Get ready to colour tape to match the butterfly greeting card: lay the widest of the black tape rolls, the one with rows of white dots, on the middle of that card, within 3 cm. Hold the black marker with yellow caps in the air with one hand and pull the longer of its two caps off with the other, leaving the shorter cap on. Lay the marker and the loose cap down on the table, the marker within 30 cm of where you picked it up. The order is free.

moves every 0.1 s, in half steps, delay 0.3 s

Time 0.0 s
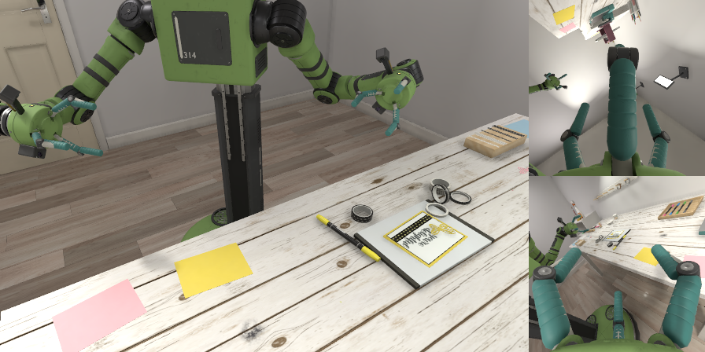C533 R412572406597509477478489403102e363587486 L560573432445508417584504445102e550594530

hold
L498508494504500496500
L494522488510498488495
L491540478521496479500
L489554470527494471497
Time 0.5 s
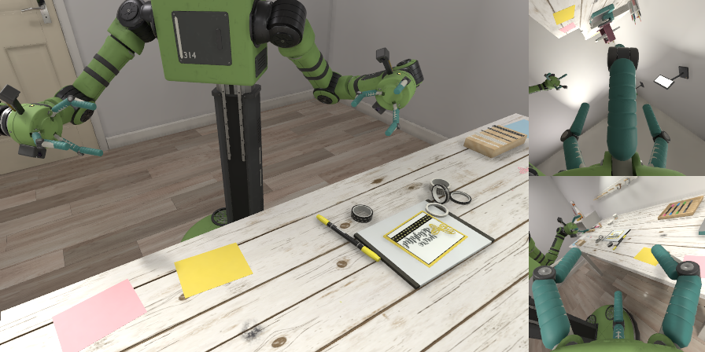C533 R412572406597509477478489403102e363587486 L560573432445508417584504445102e550594530

L489560466531494467500
L487562464531494465497
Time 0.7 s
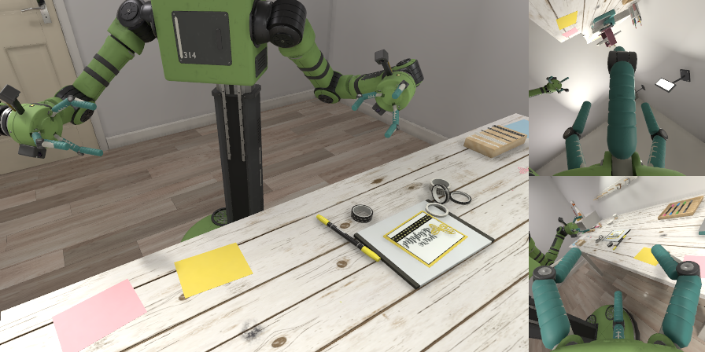C533 R412572406597509477478489403102e363587486 L560576431446513417584503446097e551593530

L487562466531494465500
L489562466531492465497
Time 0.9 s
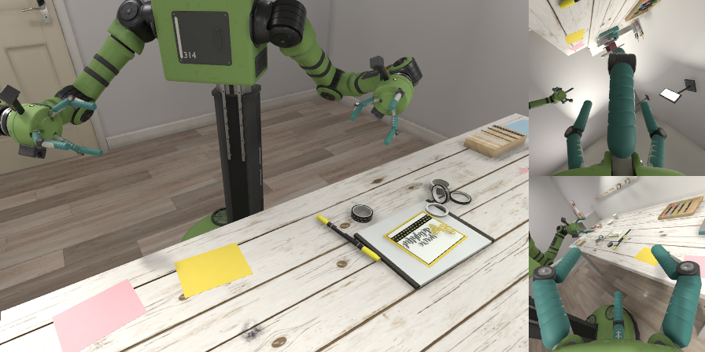C533 R412572406597509477478489403102e363587486 L559581428449525418585499447094e553591531

L489562466531492465500
L489562466531492465496
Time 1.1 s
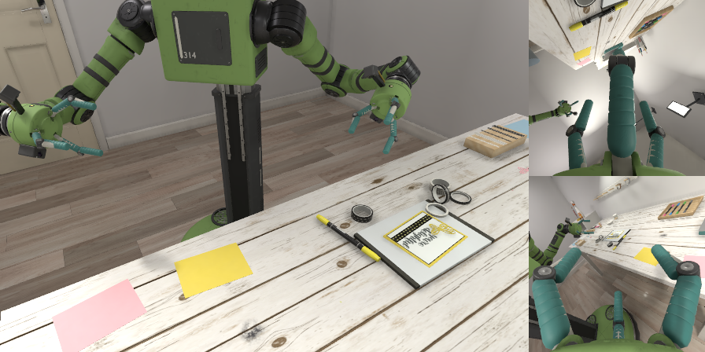C533 R412572406597509477478489403102e363587486 L558586425454538420586495449090e557588531

L487562468533494465500
L489562468533494465500
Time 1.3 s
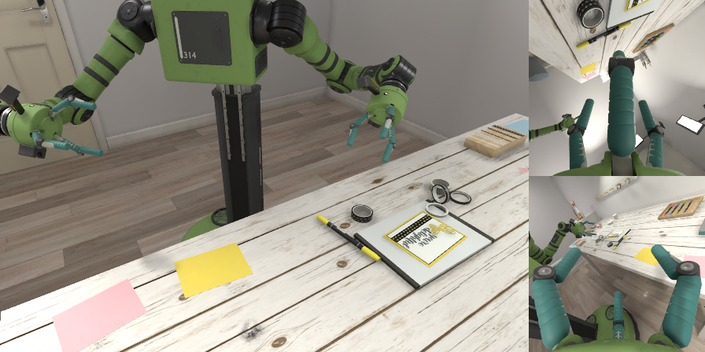C533 R412572406597509477478489403102e363587486 L557592421461550423586491450087e561585530

L489560468533494465497
L491560466531494467495
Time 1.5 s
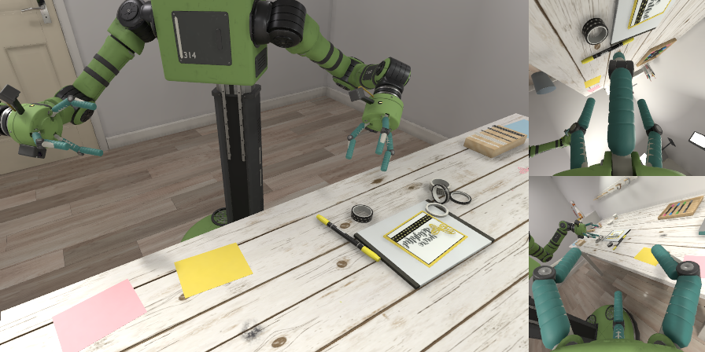C533 R412572406597509477478489403102e363587486 L555598418468562428586486451083e565582527

L491552470527494469500
L493544476523494473500
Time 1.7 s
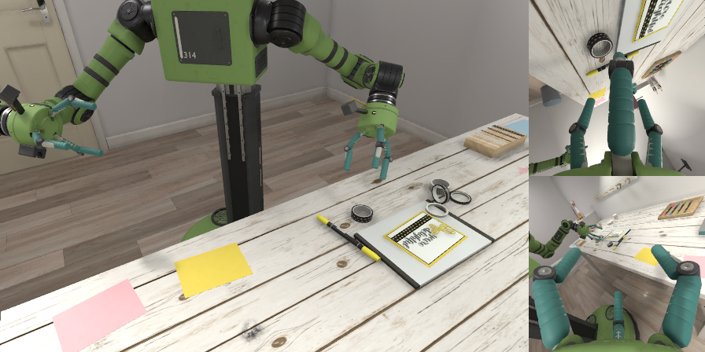C533 R412572406597509477478489403102e363587486 L554603415476572434585482450081e570579522

L496528484517496480500
L498514492
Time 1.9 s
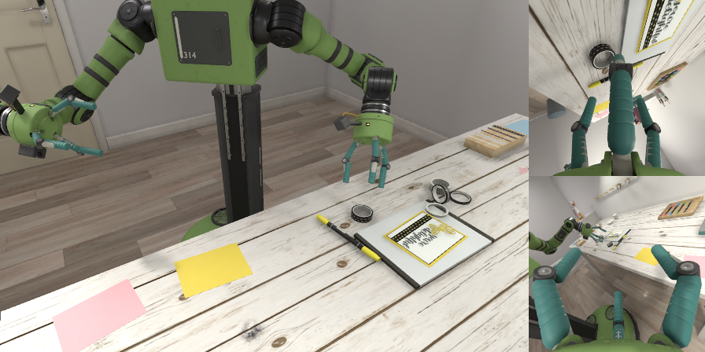C533 R412572406597509477478489403102e363587486 L553609412485580441584479450078e575577515

hold
hold
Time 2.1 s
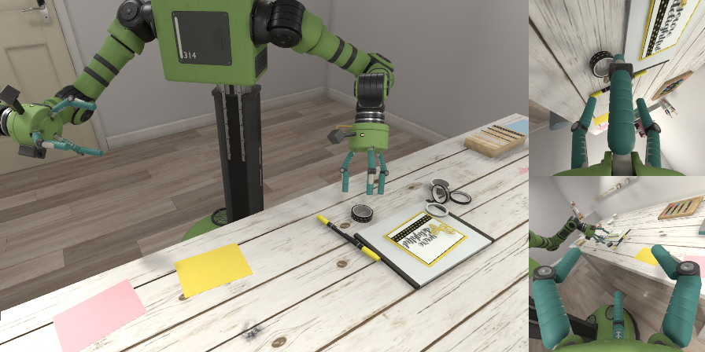C533 R412572406597509477478490403102e363587486 L553612410493584447583475450078e578575508

L500502500
L500514494
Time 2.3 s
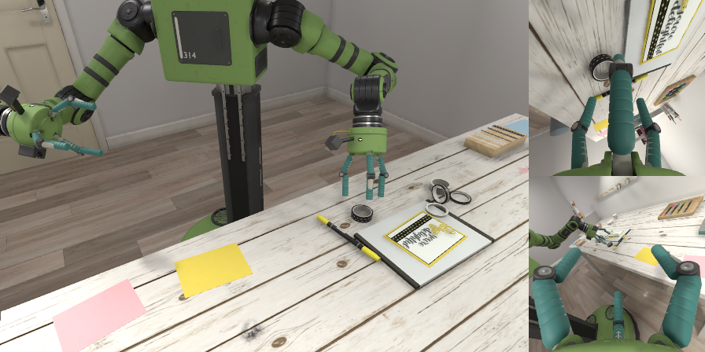C533 R412572406597509477478490403102e363587486 L553613409496586449582474450078e579573504

L500528490
L500538486
L500540488498500500500
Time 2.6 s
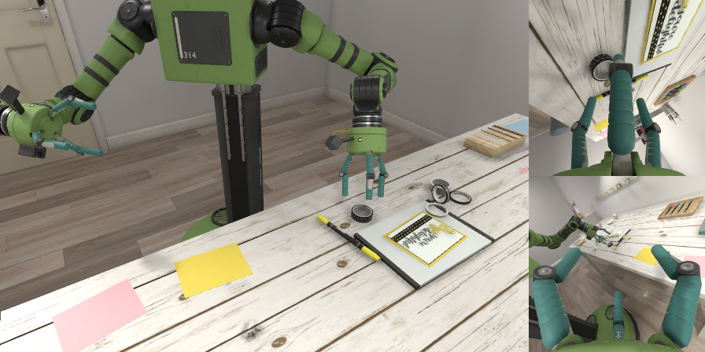C533 R412572406597509477478489403102e363587486 L553613410496586449582474450078e579573504

L500536490
L498530494
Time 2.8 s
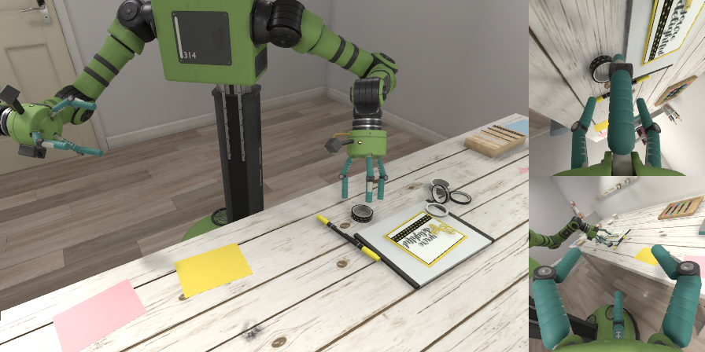C533 R412572406597509477478489403102e363587486 L553616409495586449582474449078e579574503

L500518496
hold
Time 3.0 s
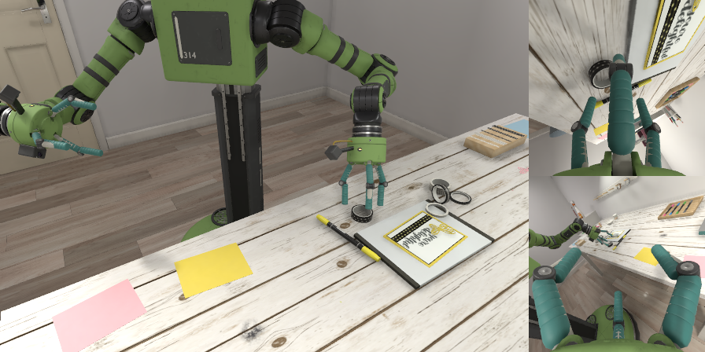C533 R412572406597509477478489403102e363587486 L553619407496586449582474449078e579575502

hold
hold
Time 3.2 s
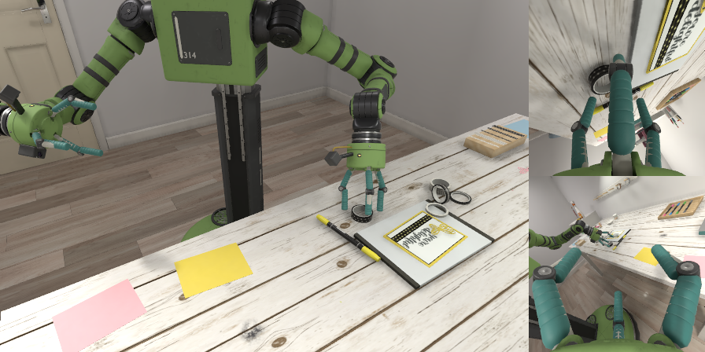C533 R412572406597509477478489403102e363587486 L553622407496585448582474450078e578576502

L500500502500500500469
hold
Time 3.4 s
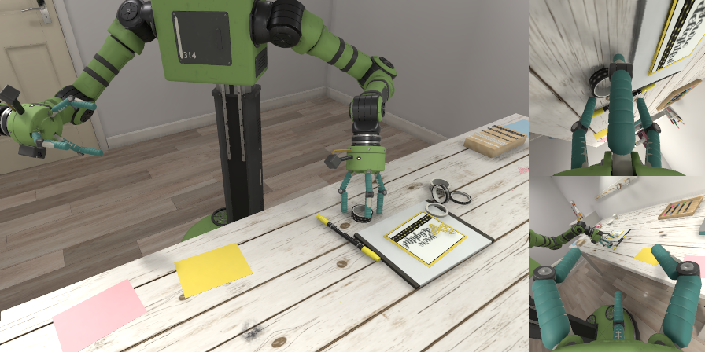C533 R412572406597509477478489403102e363587486 L553623406496585448582474450078e578576502

hold
hold
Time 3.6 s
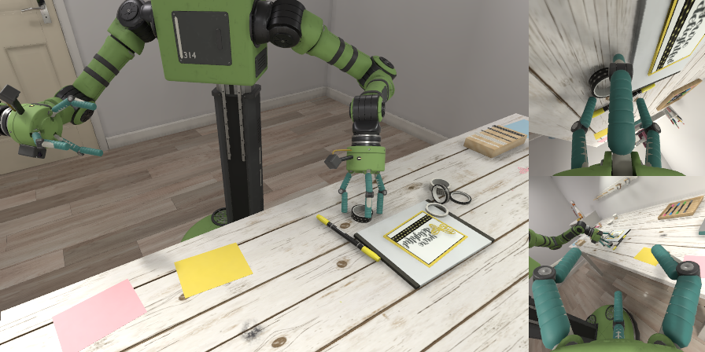C533 R412572406597509477478489403102e363587486 L553623407495585448582474450078e578576502

hold
hold
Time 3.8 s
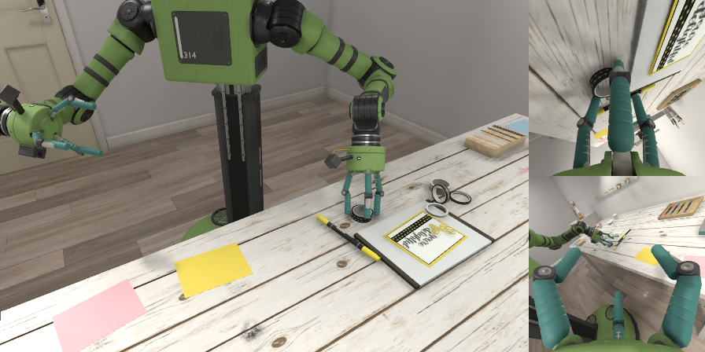C533 R412572406597509477478489403102e363587486 L553623407495585448582474450057e578576502

hold
L500500500500500500495
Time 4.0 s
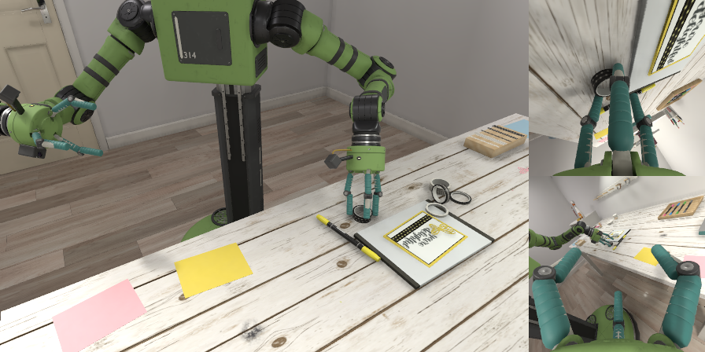C533 R412572406597509477478489403102e363587486 L553623407496585448582474450052e578576502

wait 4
L508474492
L518452483500502500500
L543440459500510500500
L566452442502520500500
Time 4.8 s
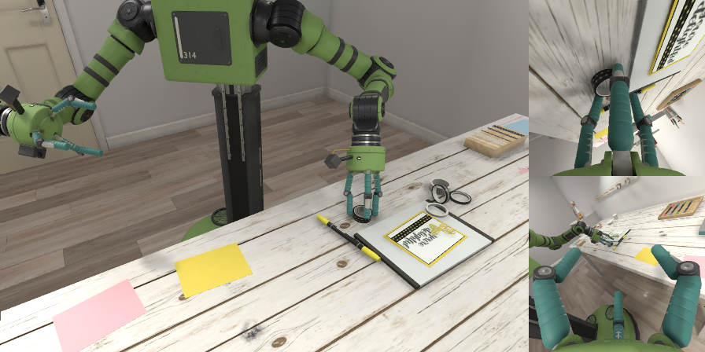C533 R412572406597509477478489403102e363587486 L553623407496585448582474450051e578576502

L584470424500528500500
L590488418500530500500
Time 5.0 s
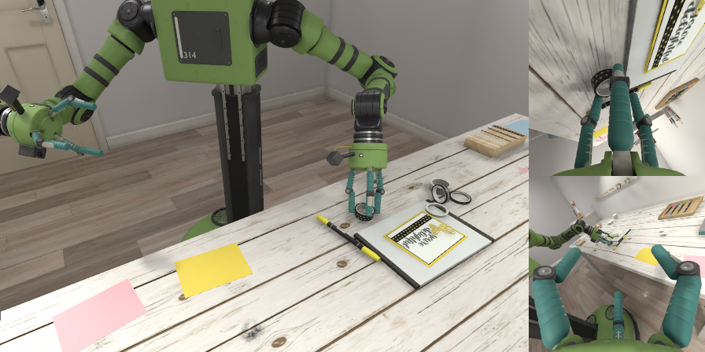C533 R412572406597509477478489403102e363587486 L554619406495585448582474450051e579575501

L586508420498528500500
L576522430498524500500
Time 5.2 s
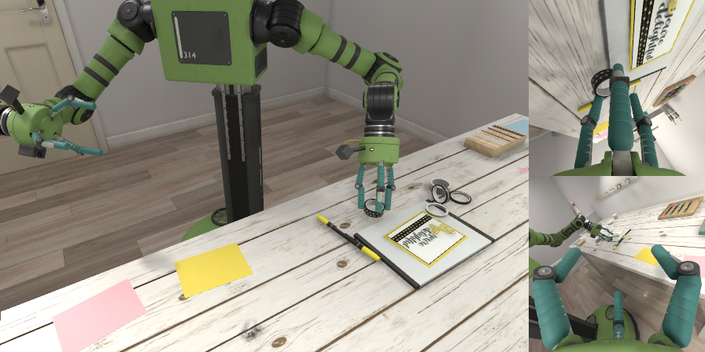C533 R412572406597509477478489403102e363587486 L559615401493586449580474445051e581571498

L555538452
L533544475
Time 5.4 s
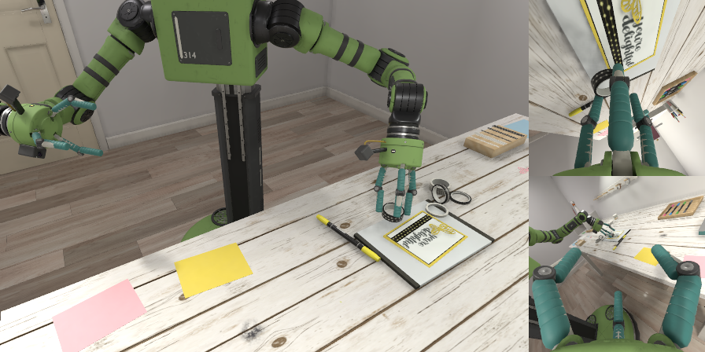C533 R412572406597509477478489403102e363587486 L567613394487586450574475438051e583567492

L512534492
L502518500
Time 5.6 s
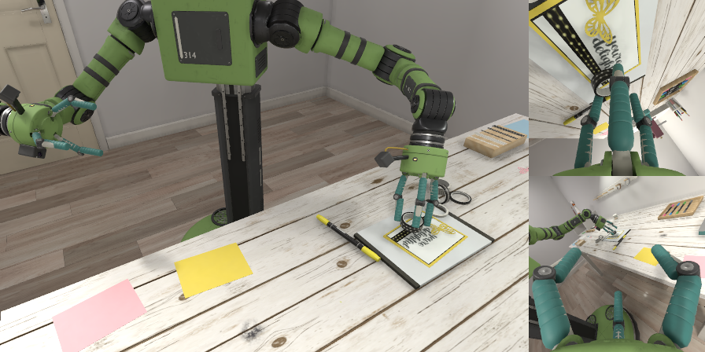C533 R412572406597509477478489403102e363587486 L574615387483586451569475432051e584564485

hold
hold
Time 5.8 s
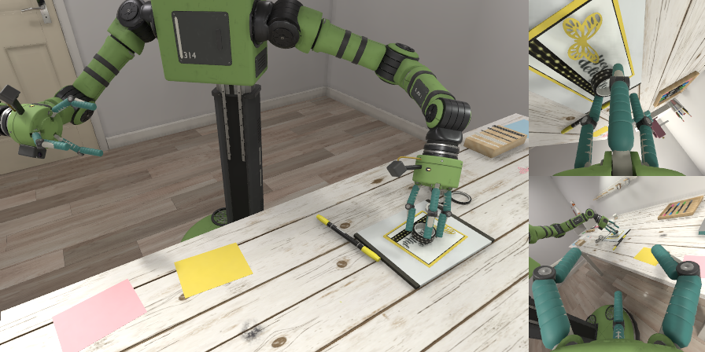C533 R412572406597509477478490403102e363587486 L578618384482585451567475430051e583562481

hold
hold
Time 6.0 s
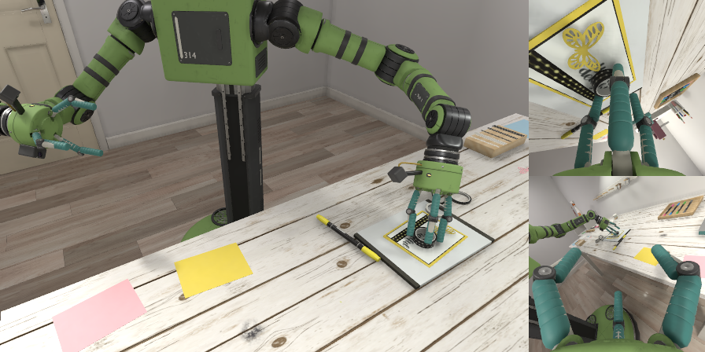C533 R412572406597509477478489403102e363587486 L578620384482585451567474430051e583563481

hold
L500500500500500500519
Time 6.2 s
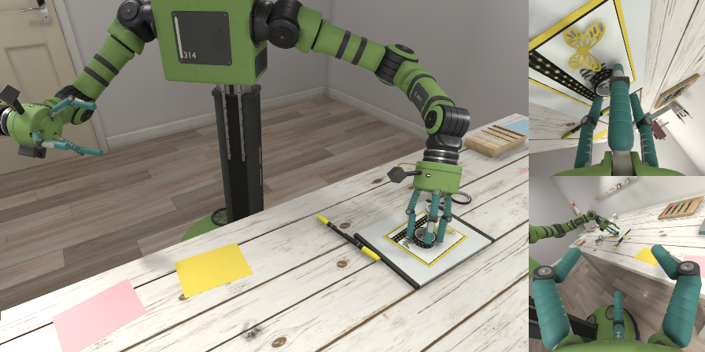C533 R412572406597509477478489403102e363587486 L578621384482585451567474430051e583563481

hold
hold
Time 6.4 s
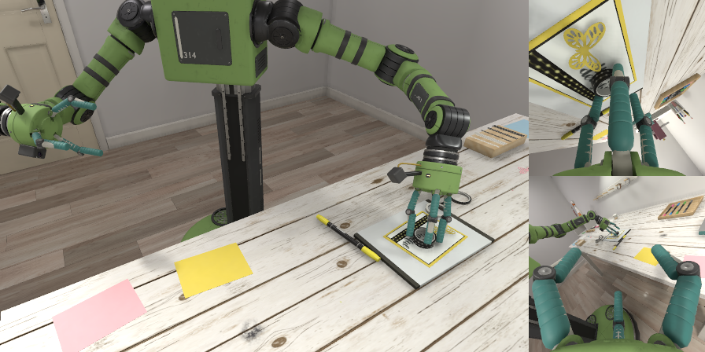C533 R412572406597509477478489403102e363587486 L578621384482585451567474430051e583563481

hold
hold
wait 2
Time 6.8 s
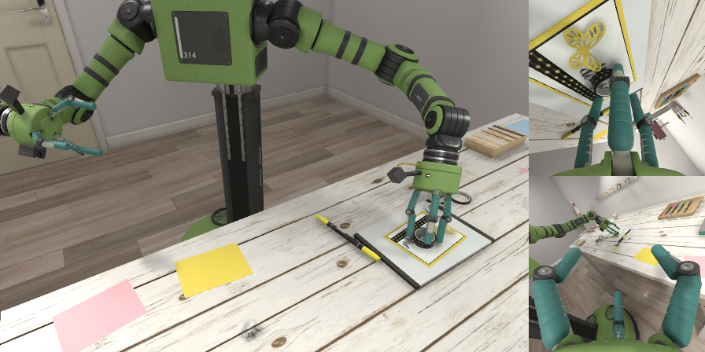C533 R412572406597509477478489403102e363587486 L578621384482585451567474430051e583563481

hold
hold
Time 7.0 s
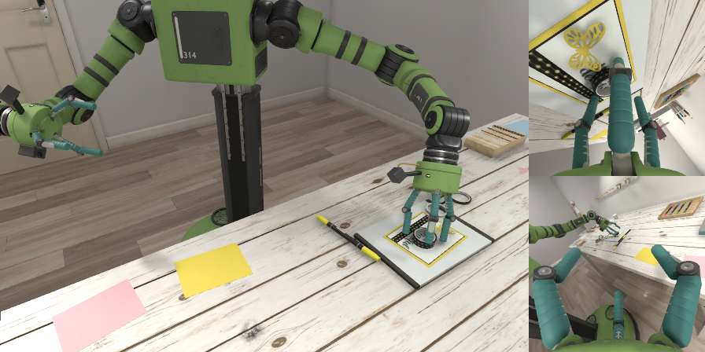C533 R412572406597509477478489403102e363587486 L578621384482585451567474430071e583563481

hold
L494472502500502498500
L482446507502506494500
L453444519502514484500
L425466534505524474495
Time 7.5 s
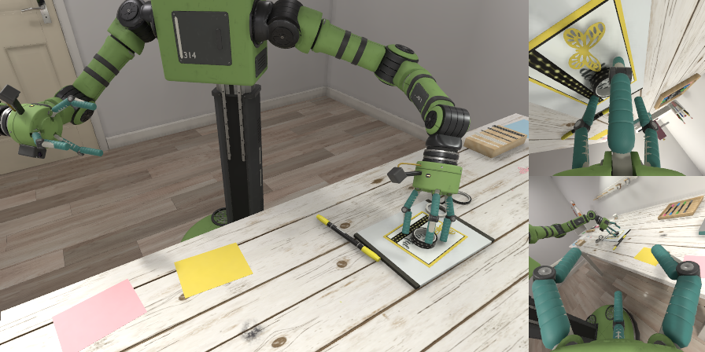C533 R412572406597509477478489403102e363587486 L578621384482585451567474430070e583563481

L405490541505530466500
L401498543505532464490
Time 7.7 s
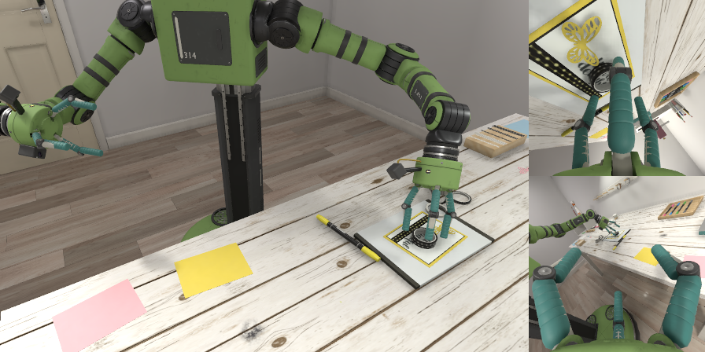C533 R412572406597509477478490403102e363587486 L577617384483586451566473430070e584562482

L399502543505530464500
L399502545507530466491
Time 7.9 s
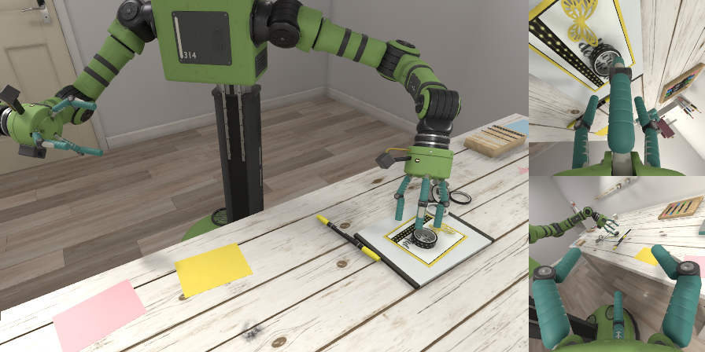C533 R412572406597509477478489403102e363587486 L571613387486587453559470425067e584560483

L399502545507532466500
L403502541505532466494
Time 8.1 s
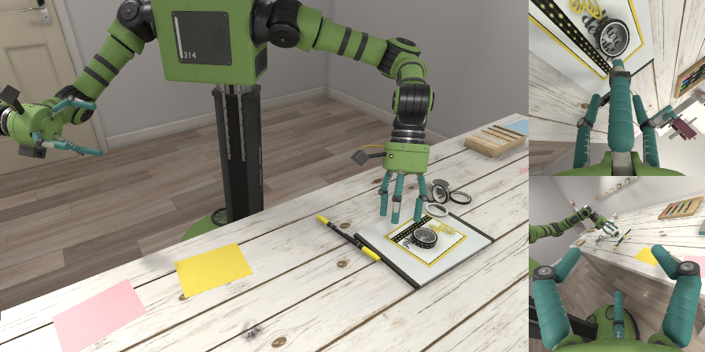C533 R412572406597509477478489403102e363587486 L562612391492589456548465420057e585559484

L415502536505528470500
L433502528505522476500
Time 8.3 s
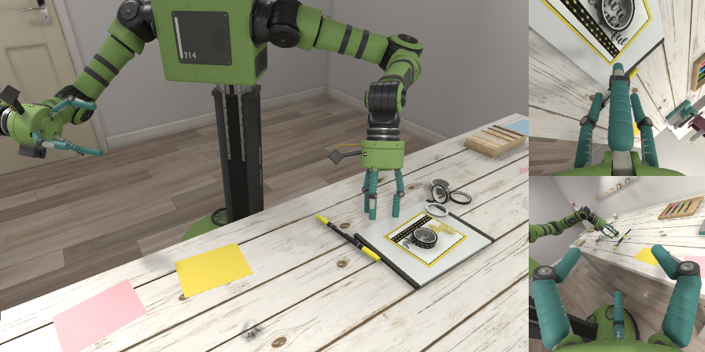C533 R412572406597509477478489403102e363587486 L553613395498591458536461415048e585556482

L459502519
hold
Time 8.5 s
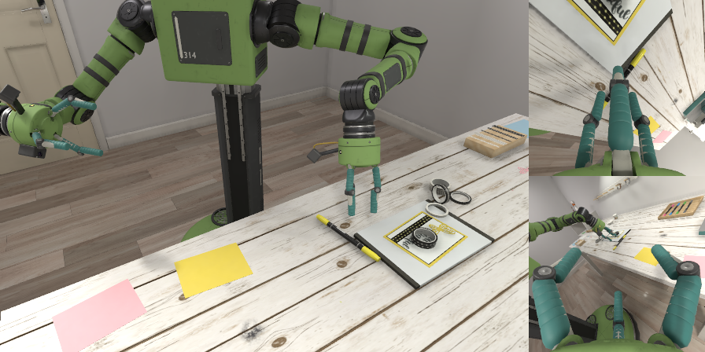C533 R412572406597509477478489403102e363587486 L544613398503591459523460412041e585550476

hold
L500500500500500500500
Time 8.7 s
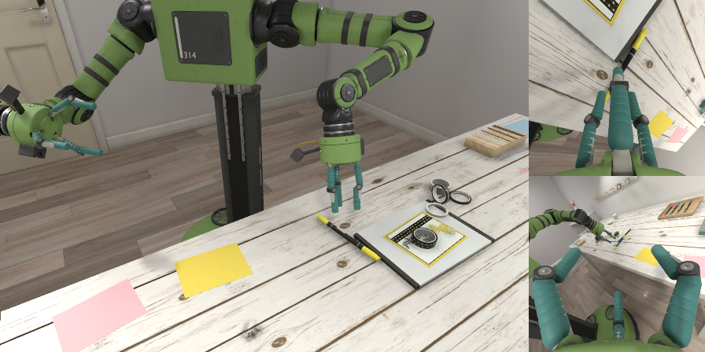C533 R412572406597509477478489403102e363587486 L538613401508591460513459410042e584540468

hold
hold
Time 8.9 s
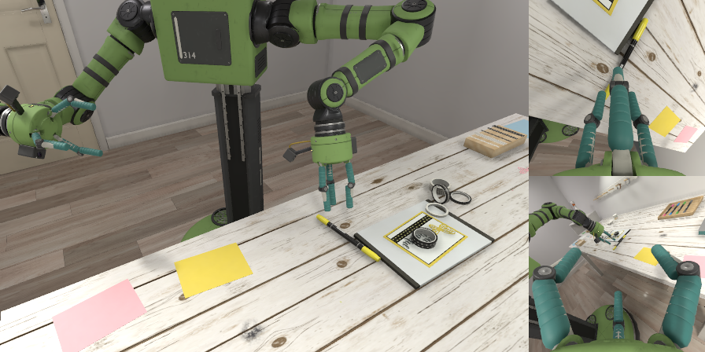C533 R412572406597509477478490403102e363587486 L535613402510591460510459409042e582535464

hold
L502510496510500502497e494492488
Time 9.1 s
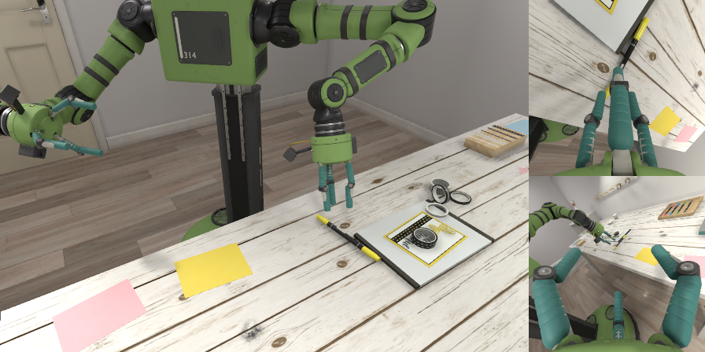C533 R412572406597509477478489403102e363587486 L536613403509591460510459409042e582535464

L504520492522500507494e485474472
L506530484534500509500
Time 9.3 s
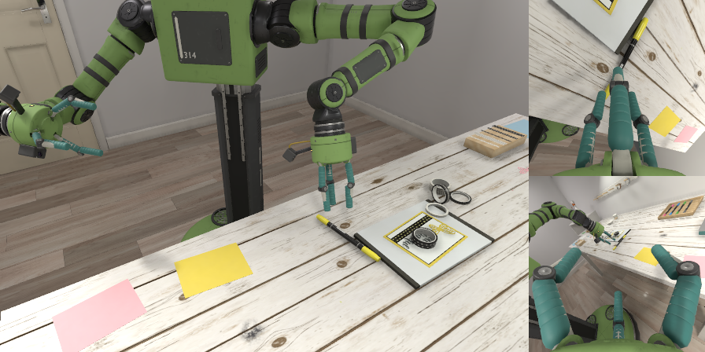C533 R412572406597509477478489403102e363587486 L535613402510591460510459409042e582534464

L505534480540500509497
L505536478540500509500
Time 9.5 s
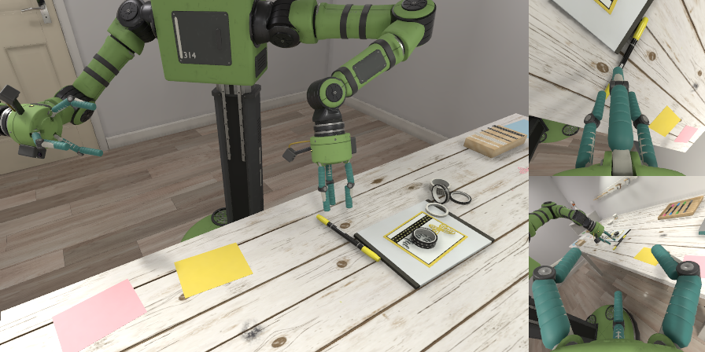C533 R412572406597509477478489403102e363587486 L535613402510592461510460409042e582534463

L503536482534500509500
L500536488522500509500e461488453
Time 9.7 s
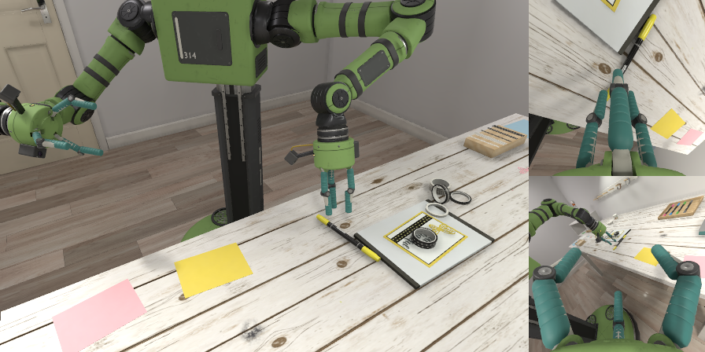C533 R412572406597509477478489403102e363587486 L536616401507595470511470405036e579531459

L500536494e469490465
L500524498504500502500
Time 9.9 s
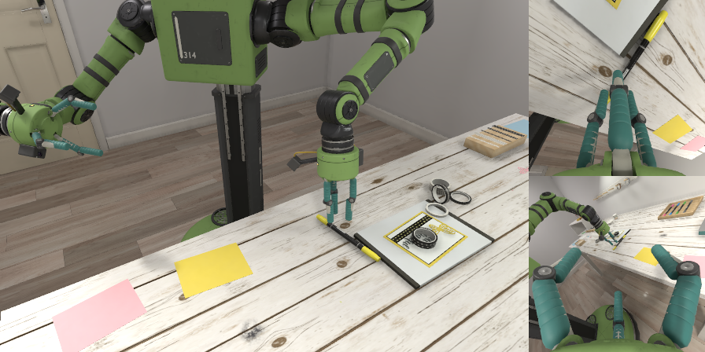C533 R412572406597509477478489403102e363587486 L536619399505598483512482402032e574526452

hold
hold
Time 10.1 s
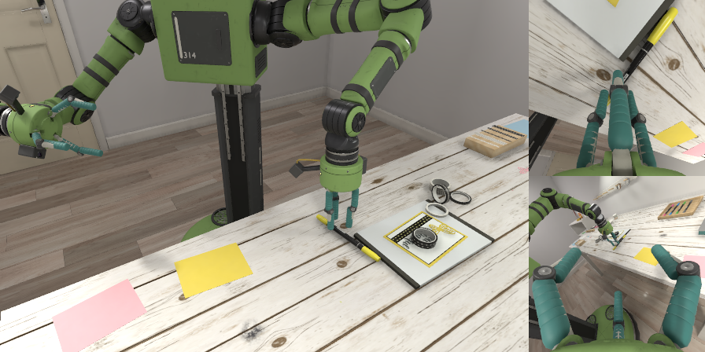C533 R412572406597509477477490403102e363587486 L537623398502600491512491401032e571525448

hold
L500504502500500500468
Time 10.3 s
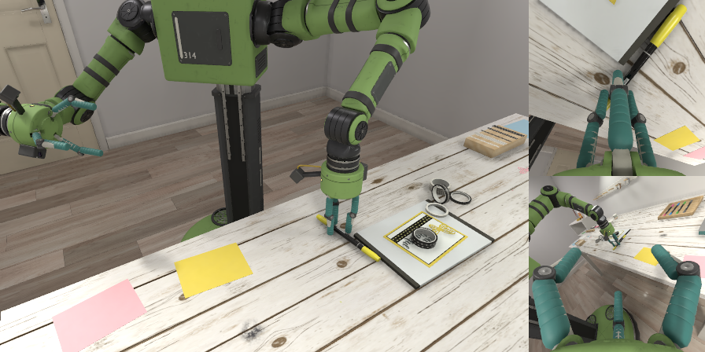C533 R412572406597509477478489403102e363587486 L537625398501600493512493401032e568524445

hold
hold
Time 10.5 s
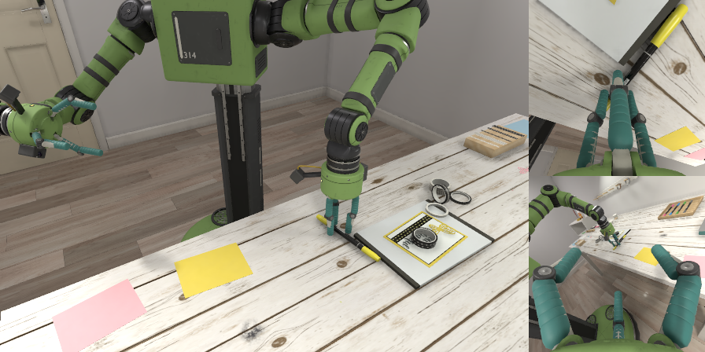C533 R412572406597509477478489403102e363587486 L537625398501600493512493401032e568524445

L500502496498500500500
hold
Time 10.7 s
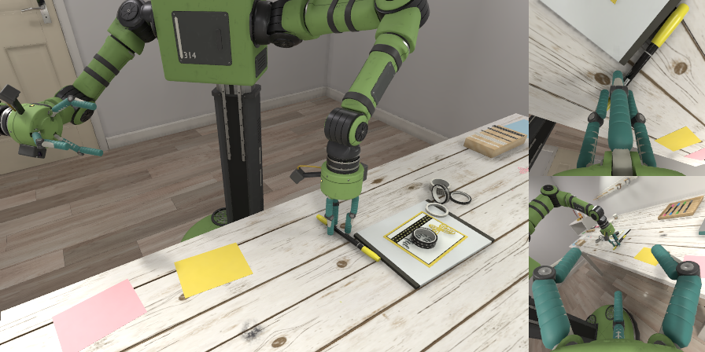C533 R412572406597509477478489403102e363587486 L536625398501600494512494401025e568524445

hold
hold
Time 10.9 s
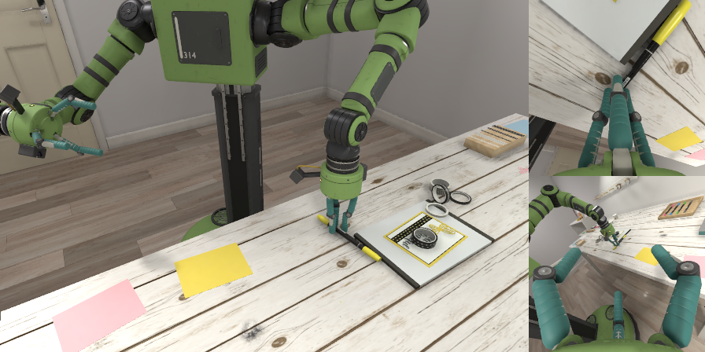C533 R412572406597509477478489403102e363587486 L536625398501600494512494401017e568524445

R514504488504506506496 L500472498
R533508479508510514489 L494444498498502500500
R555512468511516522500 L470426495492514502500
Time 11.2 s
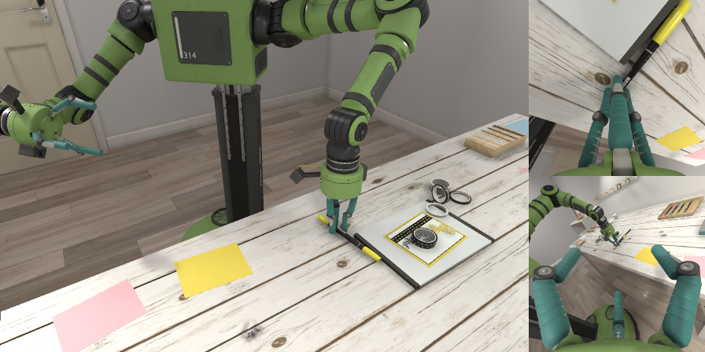C533 R412572406597509477478489403102e363587486 L536625398501600493512493401017e568524445

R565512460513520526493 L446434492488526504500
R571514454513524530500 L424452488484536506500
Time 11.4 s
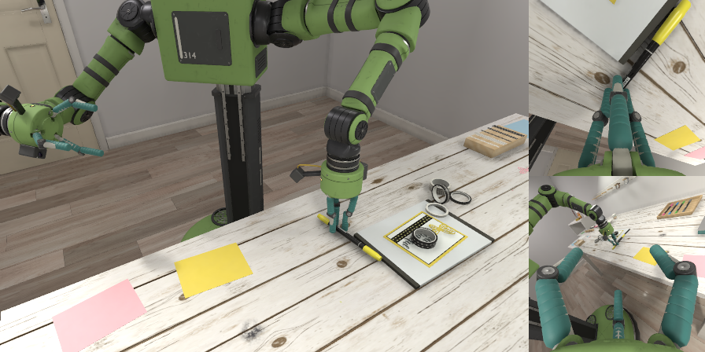C533 R413572405596511475476490403093e363587486 L536623397501600493512493401017e568524445

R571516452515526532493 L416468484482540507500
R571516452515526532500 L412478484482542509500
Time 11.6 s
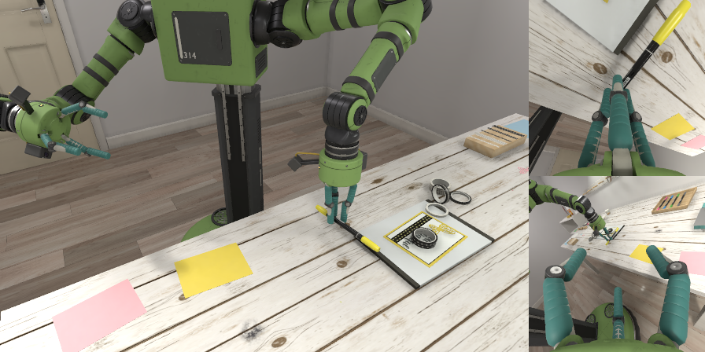C533 R418573402594519471472492404088e363586485 L534616397500600490507490401019e570521448

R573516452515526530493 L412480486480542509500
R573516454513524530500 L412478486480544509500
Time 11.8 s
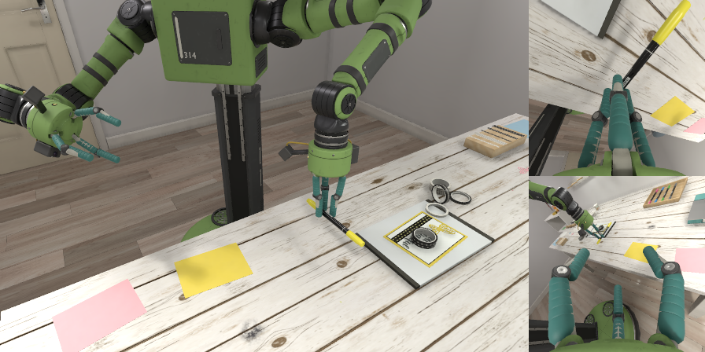C533 R423574399591526467468493406083e364585483 L529613396498599486499486401019e569519448

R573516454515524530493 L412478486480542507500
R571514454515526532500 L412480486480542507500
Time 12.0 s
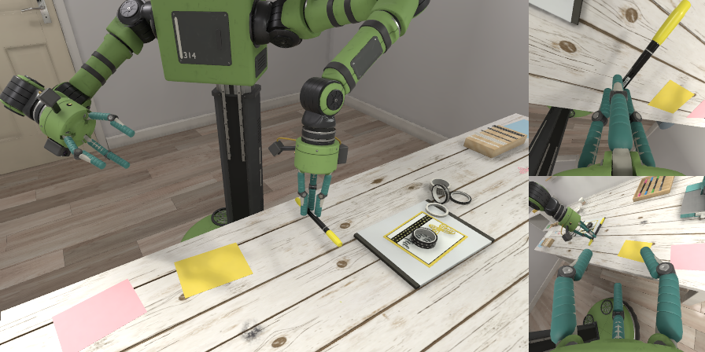C533 R431576394583540461460494409073e365582479 L519610394492598480484479404019e567518447

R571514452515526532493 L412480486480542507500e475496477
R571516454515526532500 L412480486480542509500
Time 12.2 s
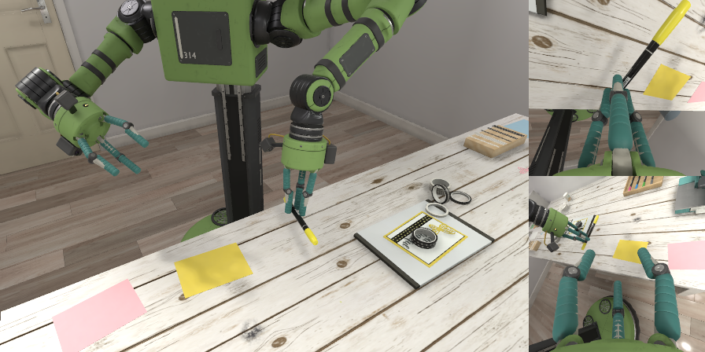C533 R438578390576549457454494411066e367579474 L511608393487596475472472408019e565516445

R571516454515524532494e588454432 L412478486480542509500
R571514456515524532500 L412478486480542509500
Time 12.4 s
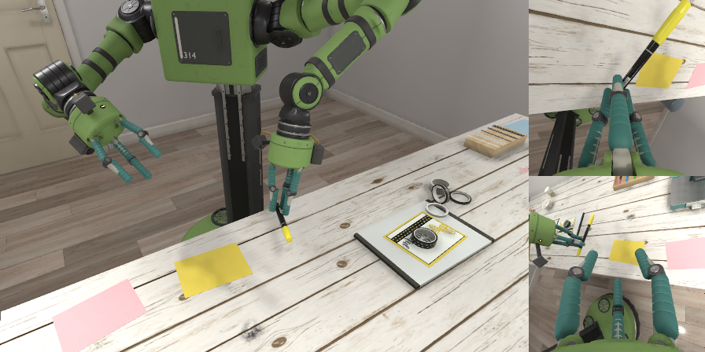C533 R444579386568558454448494415059e372576468 L503606392482594471461466414018e562515442

R569514458515524530496 L414478488482540507500
R559512464511522526500 L426482490484536508500
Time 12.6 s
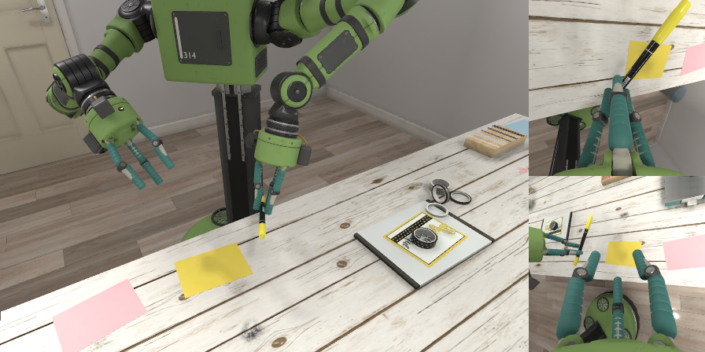C533 R451581381558566453442492419051e378572462 L495605391475592469451460422017e560515440

R545510473509518520500 L442486492486528506500
R526504485506510512500 L466490495492516504500
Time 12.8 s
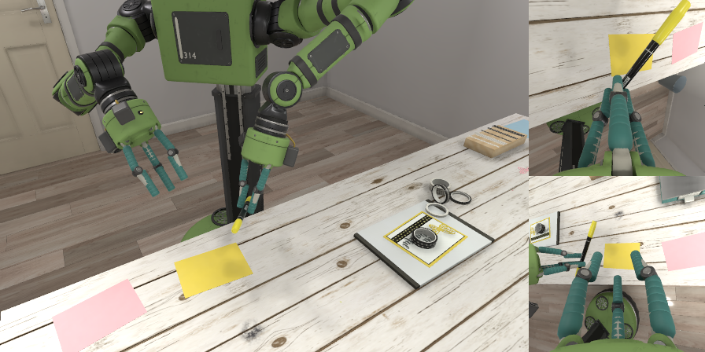C533 R457582377548574452438490422045e386567456 L487603389469589466443454432017e557514438

hold
R502500498
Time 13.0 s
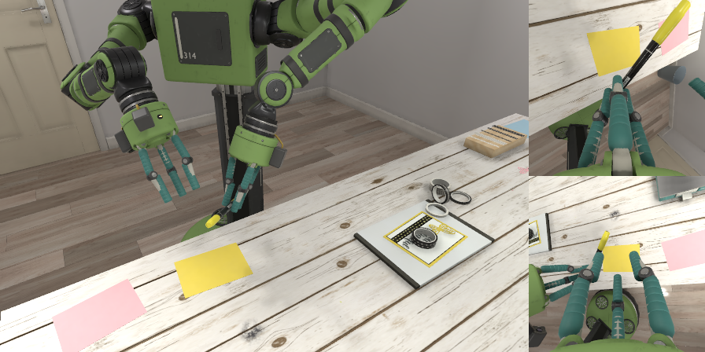C533 R462583374539579452433488426044e395562451 L481601388463587466437450441017e554514436

hold
hold
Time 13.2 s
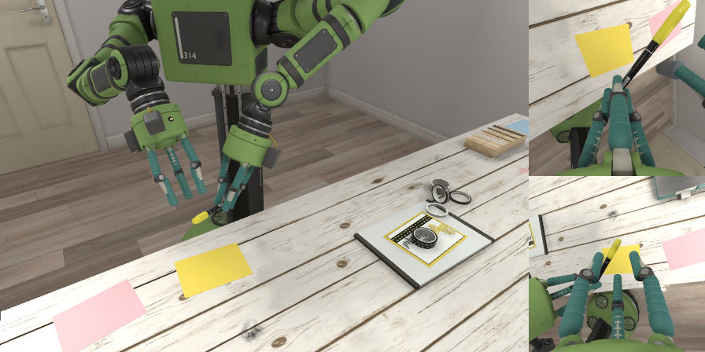C533 R465584373534581453432487428044e400559450 L478600388461585466434448445017e552514435

R508516486
R515532476
R519542471
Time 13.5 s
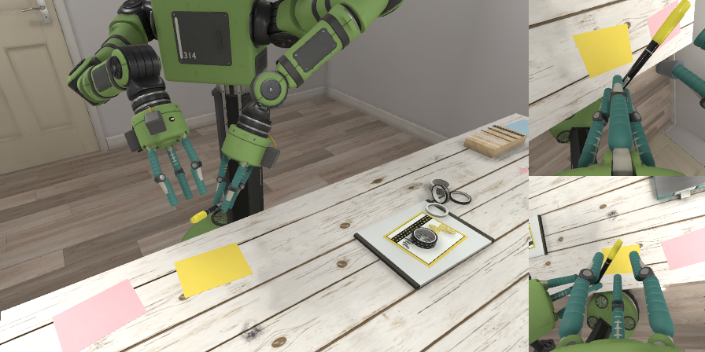C533 R465583373534581453432487428044e401559449 L478600388461585466434448445017e552513435

R517538474
R510524484
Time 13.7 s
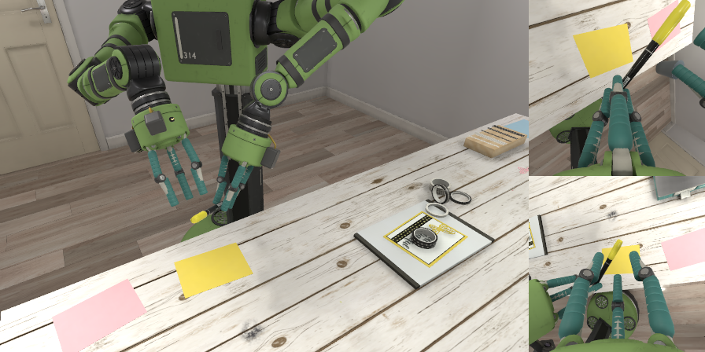C533 R465584372534581453432487428044e401559449 L478600388461585466434448445017e552513435

hold
hold
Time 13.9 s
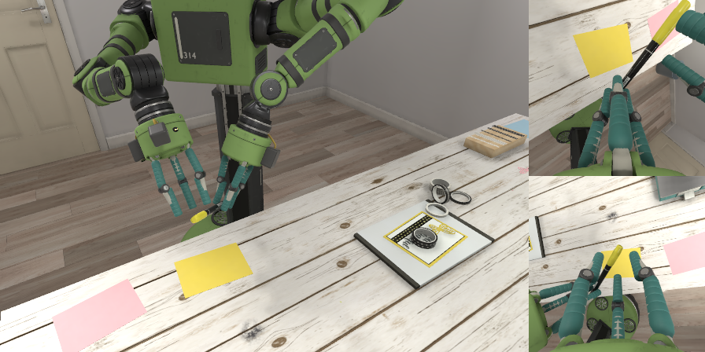C533 R467588369534581453432487428044e405559449 L478600388461585466435448445017e552513435

hold
R500500500500500502460
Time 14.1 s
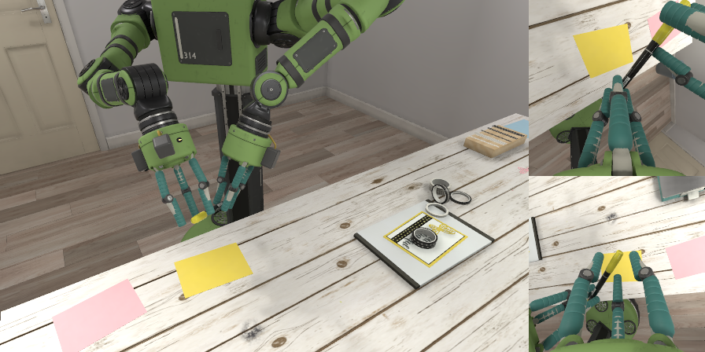C533 R468591367534581453432487428044e407559449 L478600388461585466435448445017e552513435

R500500500500500502460
R500500500500500500460
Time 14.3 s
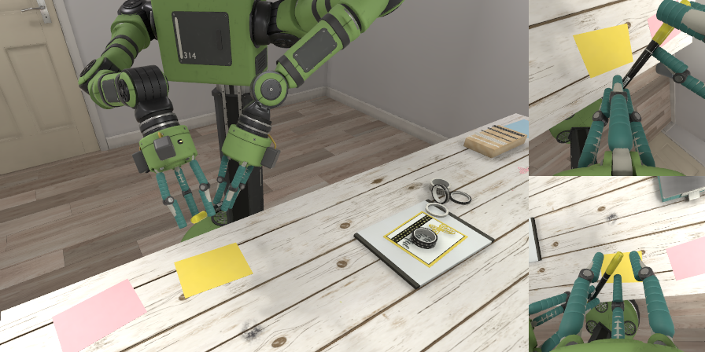C533 R468591367534581453432487428044e407559449 L478600388461585466435448445017e552513435

R500500500500500500469
hold
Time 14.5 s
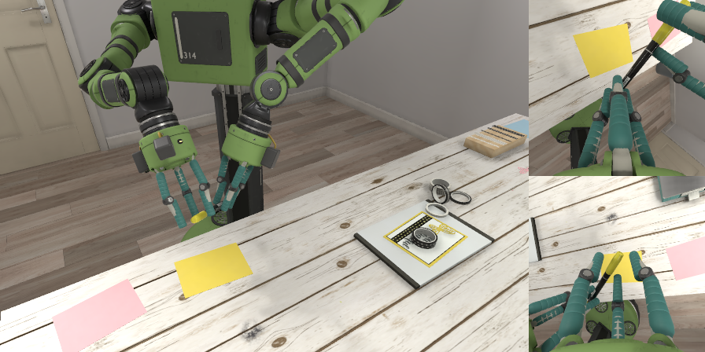C533 R468591367534581453432487428043e407559449 L478600388461585466435448445017e552513435

hold
hold
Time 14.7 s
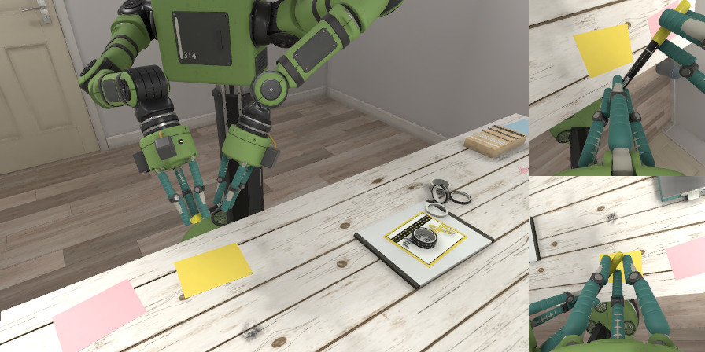C533 R468591367534581453432486428020e407559449 L478600388461585466434448445017e552513435

L500500498498500502500
hold
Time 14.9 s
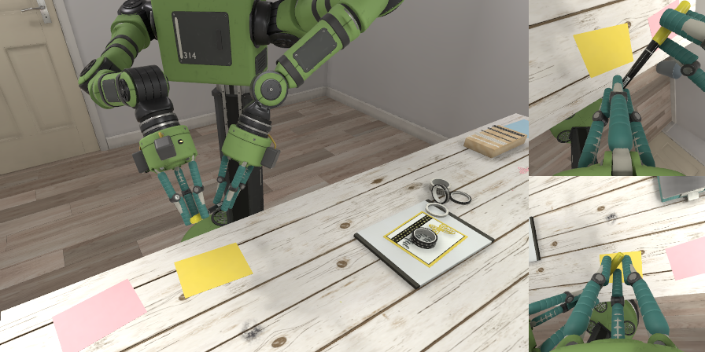C533 R468591367534581453432486428019e407559449 L478600388461586466434448445017e552513435

hold
R500500502
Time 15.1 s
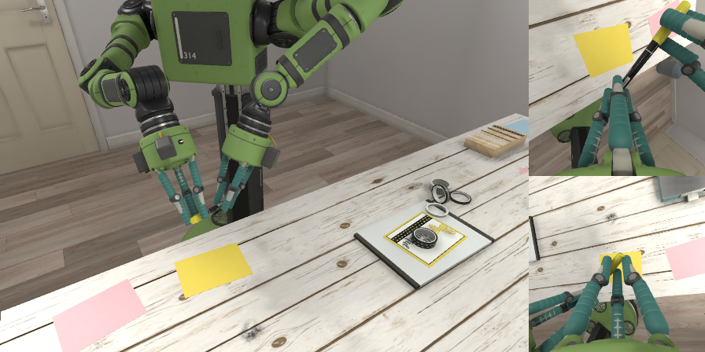C533 R468591367534581453432486428018e407559449 L478600388461586466434448445017e552513435

hold
hold
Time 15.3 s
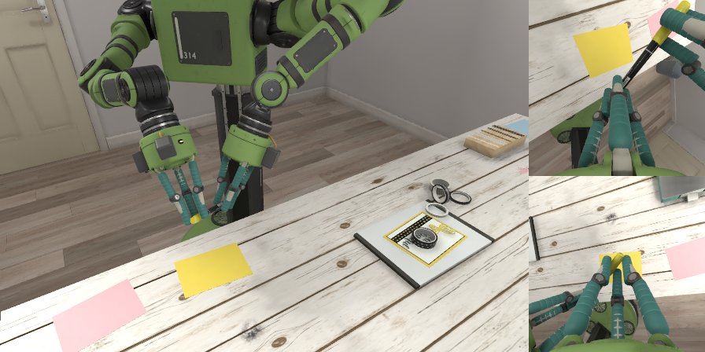C533 R468591367534581452432486428018e407559449 L478600388461585466434448446017e552514435

R500498498 L500500500
R498498494
R498494490 L500502504
R494492484 L502504506
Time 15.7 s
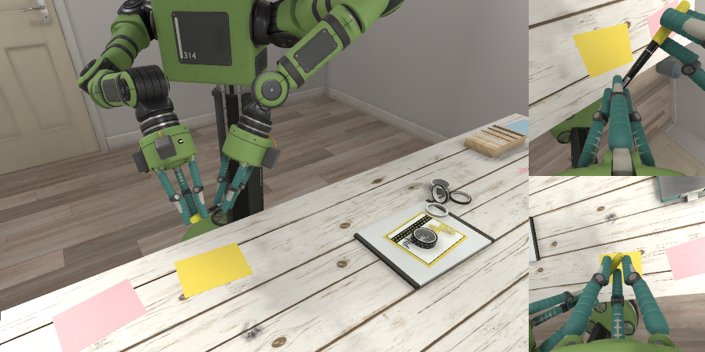C533 R468591367534581452432486428018e407559449 L478600388460585466434448446017e552514435

R493490478 L502506512
R491488472 L504508514
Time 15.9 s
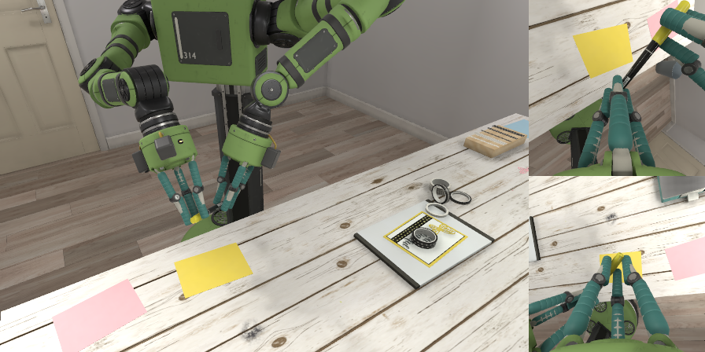C533 R468591367534581453432486428018e407559449 L478600388460585465434448446017e552514435

R493488474 L504506512
R493488476 L504504510
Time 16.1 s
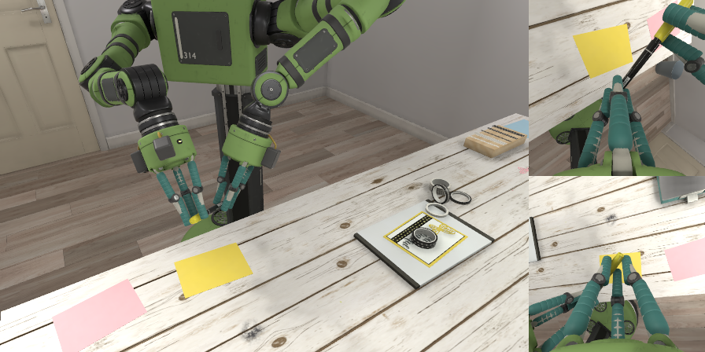C533 R467590366534581453432486428018e408558449 L478601388460585465435447446017e552514435

R493490480 L504504508
R496494486 L502502506
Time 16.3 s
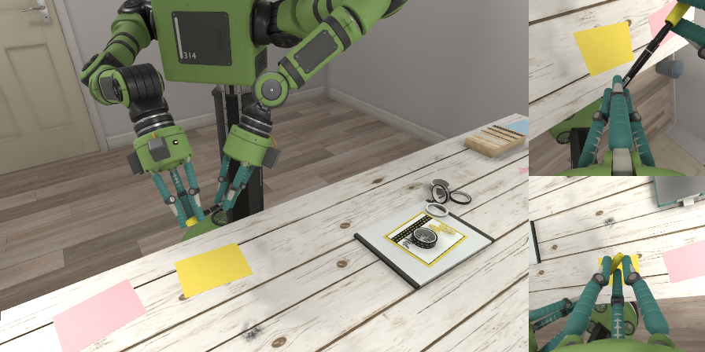C533 R467589363534581453432487428018e410556448 L478601390460585465435447446017e553514435

R496496492 L502502504
hold
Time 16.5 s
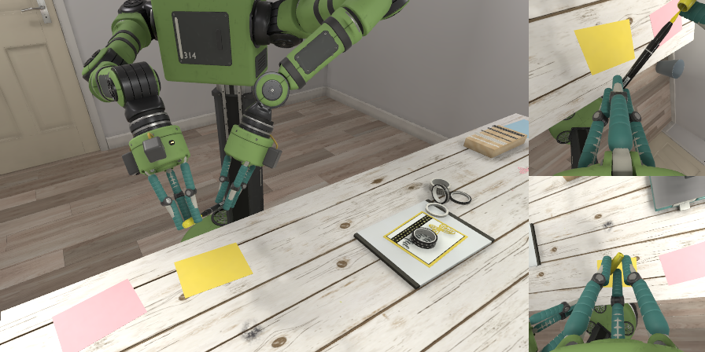C533 R466588361534581453432487428018e411554448 L479601390460585465435447446017e554515436

hold
hold
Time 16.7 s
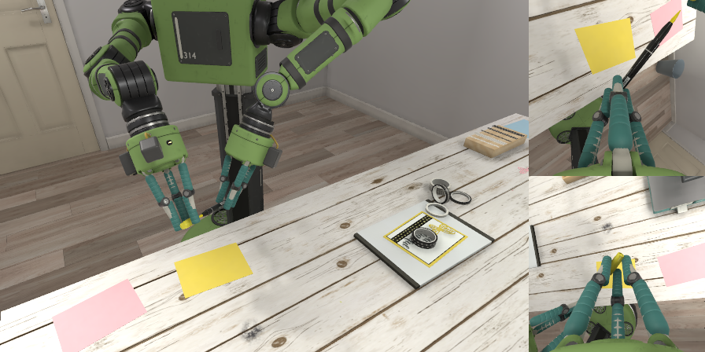C533 R466587360534581453432487428018e413552447 L479602391460585465435447446017e554515436

R509514518502494506500 L526508503506498494500
R521532537504484512500 L554518506510494490500
R534552559505476520500 L588528506516492484500
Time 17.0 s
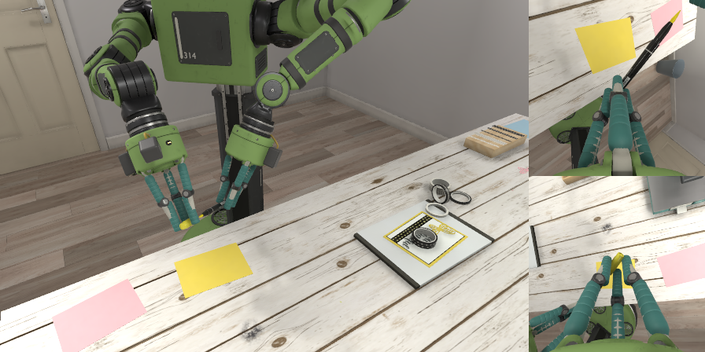C533 R465587360534581453432487428018e413552447 L479602391460585465435447446017e554515436

R542562571507470524500 L608534509521490481500e535506525
R548566579509468526500 L618538507523488477500e537512525
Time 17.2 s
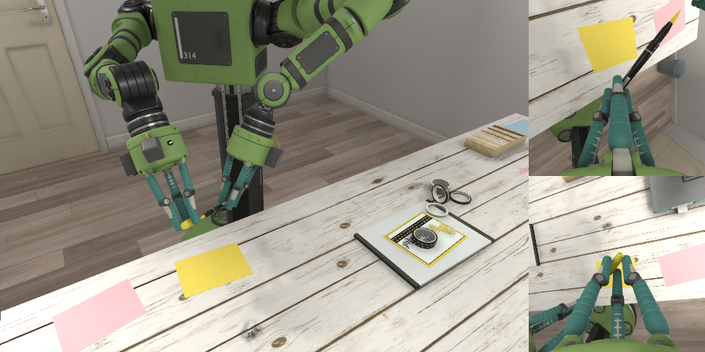C533 R466588361533582454434486427018e413552447 L481602391462586467434449444017e555515436

R548570581509466528500 L622540509523488477500e533516523
R546570581509466528500 L622540509523488477500e529516521
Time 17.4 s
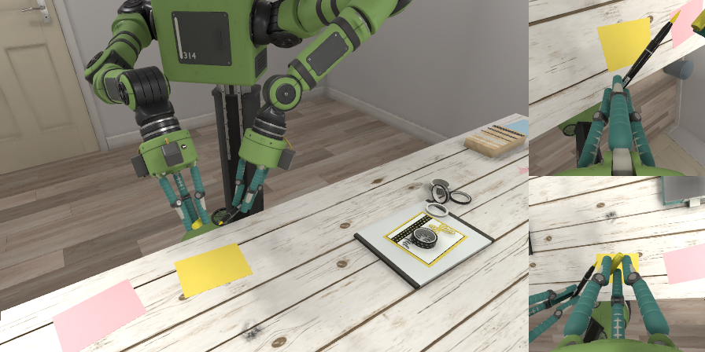C533 R469593367532585457440483422018e413555448 L489605392467589470433455440017e557514438

R544570581509466528500 L622538511523488477500
R544568579509466526500 L620538511523488477500
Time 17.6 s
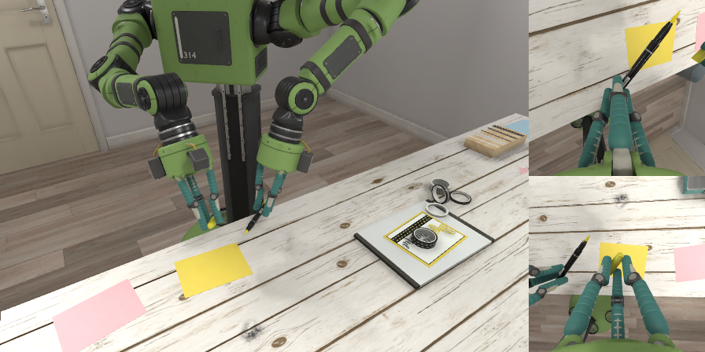C533 R474599374528588463450480416018e413557449 L500609393474593475433464435017e560515440

R544568575509468526500 L612540509521490479500
R534564561505476520500 L590544507516492482500
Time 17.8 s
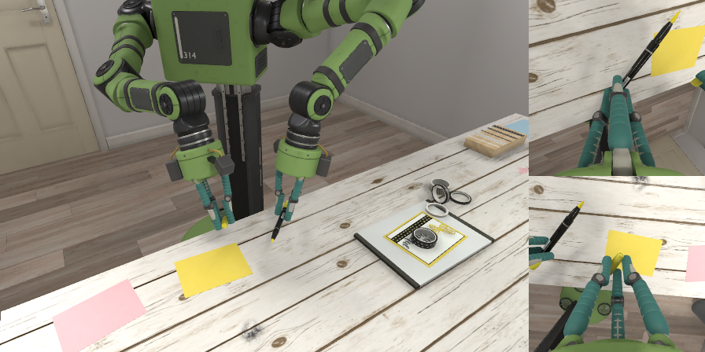C533 R478606381524592468461478410018e415560449 L511612394481596481433474430017e563517442

R525560543504484512500e528530515 L562548506510494488500
R513552526 L534546503
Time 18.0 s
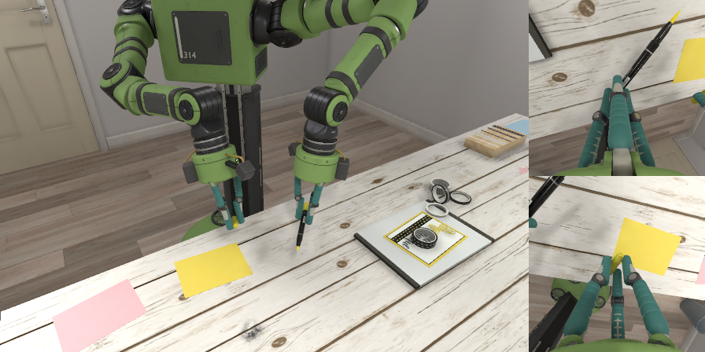C533 R482612388519594472473478406018e418562450 L521615395489599487434483427017e566518444

R508542514 L516538500
R504526506 L508524498
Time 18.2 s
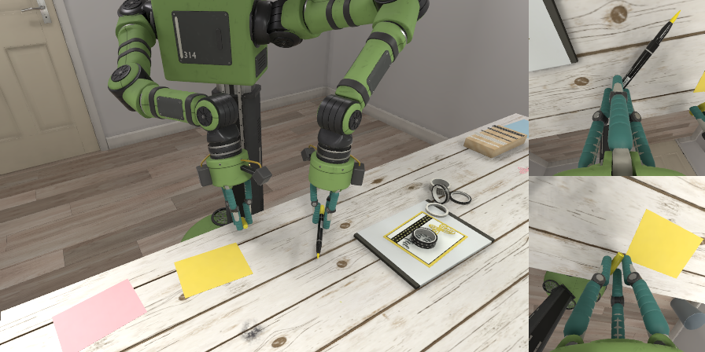C533 R485618393515596475481478404018e422563451 L529620395494600492435490424017e566520444

R502512502500500500500 L504512500500500500500
hold
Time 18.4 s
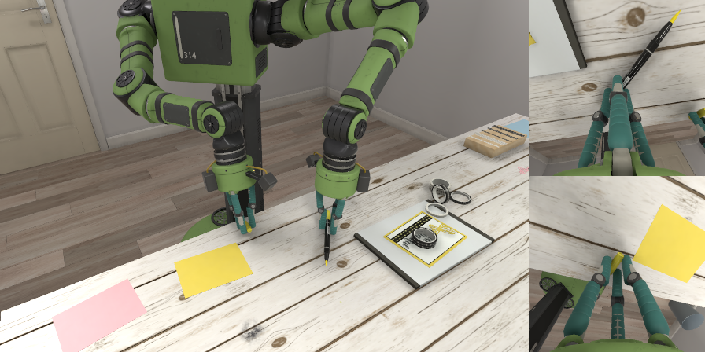C533 R486622396515596476484479404018e423567453 L532624395496600493436492424017e566522443

L500504500
hold
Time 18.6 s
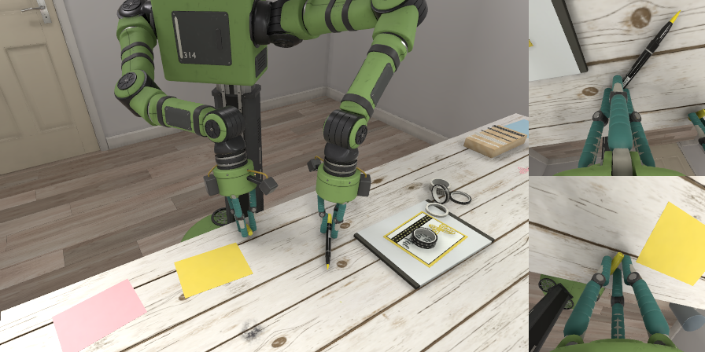C533 R486624396515596476484479404018e424568453 L533625395496600494436492424017e566523443

L500502498
hold
hold
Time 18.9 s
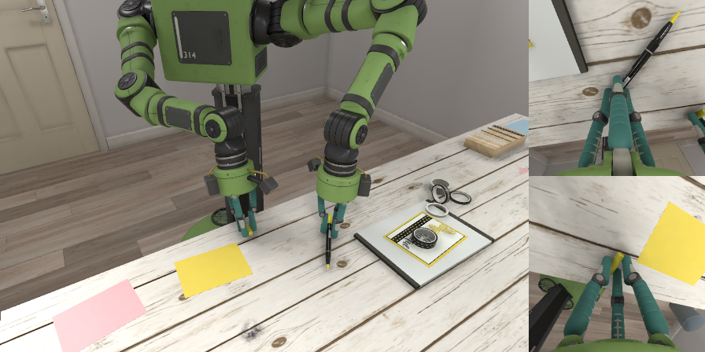C533 R486624396515596476484479404018e424568454 L533625395496600494436492424017e565523442

hold
R500502500500500500510 L500500500500500500512
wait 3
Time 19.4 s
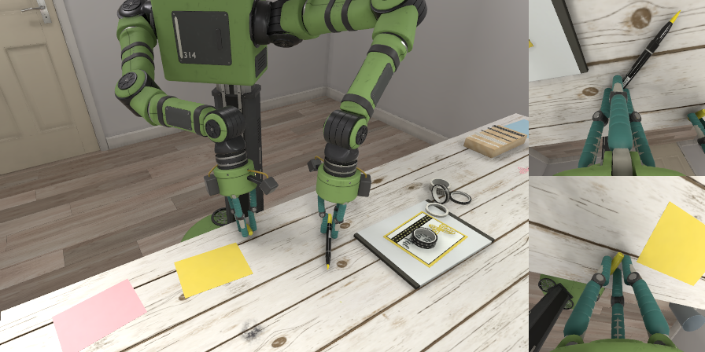C533 R486624396515596476484479404018e424568454 L533625395496600494436493424017e565523442

R498502500
R498484500 L502484500
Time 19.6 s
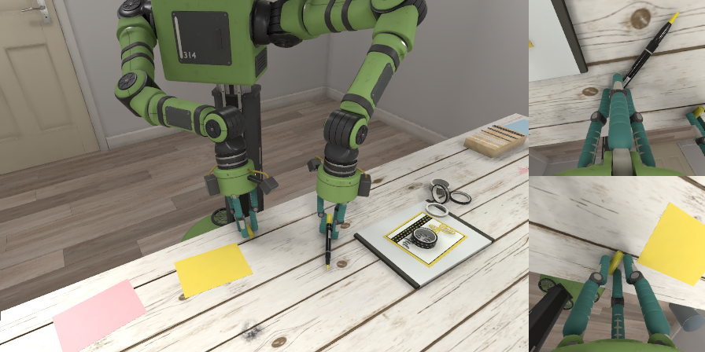C533 R487624396515596476484478404028e424568453 L532625395496600494436492424029e565523442

R498458500500500500540 L502460502498500500540
R492424504492500496500 L506426502488500498500
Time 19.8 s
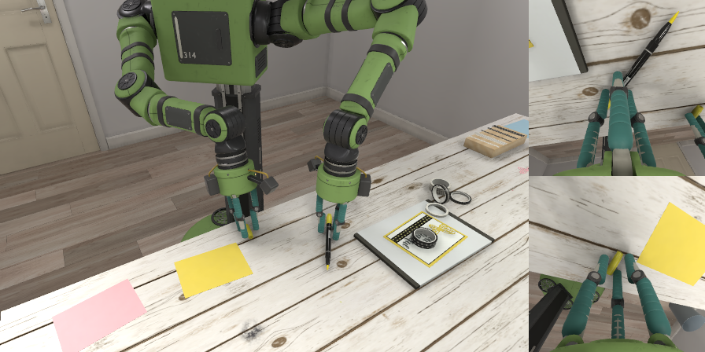C533 R487624396515596476484478404028e424568453 L533625395496600494436493424028e565523442

R484402512482500490540 L510406508478500495540
R478406517476500485540 L512408510474500495540
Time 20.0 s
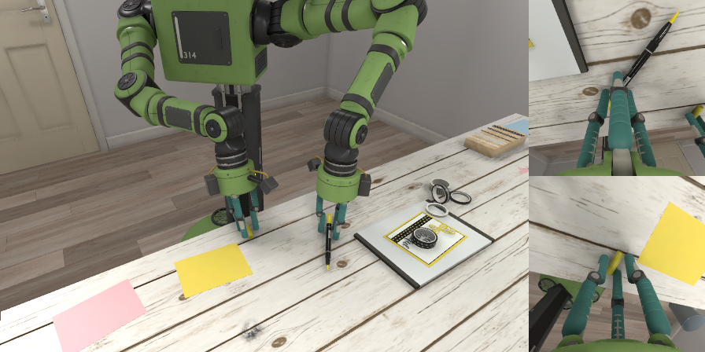C533 R486624396514596476484479404028e423568453 L533625396496600494436493424029e566523443

R478422515478500485500 L510424510476500495522
R486454510486500492500 L508454504484500496500
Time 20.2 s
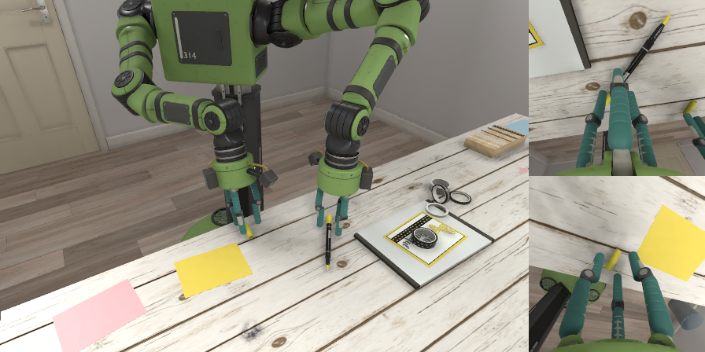C533 R486618396515596475484478404052e421566452 L533619396496600492436491424048e568520446

hold
R500496500
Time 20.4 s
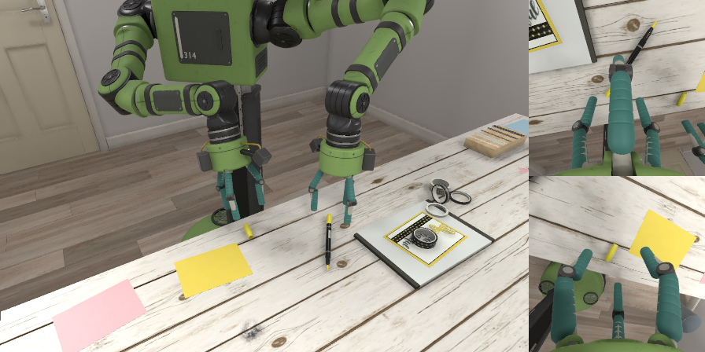C533 R484609398519593468483471406083e414566451 L534610396497599483436486425084e573518453

hold
hold
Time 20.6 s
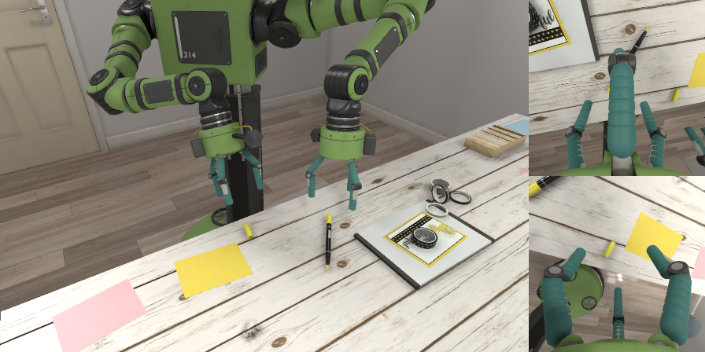C533 R482604399523590463481467408092e408566451 L535605397498597477436482426093e576519458

hold
hold
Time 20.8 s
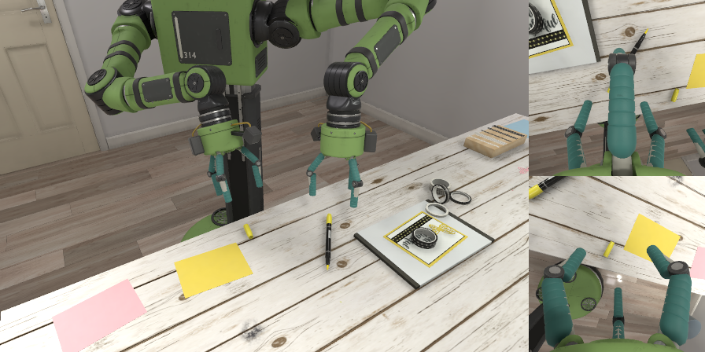C533 R482603399523590462481466408092e408565451 L535605397499597477435482426093e576519459

L500500500
hold
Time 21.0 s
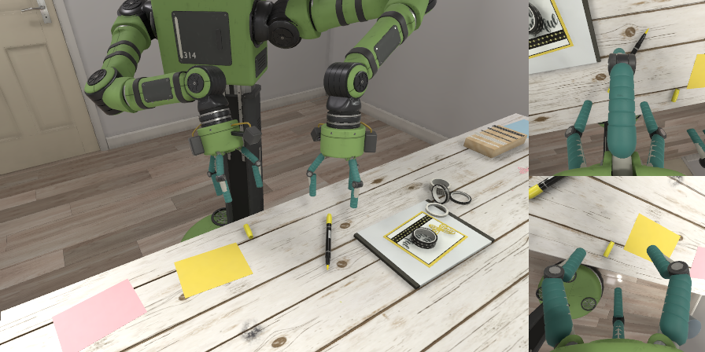C533 R482603399523590462481466408092e408565451 L535605397499597477435482426093e576519459

hold
hold
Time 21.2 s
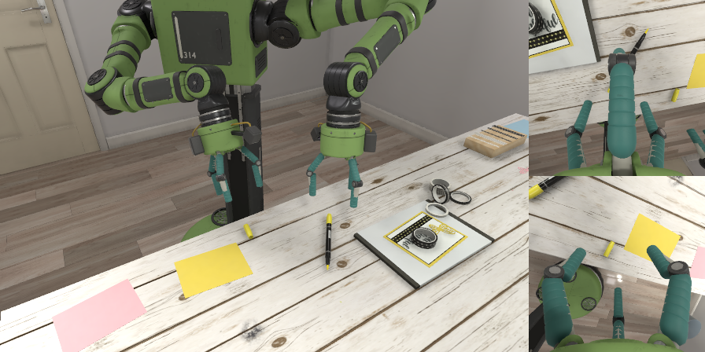C533 R482603399523590463481466408092e408565451 L535605397499597477435482426093e576519458

hold
hold
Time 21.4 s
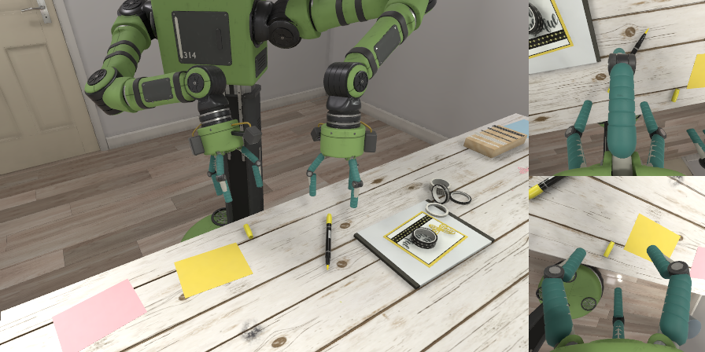C533 R482603399523590463481466408092e408565451 L535605397499597477435482426093e576519458

hold
hold
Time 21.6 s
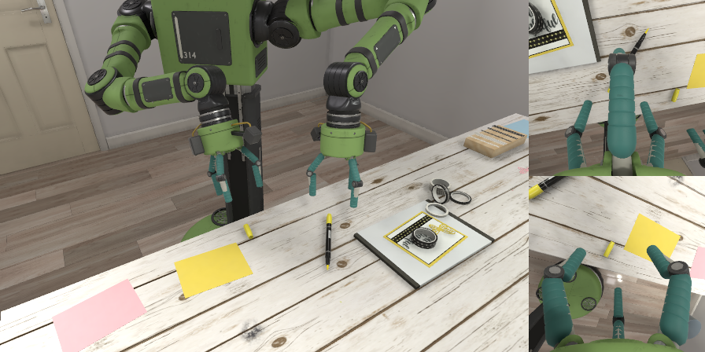C533 R482603399523590463481466408092e408565451 L535605397499597477435482426093e576519459

hold
hold
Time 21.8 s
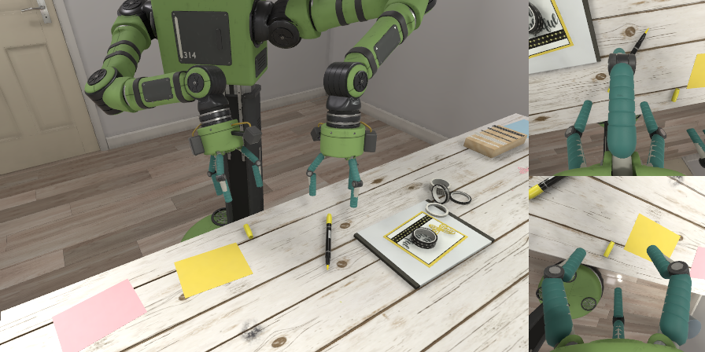C533 R482603399523590463481466408092e408565451 L535605397499597477435482426093e576519459

done
